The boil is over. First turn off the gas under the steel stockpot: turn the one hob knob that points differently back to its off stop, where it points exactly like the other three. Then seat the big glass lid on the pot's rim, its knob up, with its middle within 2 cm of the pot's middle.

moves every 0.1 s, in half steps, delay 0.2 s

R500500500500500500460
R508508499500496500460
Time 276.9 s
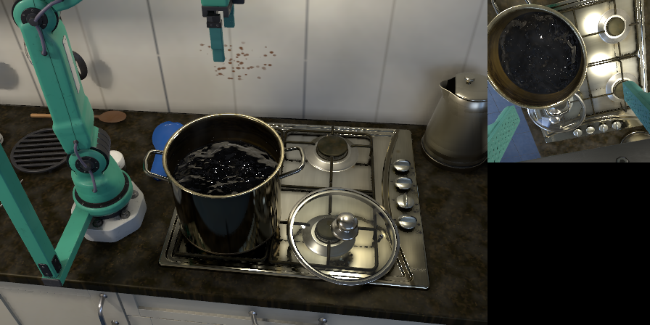C544 R487636473500600500514500599110

R523522498500490497460
R546546494501478496460
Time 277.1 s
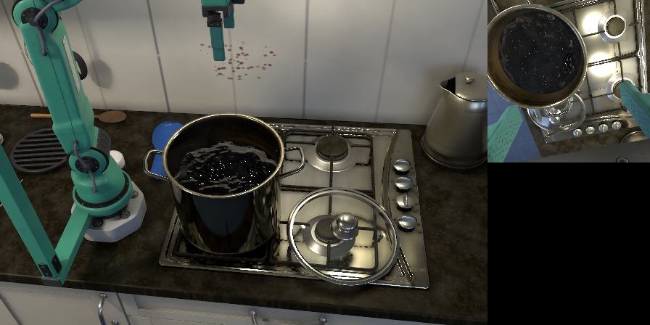C544 R487636474500600500514500599082

R570568491501468493460
R593588489499456492500
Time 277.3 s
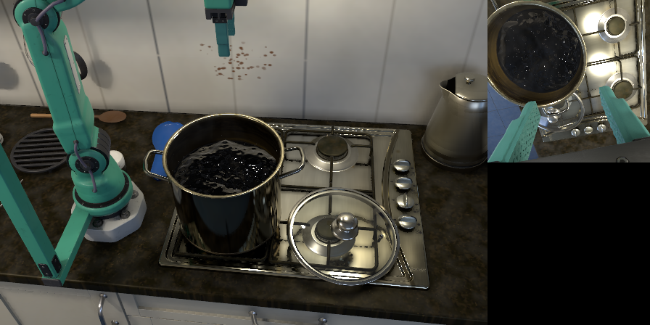C544 R490639473501600500509500600043

R607602488498450490500
R614608486497446487500
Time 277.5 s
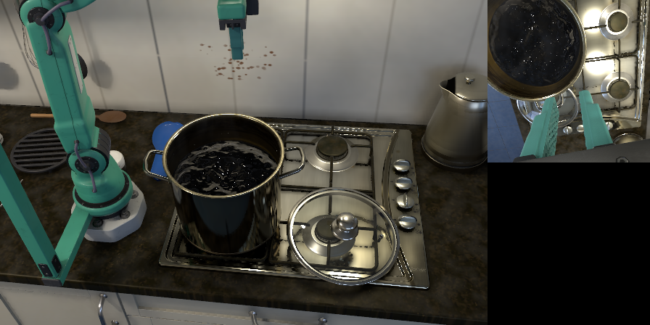C544 R497645472503600500498500600024

R617612485497444487500
R617612485495442488500
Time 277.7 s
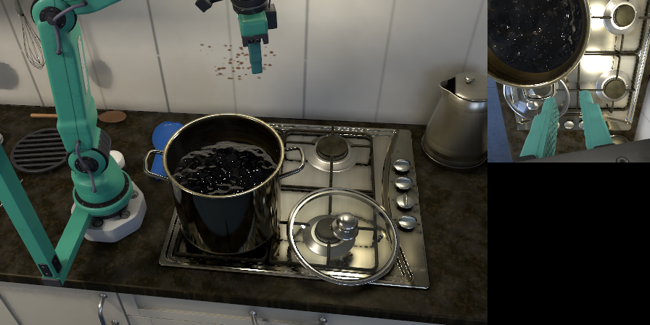C544 R506654471506600500483501598024

R618612487495442488500
R618612484493442486500
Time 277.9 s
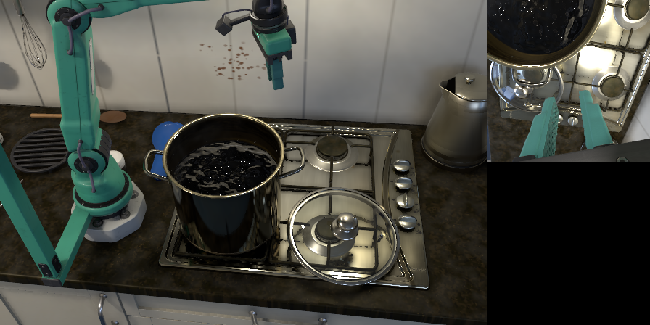C544 R515664470509600501467502594024

R618612484492442488500
R618612484492442488500
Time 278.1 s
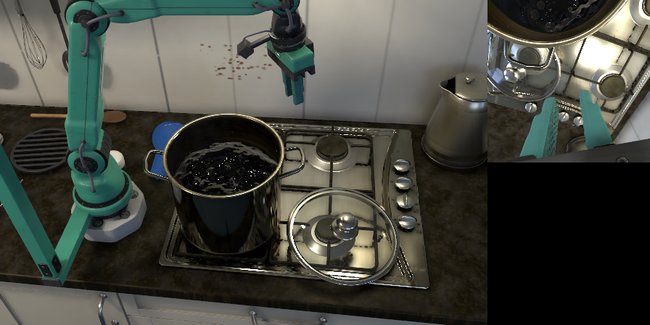C544 R525673469512599501452505587024

R618612487490442487500
R618612487490442487500
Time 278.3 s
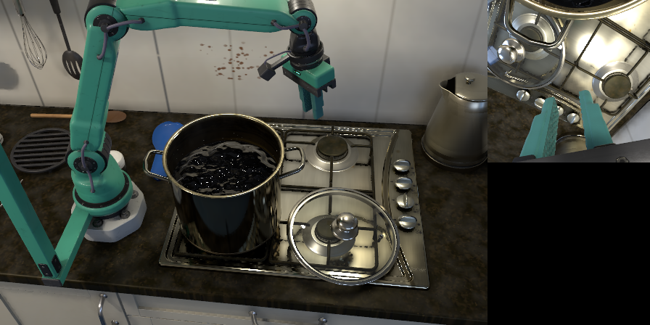C544 R537685468515599500435510575024

R619612485487442487500
R619612485487444487500
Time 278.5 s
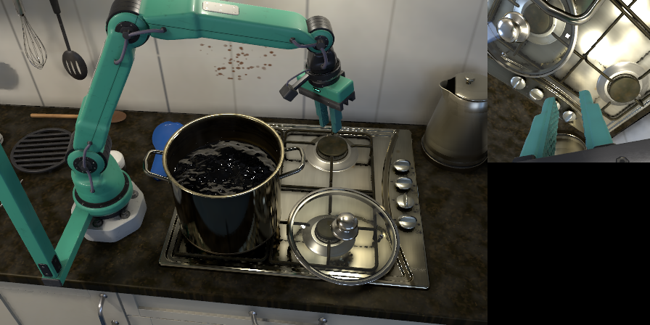C544 R544692467518598500427513567024

R619610485486444488500
R617610485486448488500
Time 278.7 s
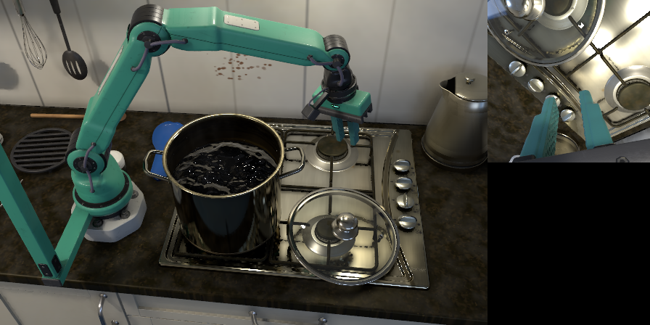C544 R554701466521598500417518553024

R617610485486450488500
R605600486488458490500
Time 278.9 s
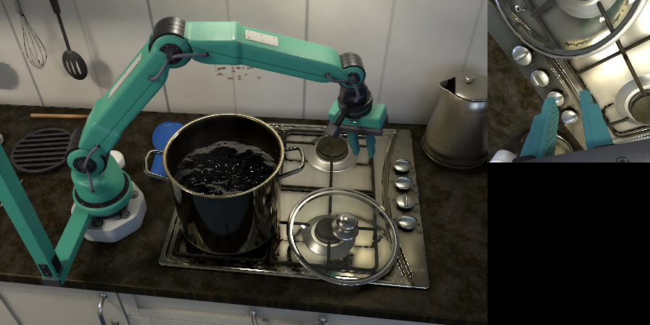C544 R566712464524597500409523535024

R593586489489466491500
R567564491492476494500
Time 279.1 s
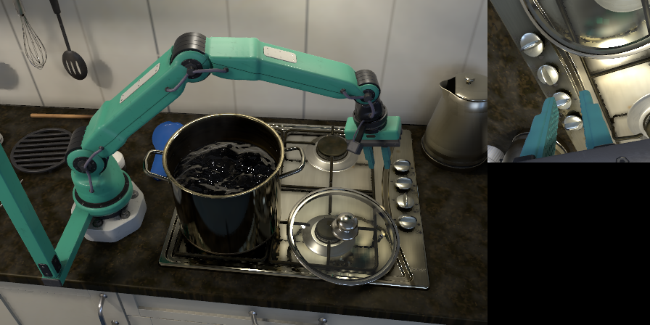C544 R573719463526596500407525526024

R546542494495484496500
R525522498
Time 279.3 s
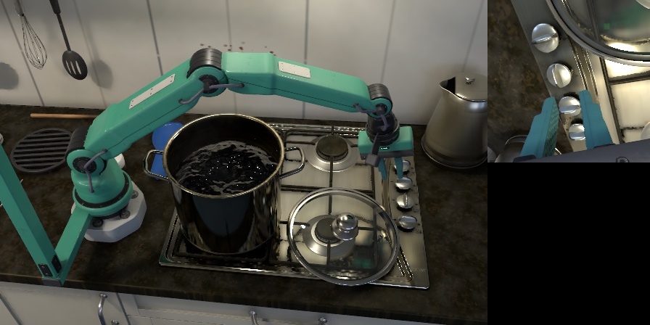C544 R579725463528596500405528517024

hold
hold
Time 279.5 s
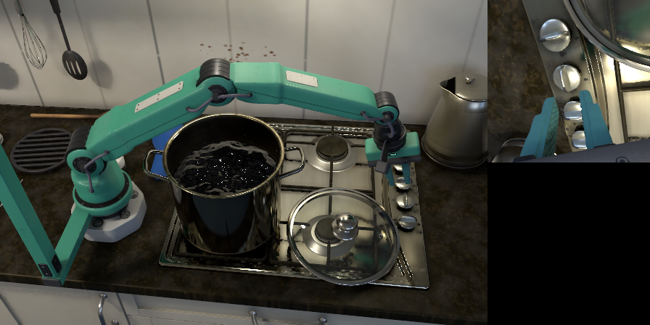C544 R582728462529596500405528514024

hold
R501502498
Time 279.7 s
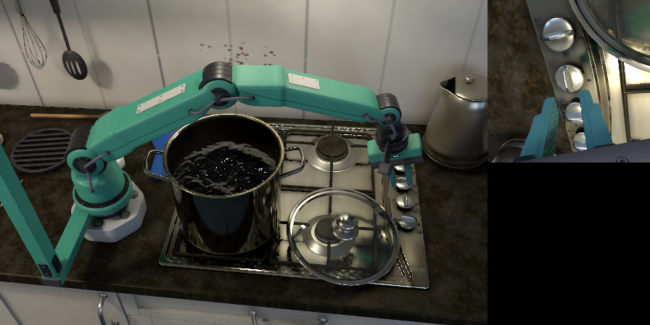C544 R583728462529596500405529514024

R506514500
R510528498
R515546497
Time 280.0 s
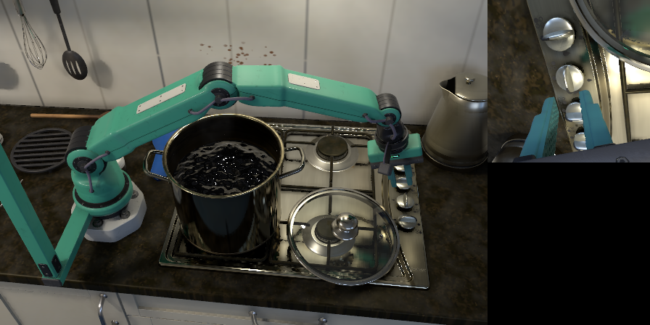C544 R583728462529596500405529514024

R518554497
R517554499
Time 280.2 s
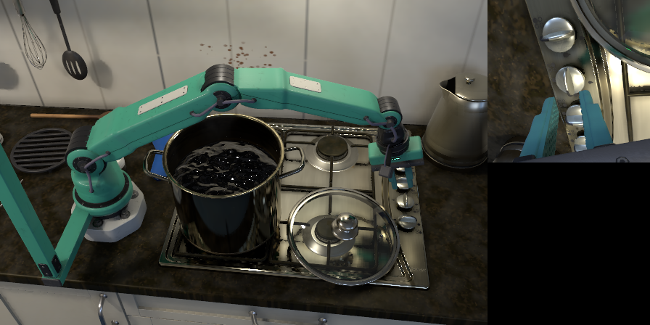C544 R584732462529596500405529514024

R516546500
R510532501
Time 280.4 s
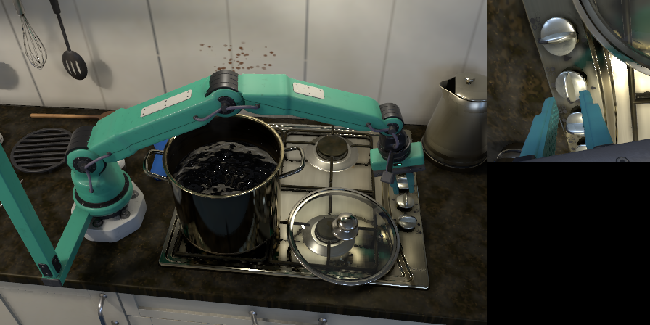C544 R585737462529596500405528514024

R507522501
hold
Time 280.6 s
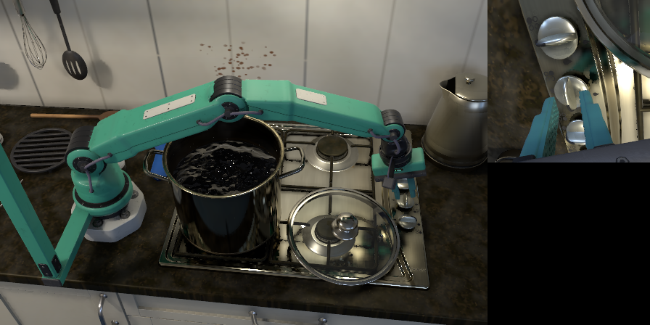C544 R586740462529596500405529514024

hold
hold
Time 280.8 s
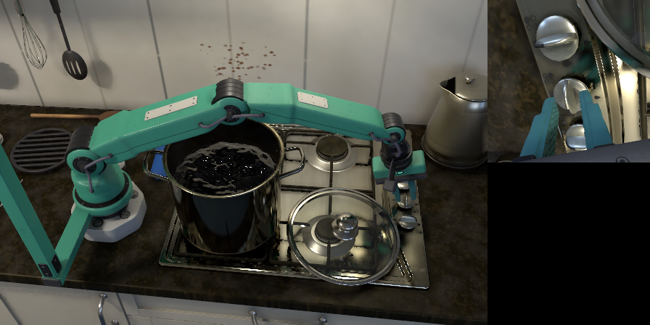C544 R587741462529596500405529514024

R500500500500500500496
hold
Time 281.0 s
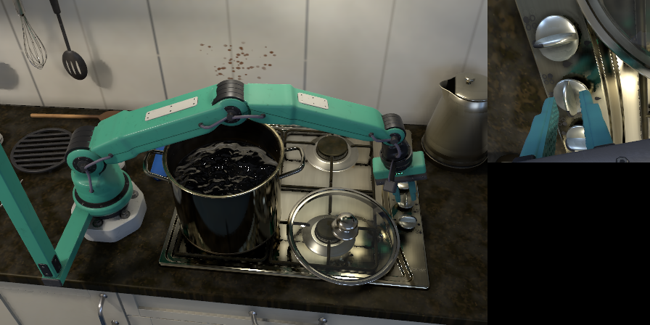C544 R587741462529596500405529514024

R500500500500500500496
hold
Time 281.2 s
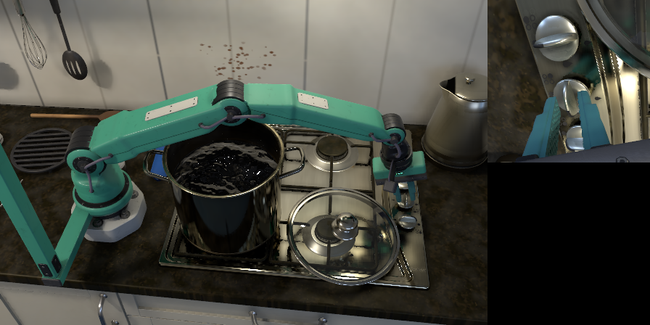C544 R587741462529596500405529514020

R500500500500500500496
hold
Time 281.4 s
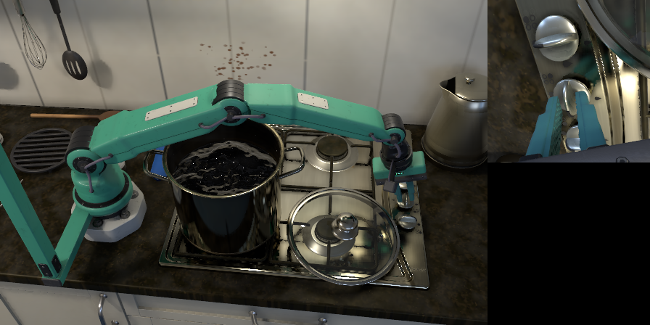C544 R587741462529596500405529514017

R500500500500500500497
hold
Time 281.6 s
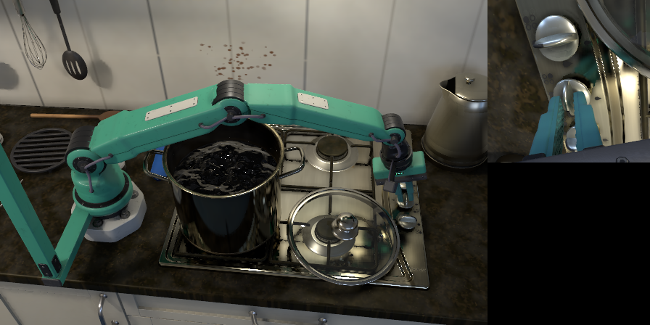C544 R587741462529596500405529514010

R498500499500500500497
hold
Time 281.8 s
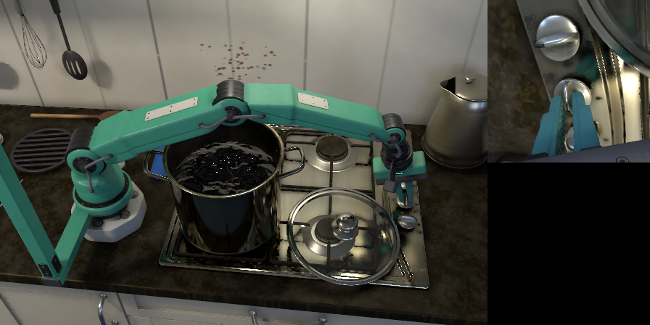C544 R587741462529596500405529514010

R498500499501504498500
R498500499508530499500
R498500499518560500500
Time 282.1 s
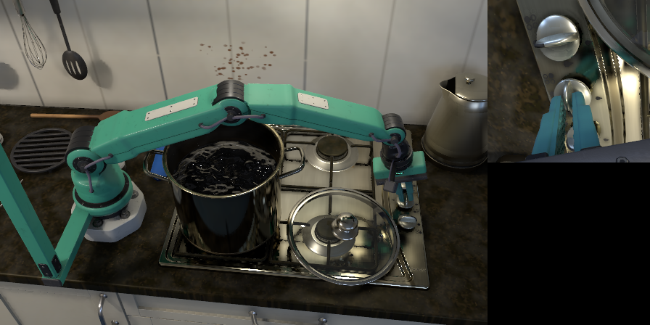C544 R587741462529596500405529514010

R498500499526584501500
R498502499528594500500
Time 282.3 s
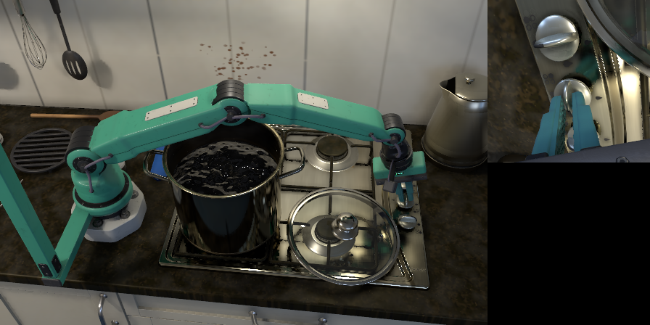C544 R587741462529596500407529522010

R498502499530598499500
R498502499530598499500
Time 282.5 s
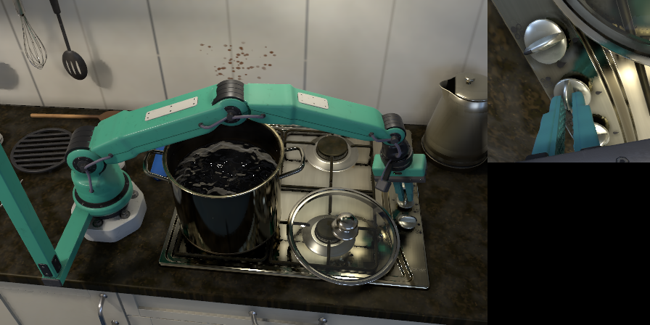C544 R587741462529596500418525552009

R498504499530598499500
R498504499530598499500
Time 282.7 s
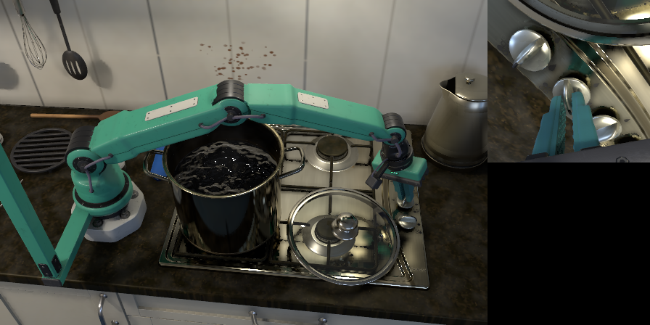C544 R587741462529596500431521569009

R498504499530598499500
R500506500528596500500
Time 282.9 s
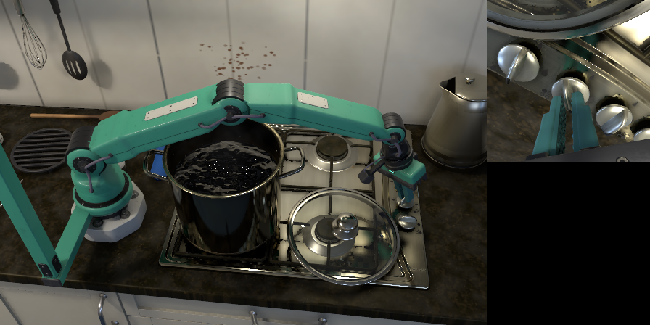C544 R587741462529596500453515587008

R500506500526582501500
R500506500520568501500
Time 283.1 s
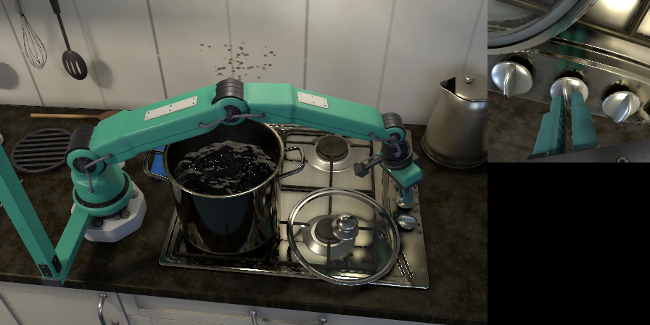C544 R587740462530596500478507597008

R500504500516550500497
R500504500513538500505
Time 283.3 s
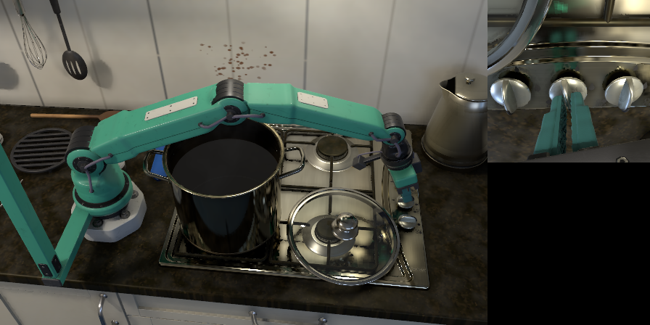C544 R587741462529596500502500600007

R500504500508526499500
R500500500500500500505
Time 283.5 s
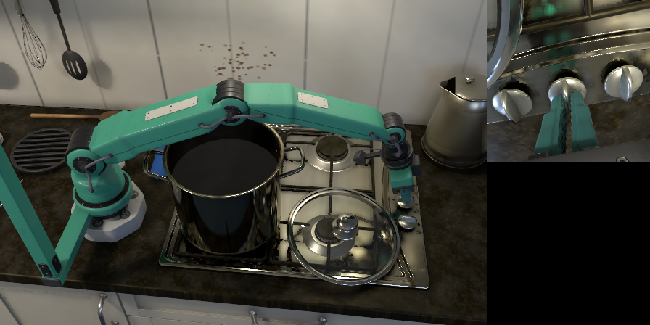C544 R587741462529596500515496599008

hold
R500500500497492500505
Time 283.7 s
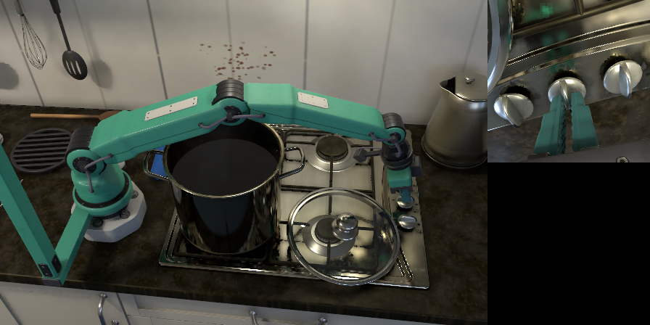C544 R587741462529596500520494598009

hold
hold
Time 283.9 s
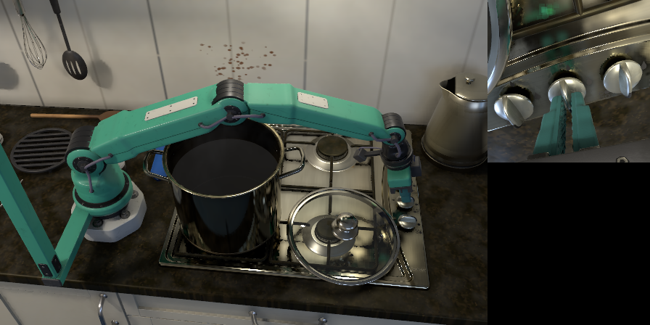C544 R587741462529596500516495599008

R500500500500502500516
hold
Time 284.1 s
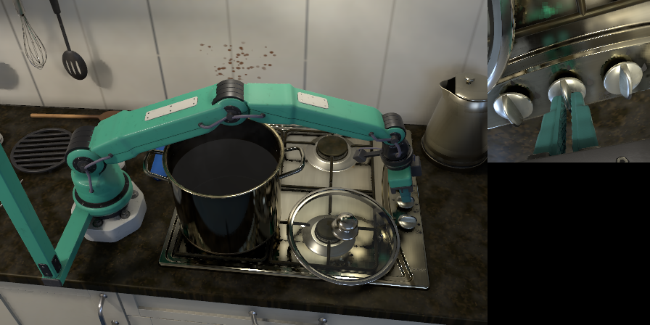C544 R587741462529596500516496599008

hold
R497488500
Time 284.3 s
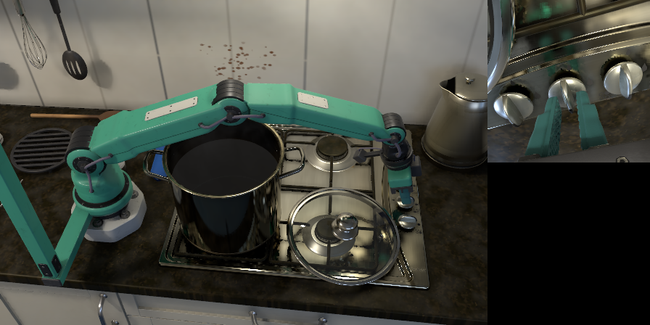C544 R587741462529596500516495599024

R492468501500500500540
R480440496499498502540
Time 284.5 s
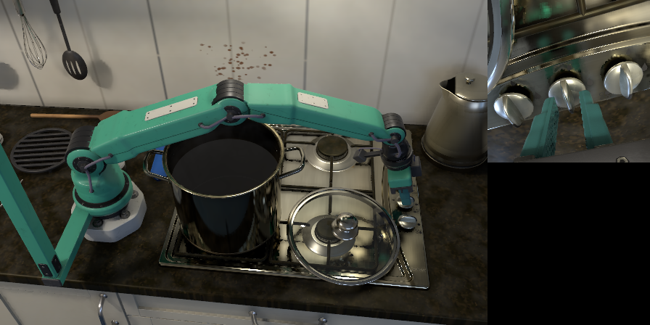C544 R587741462529596500516495599024

R465416489497492503531
R443404471492478509500
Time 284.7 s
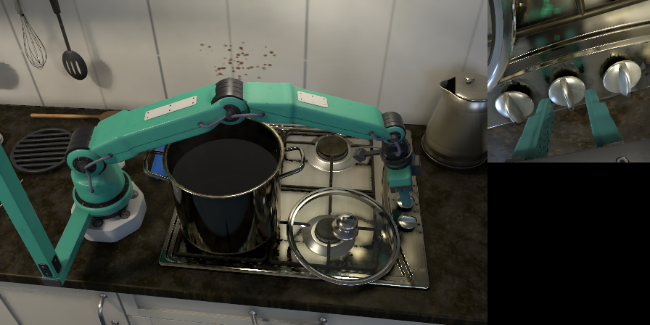C544 R586738462529596500516495599056

R419410450489462517500
R400422432487450525500
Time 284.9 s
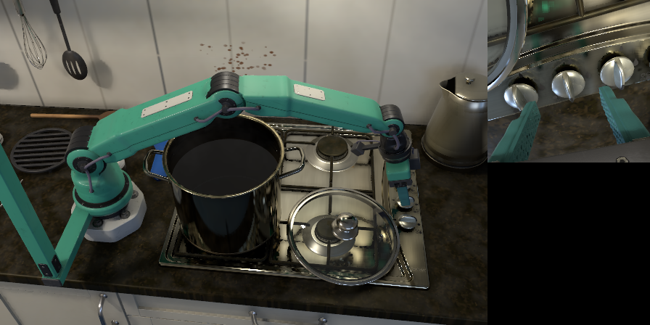C544 R583731461528596500514496599074

R390432423487442528500
R385440416490440531500
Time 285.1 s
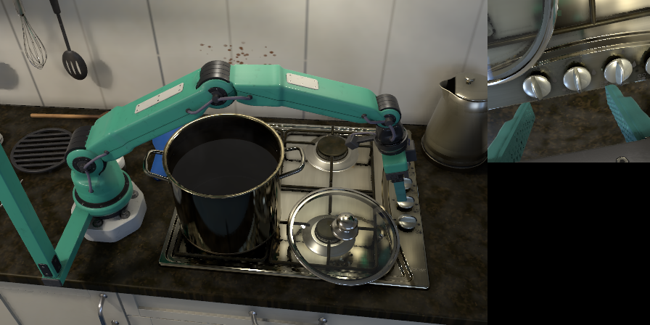C544 R577723457524597499503500600076

R380450415494438529500
R391474422497446526500
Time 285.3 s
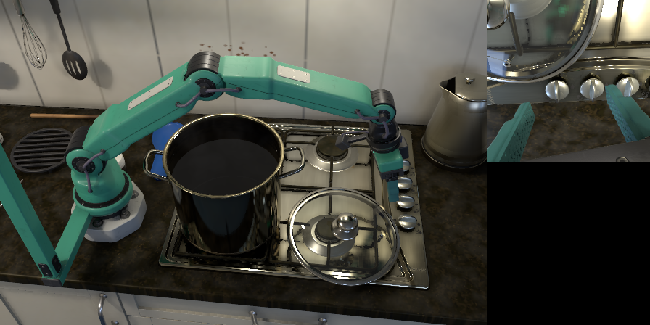C544 R568718450517599499486504599076

R406504434500458521500
R433524452500472516500
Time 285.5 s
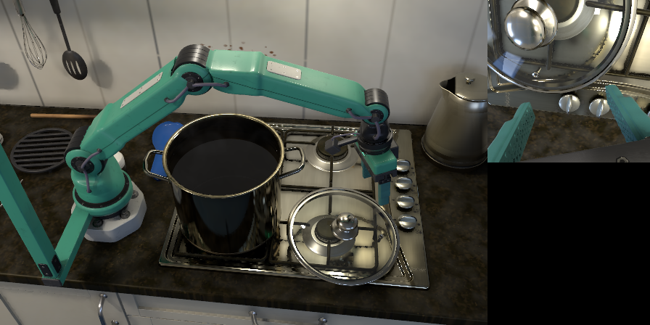C544 R558713443509600499469504595076

R458526470502484510500
R479518485
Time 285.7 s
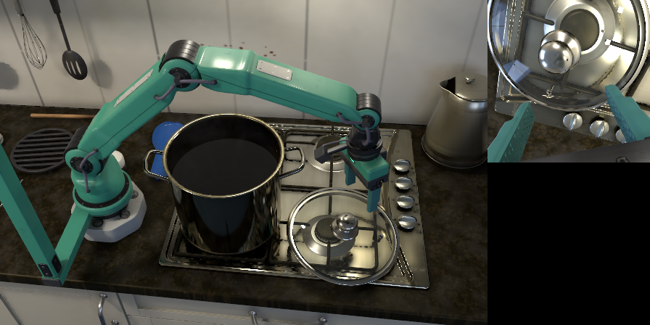C544 R550714438503600499458502591076

hold
hold
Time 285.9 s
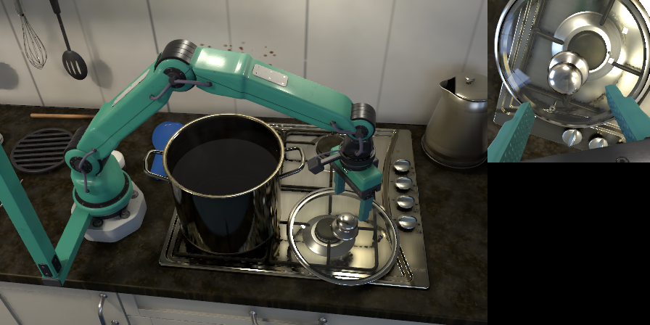C544 R547716436501600500454500589076

hold
R500504500500500500500
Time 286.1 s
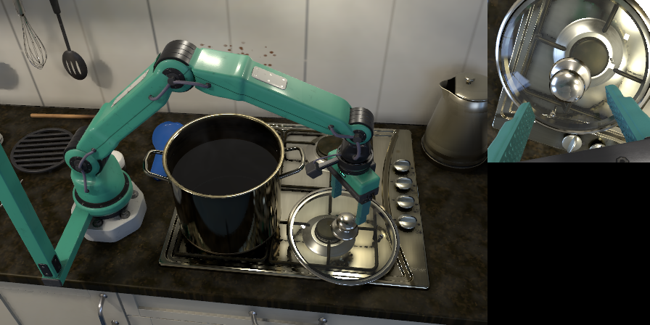C544 R546717435500600500453500588076

R501518498
R501536498
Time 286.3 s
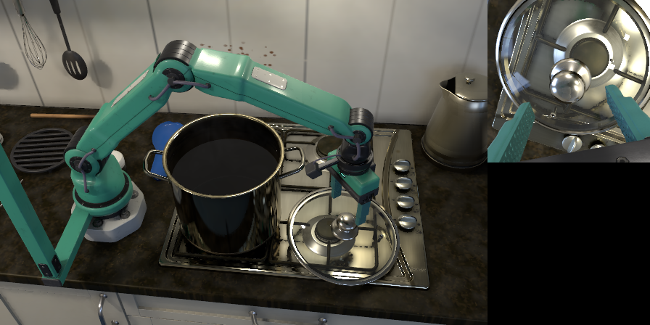C544 R546717435500600500453500589076

R501556498
R501564498
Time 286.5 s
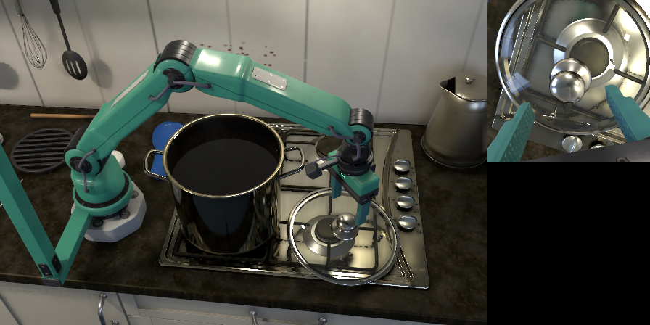C544 R547719435500600500453500588076

R501560498
R500548500
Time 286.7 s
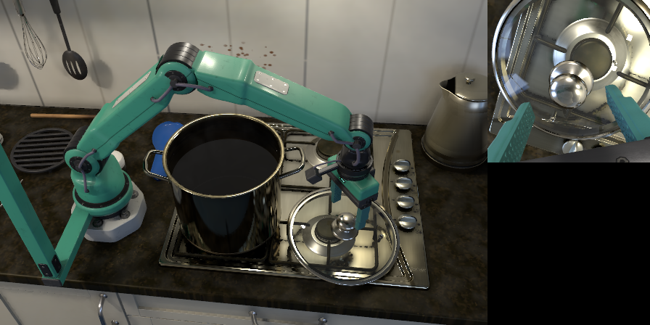C544 R547723435500600500453500588076

R500532500
R502520501
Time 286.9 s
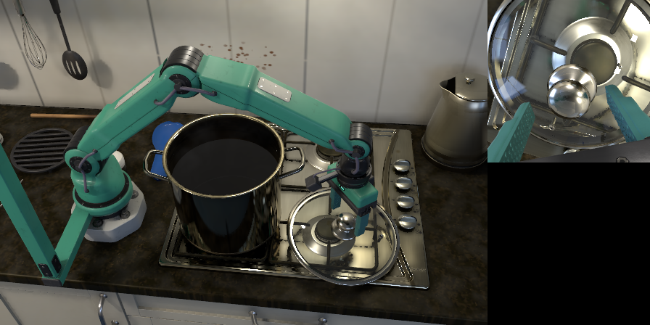C544 R547728435500600500453500588076

hold
hold
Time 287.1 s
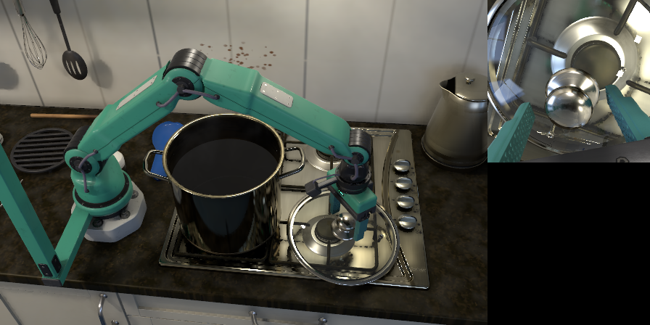C544 R547730435500600500453500589076

R500502500
R500500500500500500460
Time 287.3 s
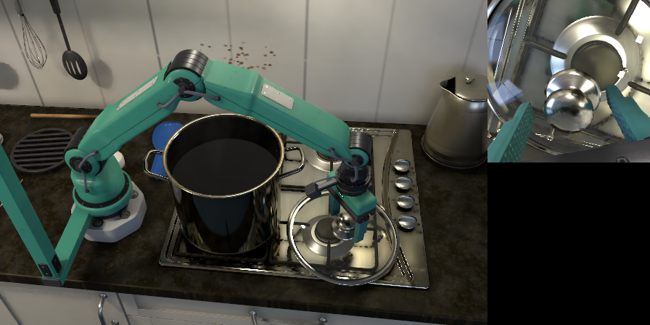C544 R547731435500600500453500589076

R500500500500500500460
R500500500500500500460
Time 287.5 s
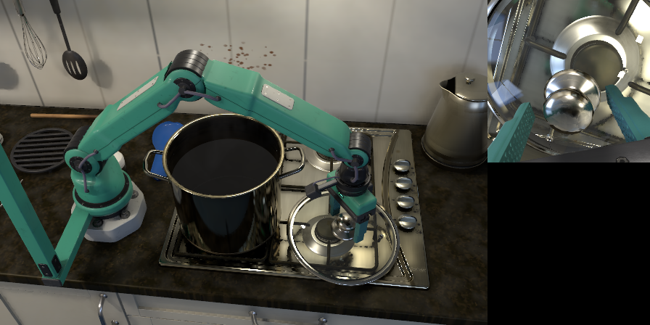C544 R547731435500600500453500588076

R500500500500500500460
R500500500500500500460
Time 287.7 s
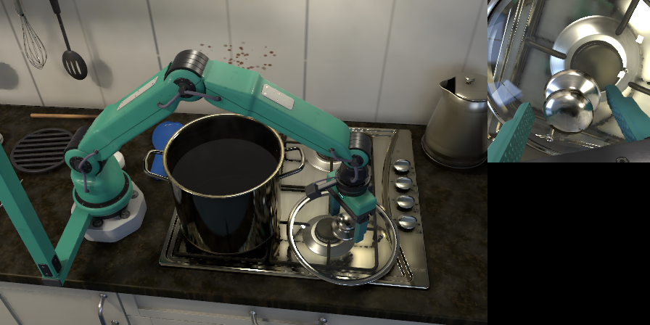C544 R547731435500600500453500588057

R500500500500500500490
R500496500500500500490
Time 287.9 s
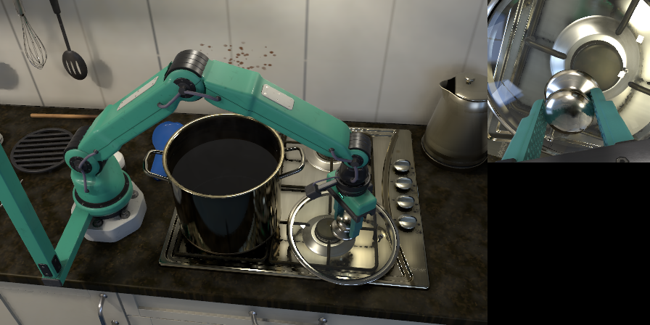C544 R547731435500600500453500589046

R500482500500500500490
R500464500
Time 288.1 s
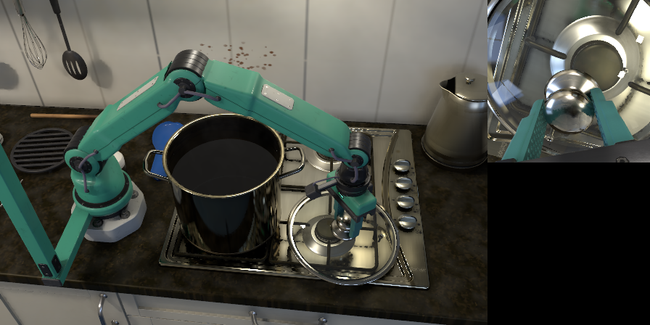C544 R547731435500600500453500589046

R500446500
R500440500
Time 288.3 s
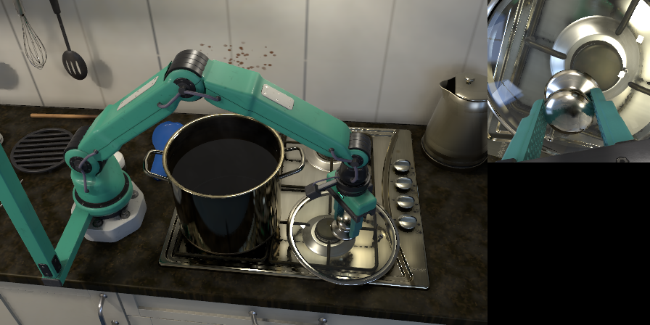C544 R547731435500600500453500589046

R501452498
R500470500
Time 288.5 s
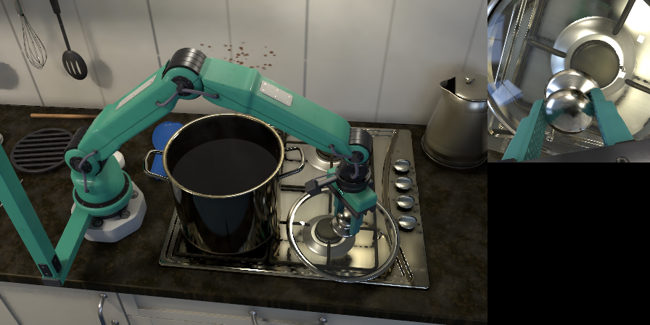C544 R547727435500600500453500589046

hold
R500494500
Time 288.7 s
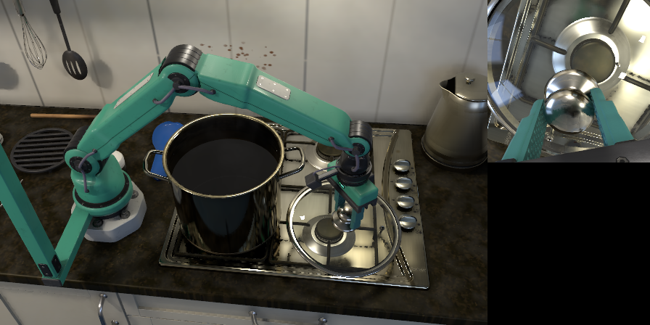C544 R547723435500600500453500589046

hold
hold
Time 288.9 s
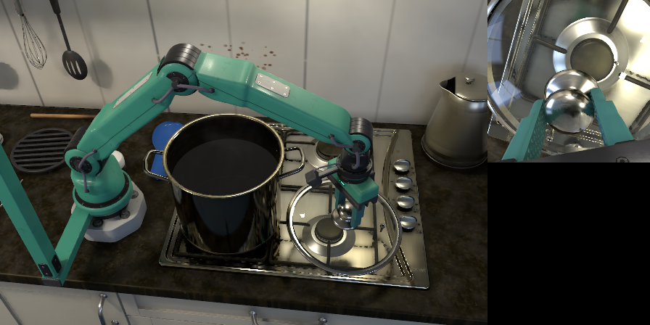C544 R547722435500600500453500589046

R513484503500498500500
R526466509500494500500
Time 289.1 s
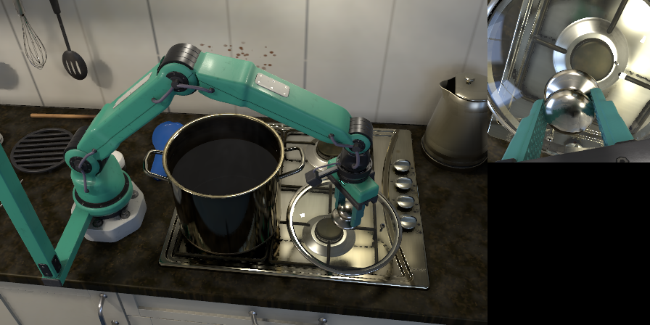C544 R547722435500600500453500589046

R547442516500490500500
R561426520500486497500
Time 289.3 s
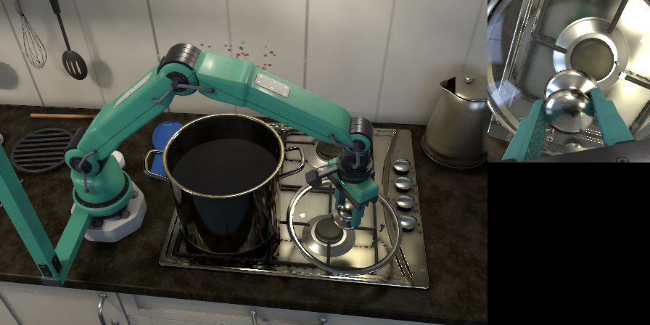C544 R547721435500600500453500588046

R567414522500484497500
R567408522498482496500
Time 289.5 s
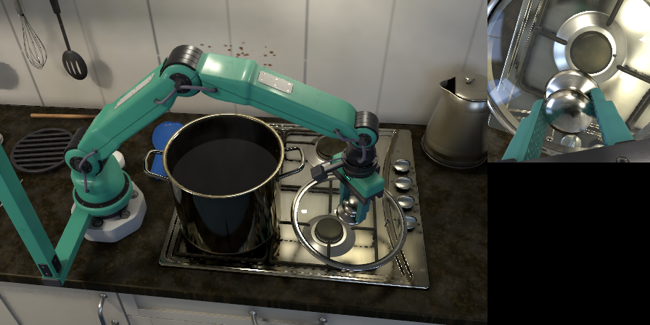C544 R551717436500600500450500587046

R554398522498480496500
R541384519500478494500
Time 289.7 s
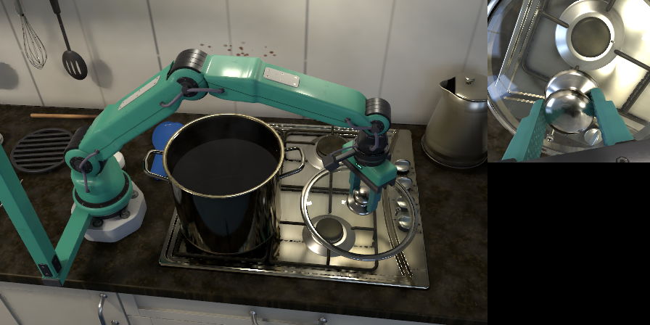C544 R557709438501600500446500584046

R520370517498476493500
R497364516498474493500
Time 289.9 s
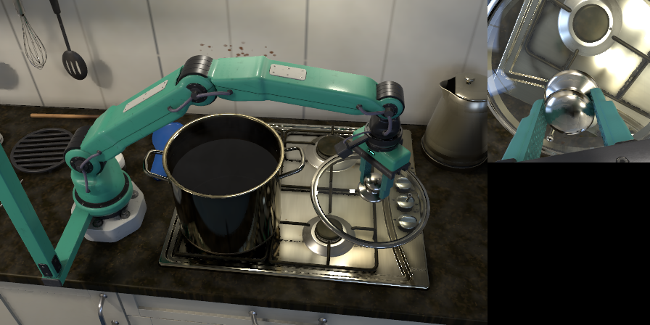C544 R562701440502600500441501581046

R471374512498474493500
R448394512498476493500
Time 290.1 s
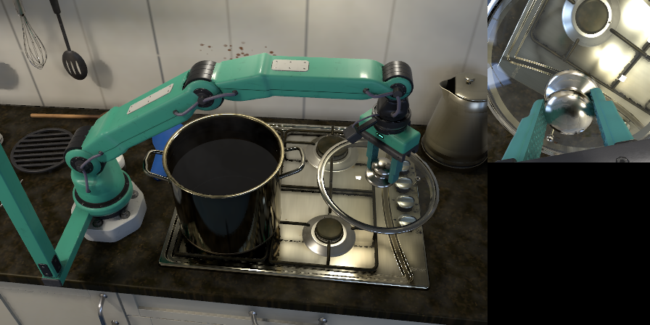C544 R563691441503600500436502577046

R430416512498478493500
R416436513497480495500
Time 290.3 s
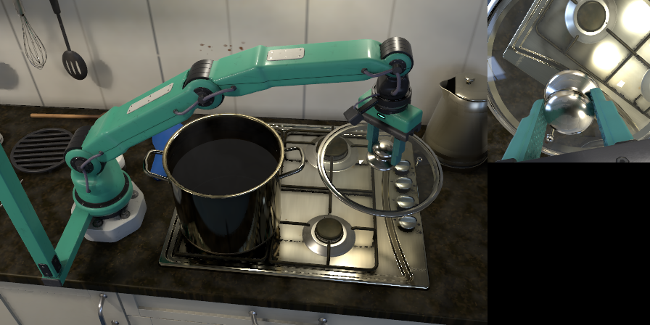C544 R561681443505600499430504571046

R406452513498480496500
R395464514498482496500
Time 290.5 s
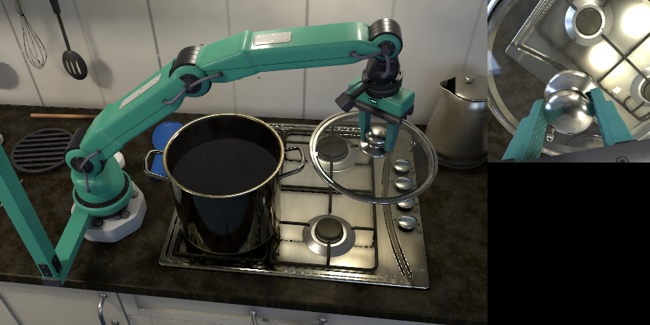C544 R555674443508600499426506567046

R383474515498482496500
R374482517498484496500
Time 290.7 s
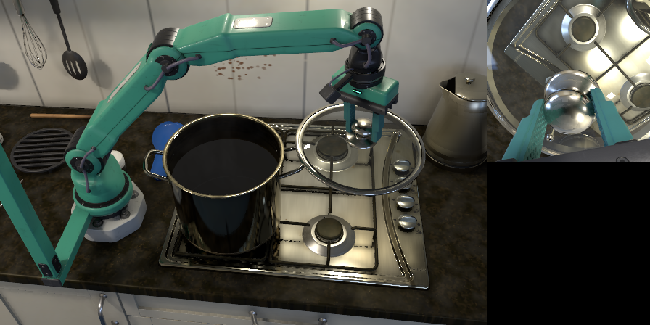C544 R547670445509600499422508562046

R368490517497484497500
R364496516497484497500
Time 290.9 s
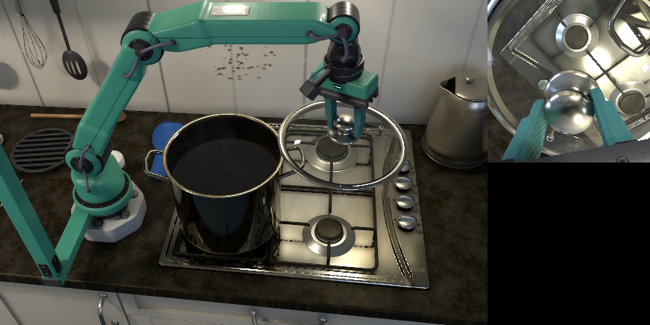C544 R538669446511599499419510558046

R361498517497484497500
R361500517497484497500
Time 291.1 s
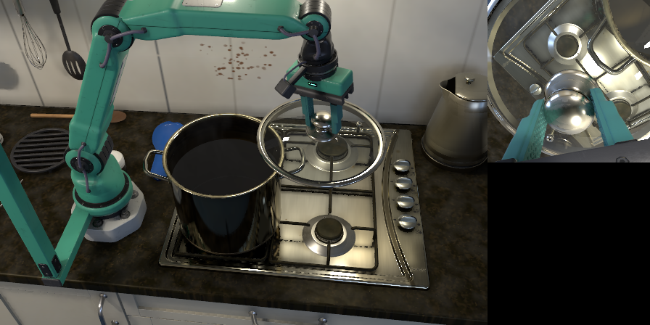C544 R527668447512599498417511554046

R361500517497484497500
R365502518497484497500
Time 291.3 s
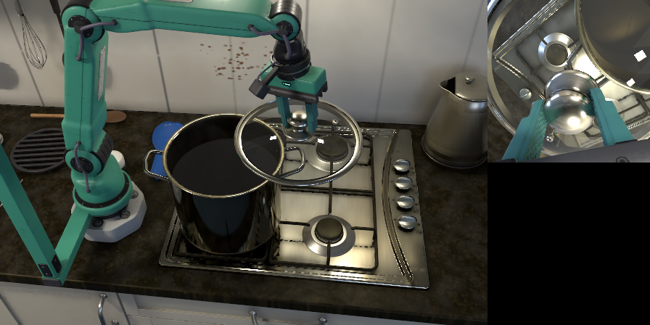C544 R515669448513599498414512550046

R374504517498486499500
R389506517498490499500
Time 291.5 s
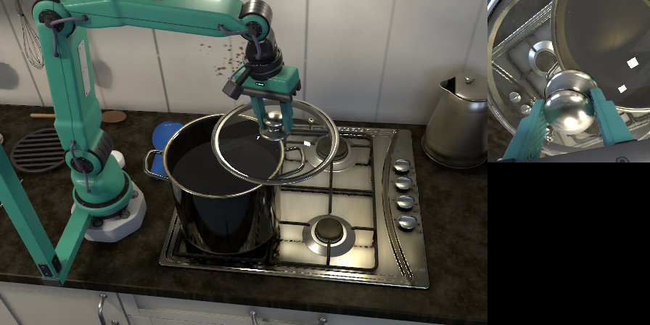C544 R504669450514599498412514546046

R413510513500492500500
R439512511
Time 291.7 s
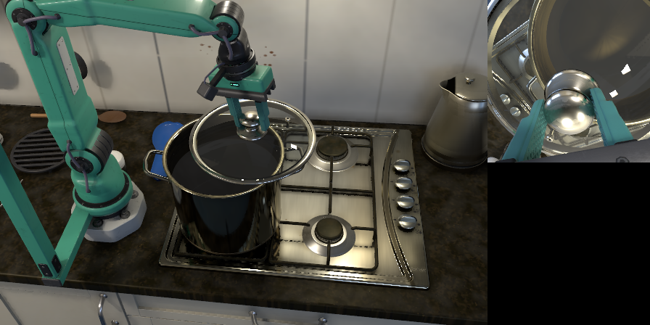C544 R493670451515599498410515542046

R464510509
R479504506
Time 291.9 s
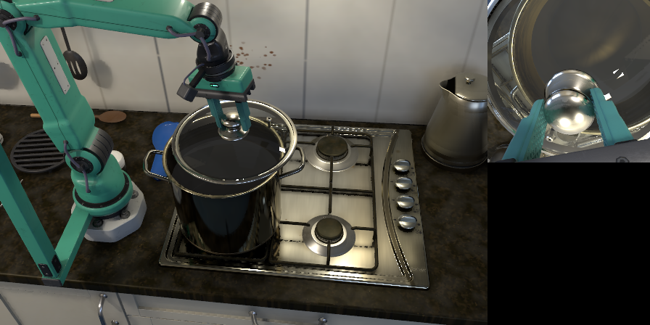C544 R486671452516599498410515540046

R492500504500500500500
R496498502
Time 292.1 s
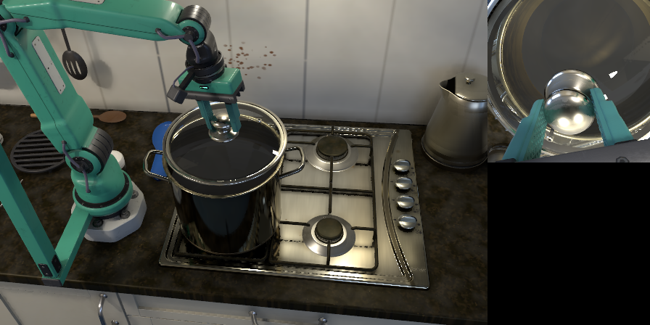C544 R483672453515599498409515540046

hold
hold
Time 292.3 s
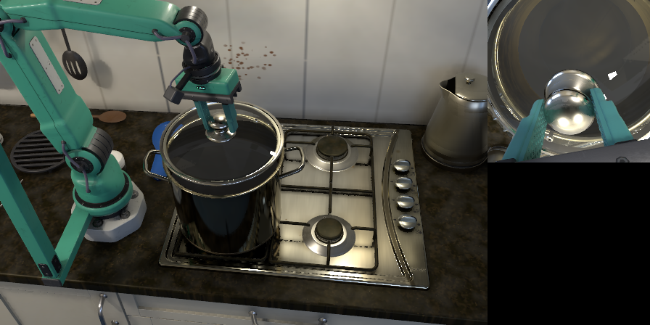C544 R482672453515599498409515540046

R500506500
R500516500
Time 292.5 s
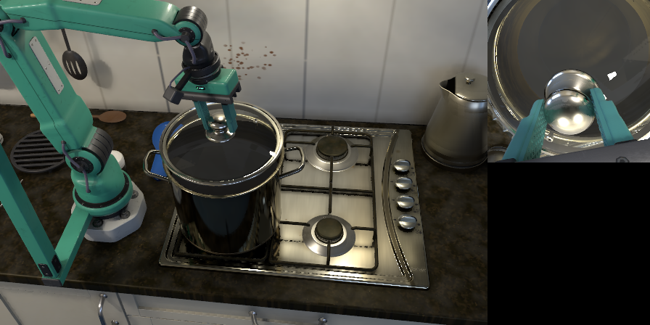C544 R482672453515599498409515540046

R500526500
R500528500
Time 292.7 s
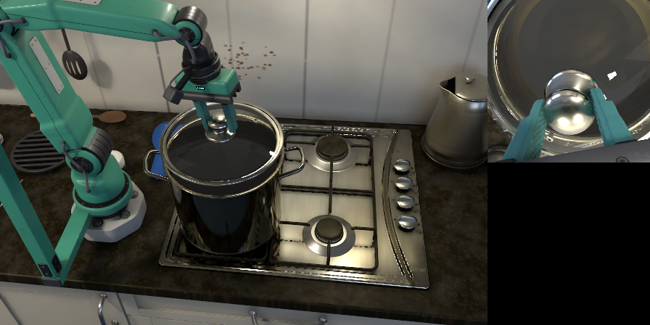C544 R482673453515599498409515540046

R500524500
R500516500
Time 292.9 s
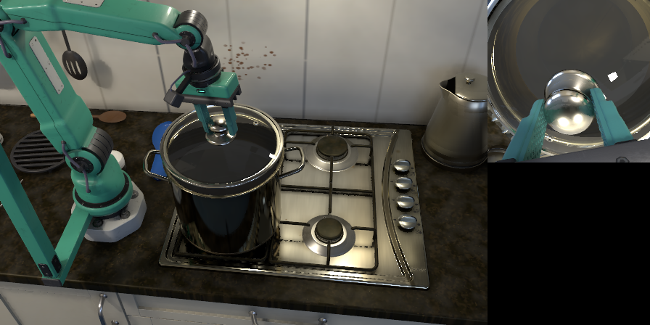C544 R482675453515599498409515540046

R500512500
R500510500
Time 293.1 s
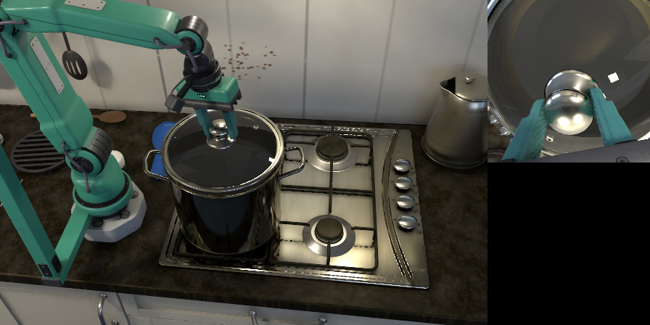C544 R482678453515599498409515540046

R500510500
R500508500
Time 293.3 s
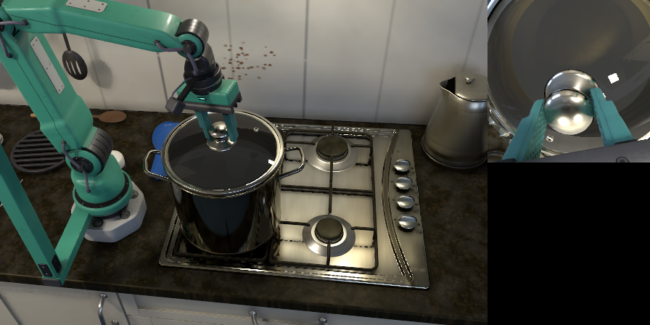C544 R482679453515599498409515540046

R499506502
hold
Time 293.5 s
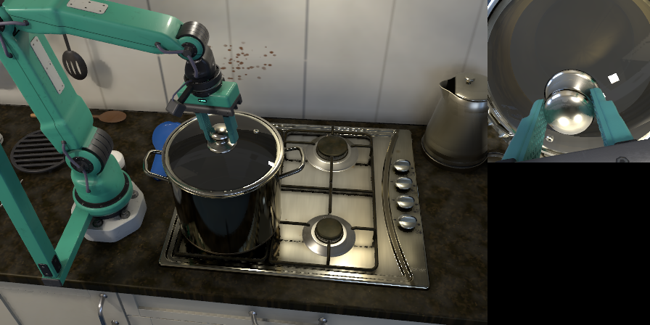C544 R482680453515599498409515540046

hold
hold
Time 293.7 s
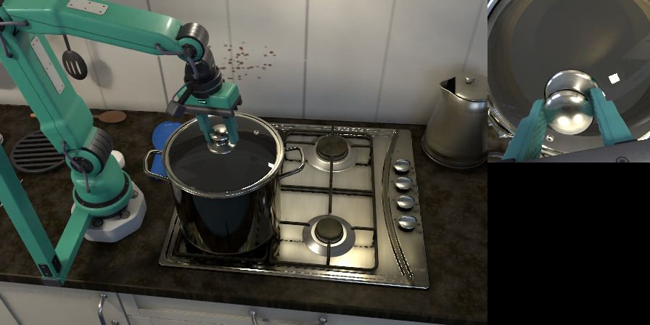C544 R482680453516599498409515540046

R500496500500500500500
hold
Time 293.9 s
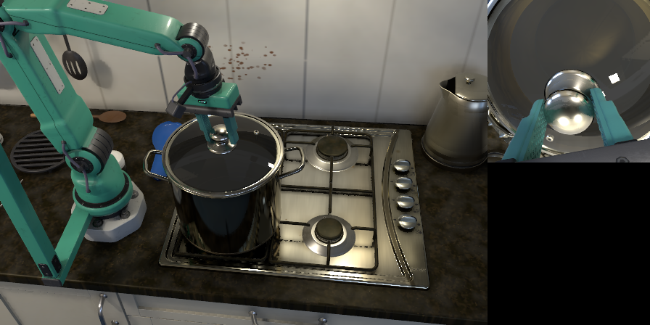C544 R482680453516599498409515540046

hold
hold
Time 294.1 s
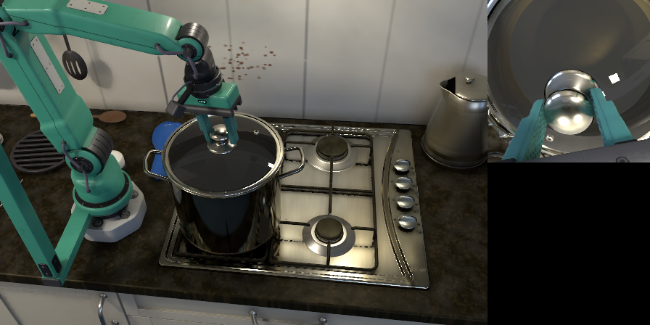C544 R482680453516599498409515540046

R500500500500500500530
hold
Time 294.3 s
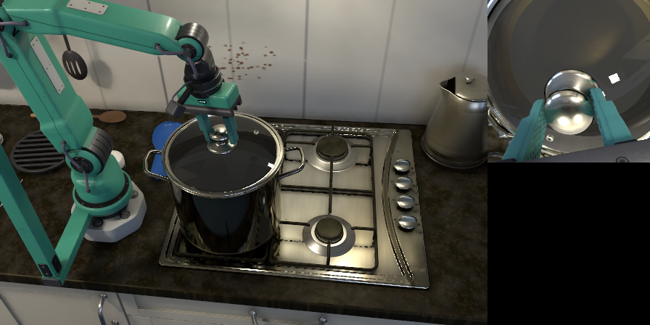C544 R482680453516599498409515540046

hold
hold
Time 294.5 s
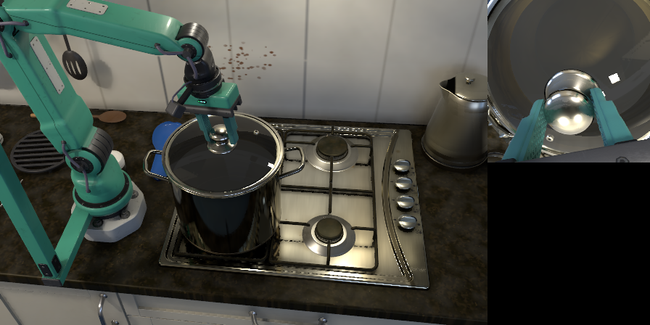C544 R482680453516599498409515540052

hold
hold
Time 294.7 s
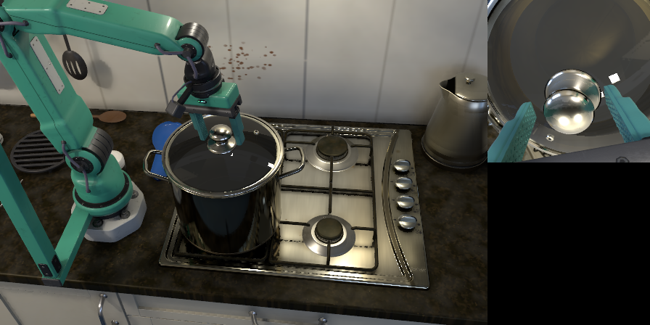C544 R482680453516599498409515540076

R500496500
R496480502
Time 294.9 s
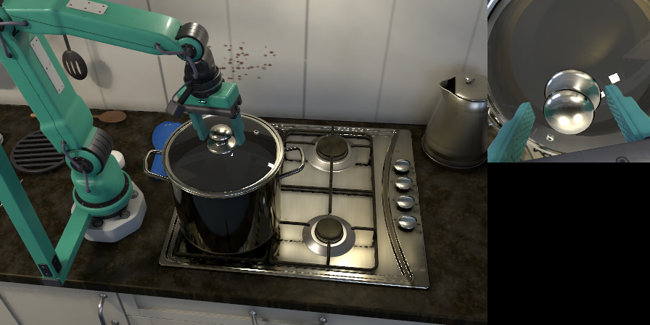C544 R482680453516599498409515540076

R493458502
R490426502
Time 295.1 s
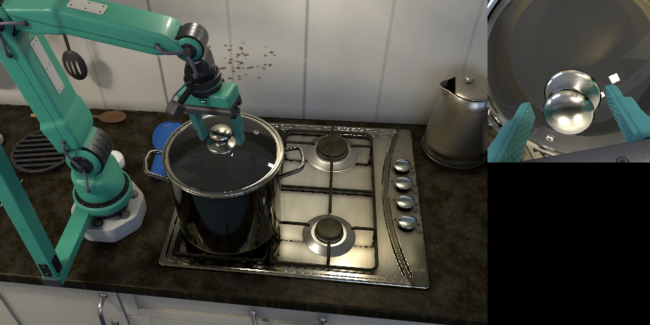C544 R482679453516599498409515540076

R492406501
R494400500
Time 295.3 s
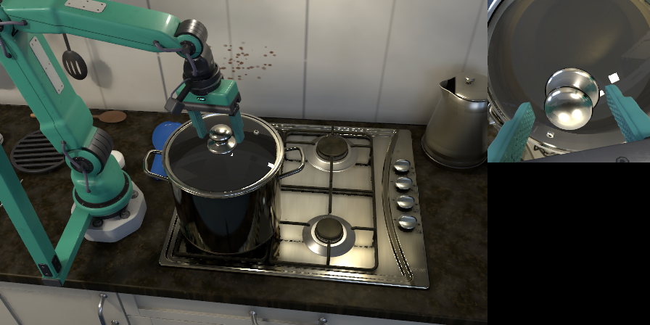C544 R482676453516599498409515540076

R497412500
R499438502
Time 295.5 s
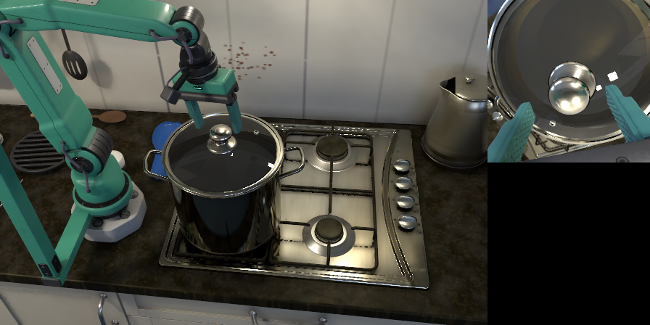C544 R481668453516599498410515540076

R500462500
hold
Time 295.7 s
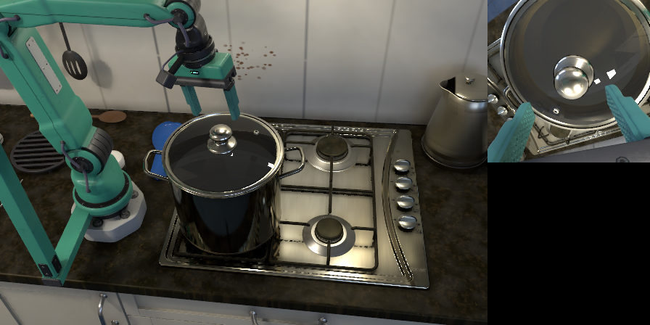C544 R481660453516599498410515540076

R500494500
hold
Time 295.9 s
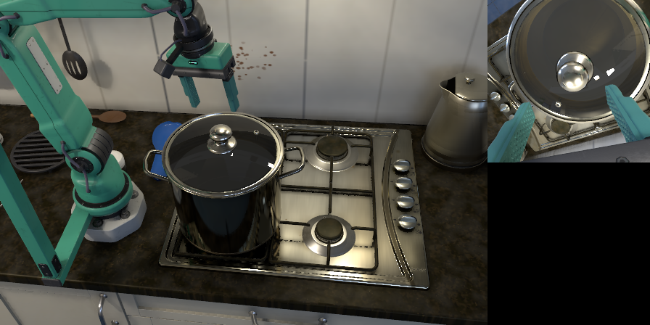C544 R481658453516599498409515540076

hold
hold
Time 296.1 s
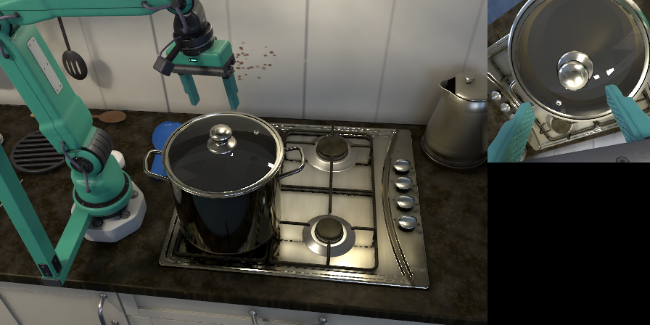C544 R481657453516599498409515540076

hold
hold
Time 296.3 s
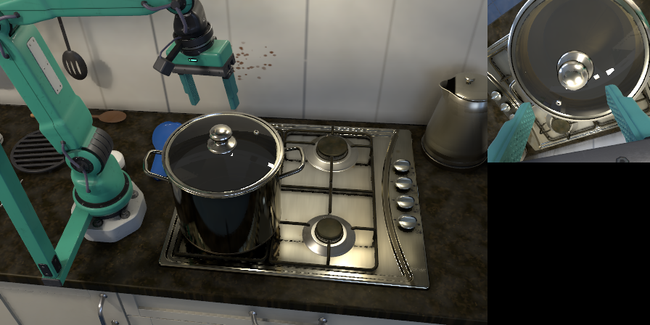C544 R481657454516599498409515540076

hold
hold
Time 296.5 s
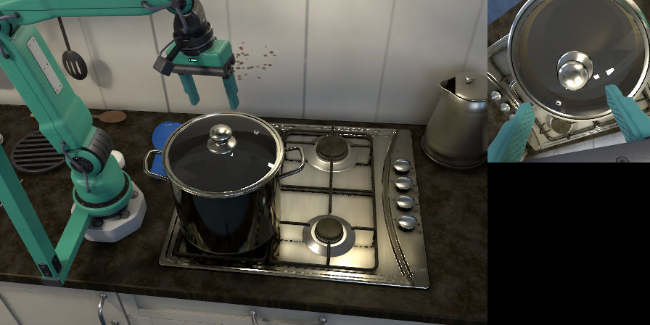C544 R481657454516599498409515540076

hold
hold
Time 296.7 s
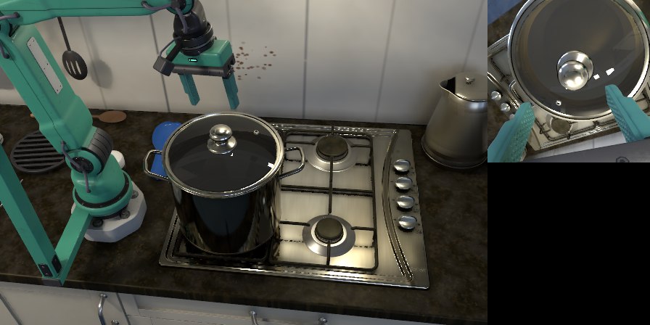C544 R481657454516599498409515540076

hold
hold
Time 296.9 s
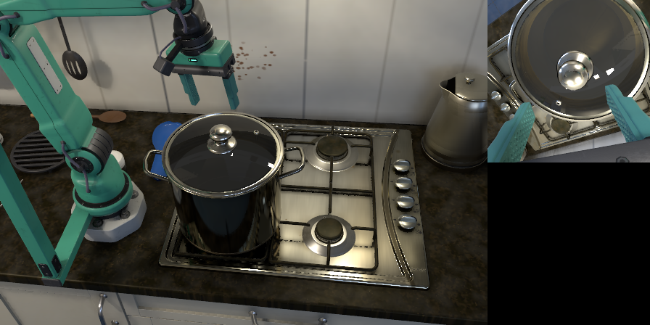C544 R481657454516599498409515540076

hold
hold
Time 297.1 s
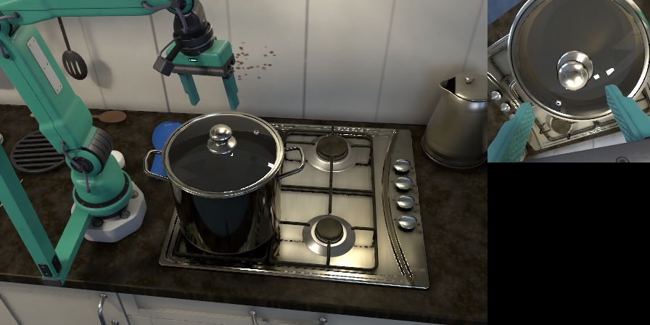C544 R481657454516599498409515540076

hold
hold
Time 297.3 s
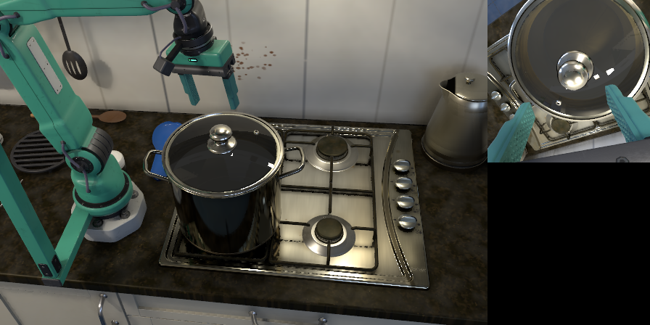C544 R481657454516599498409515540076

hold
hold
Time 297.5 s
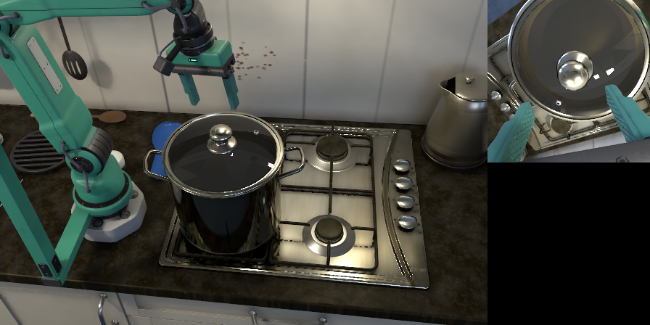C544 R481657454516599498409515540076

done
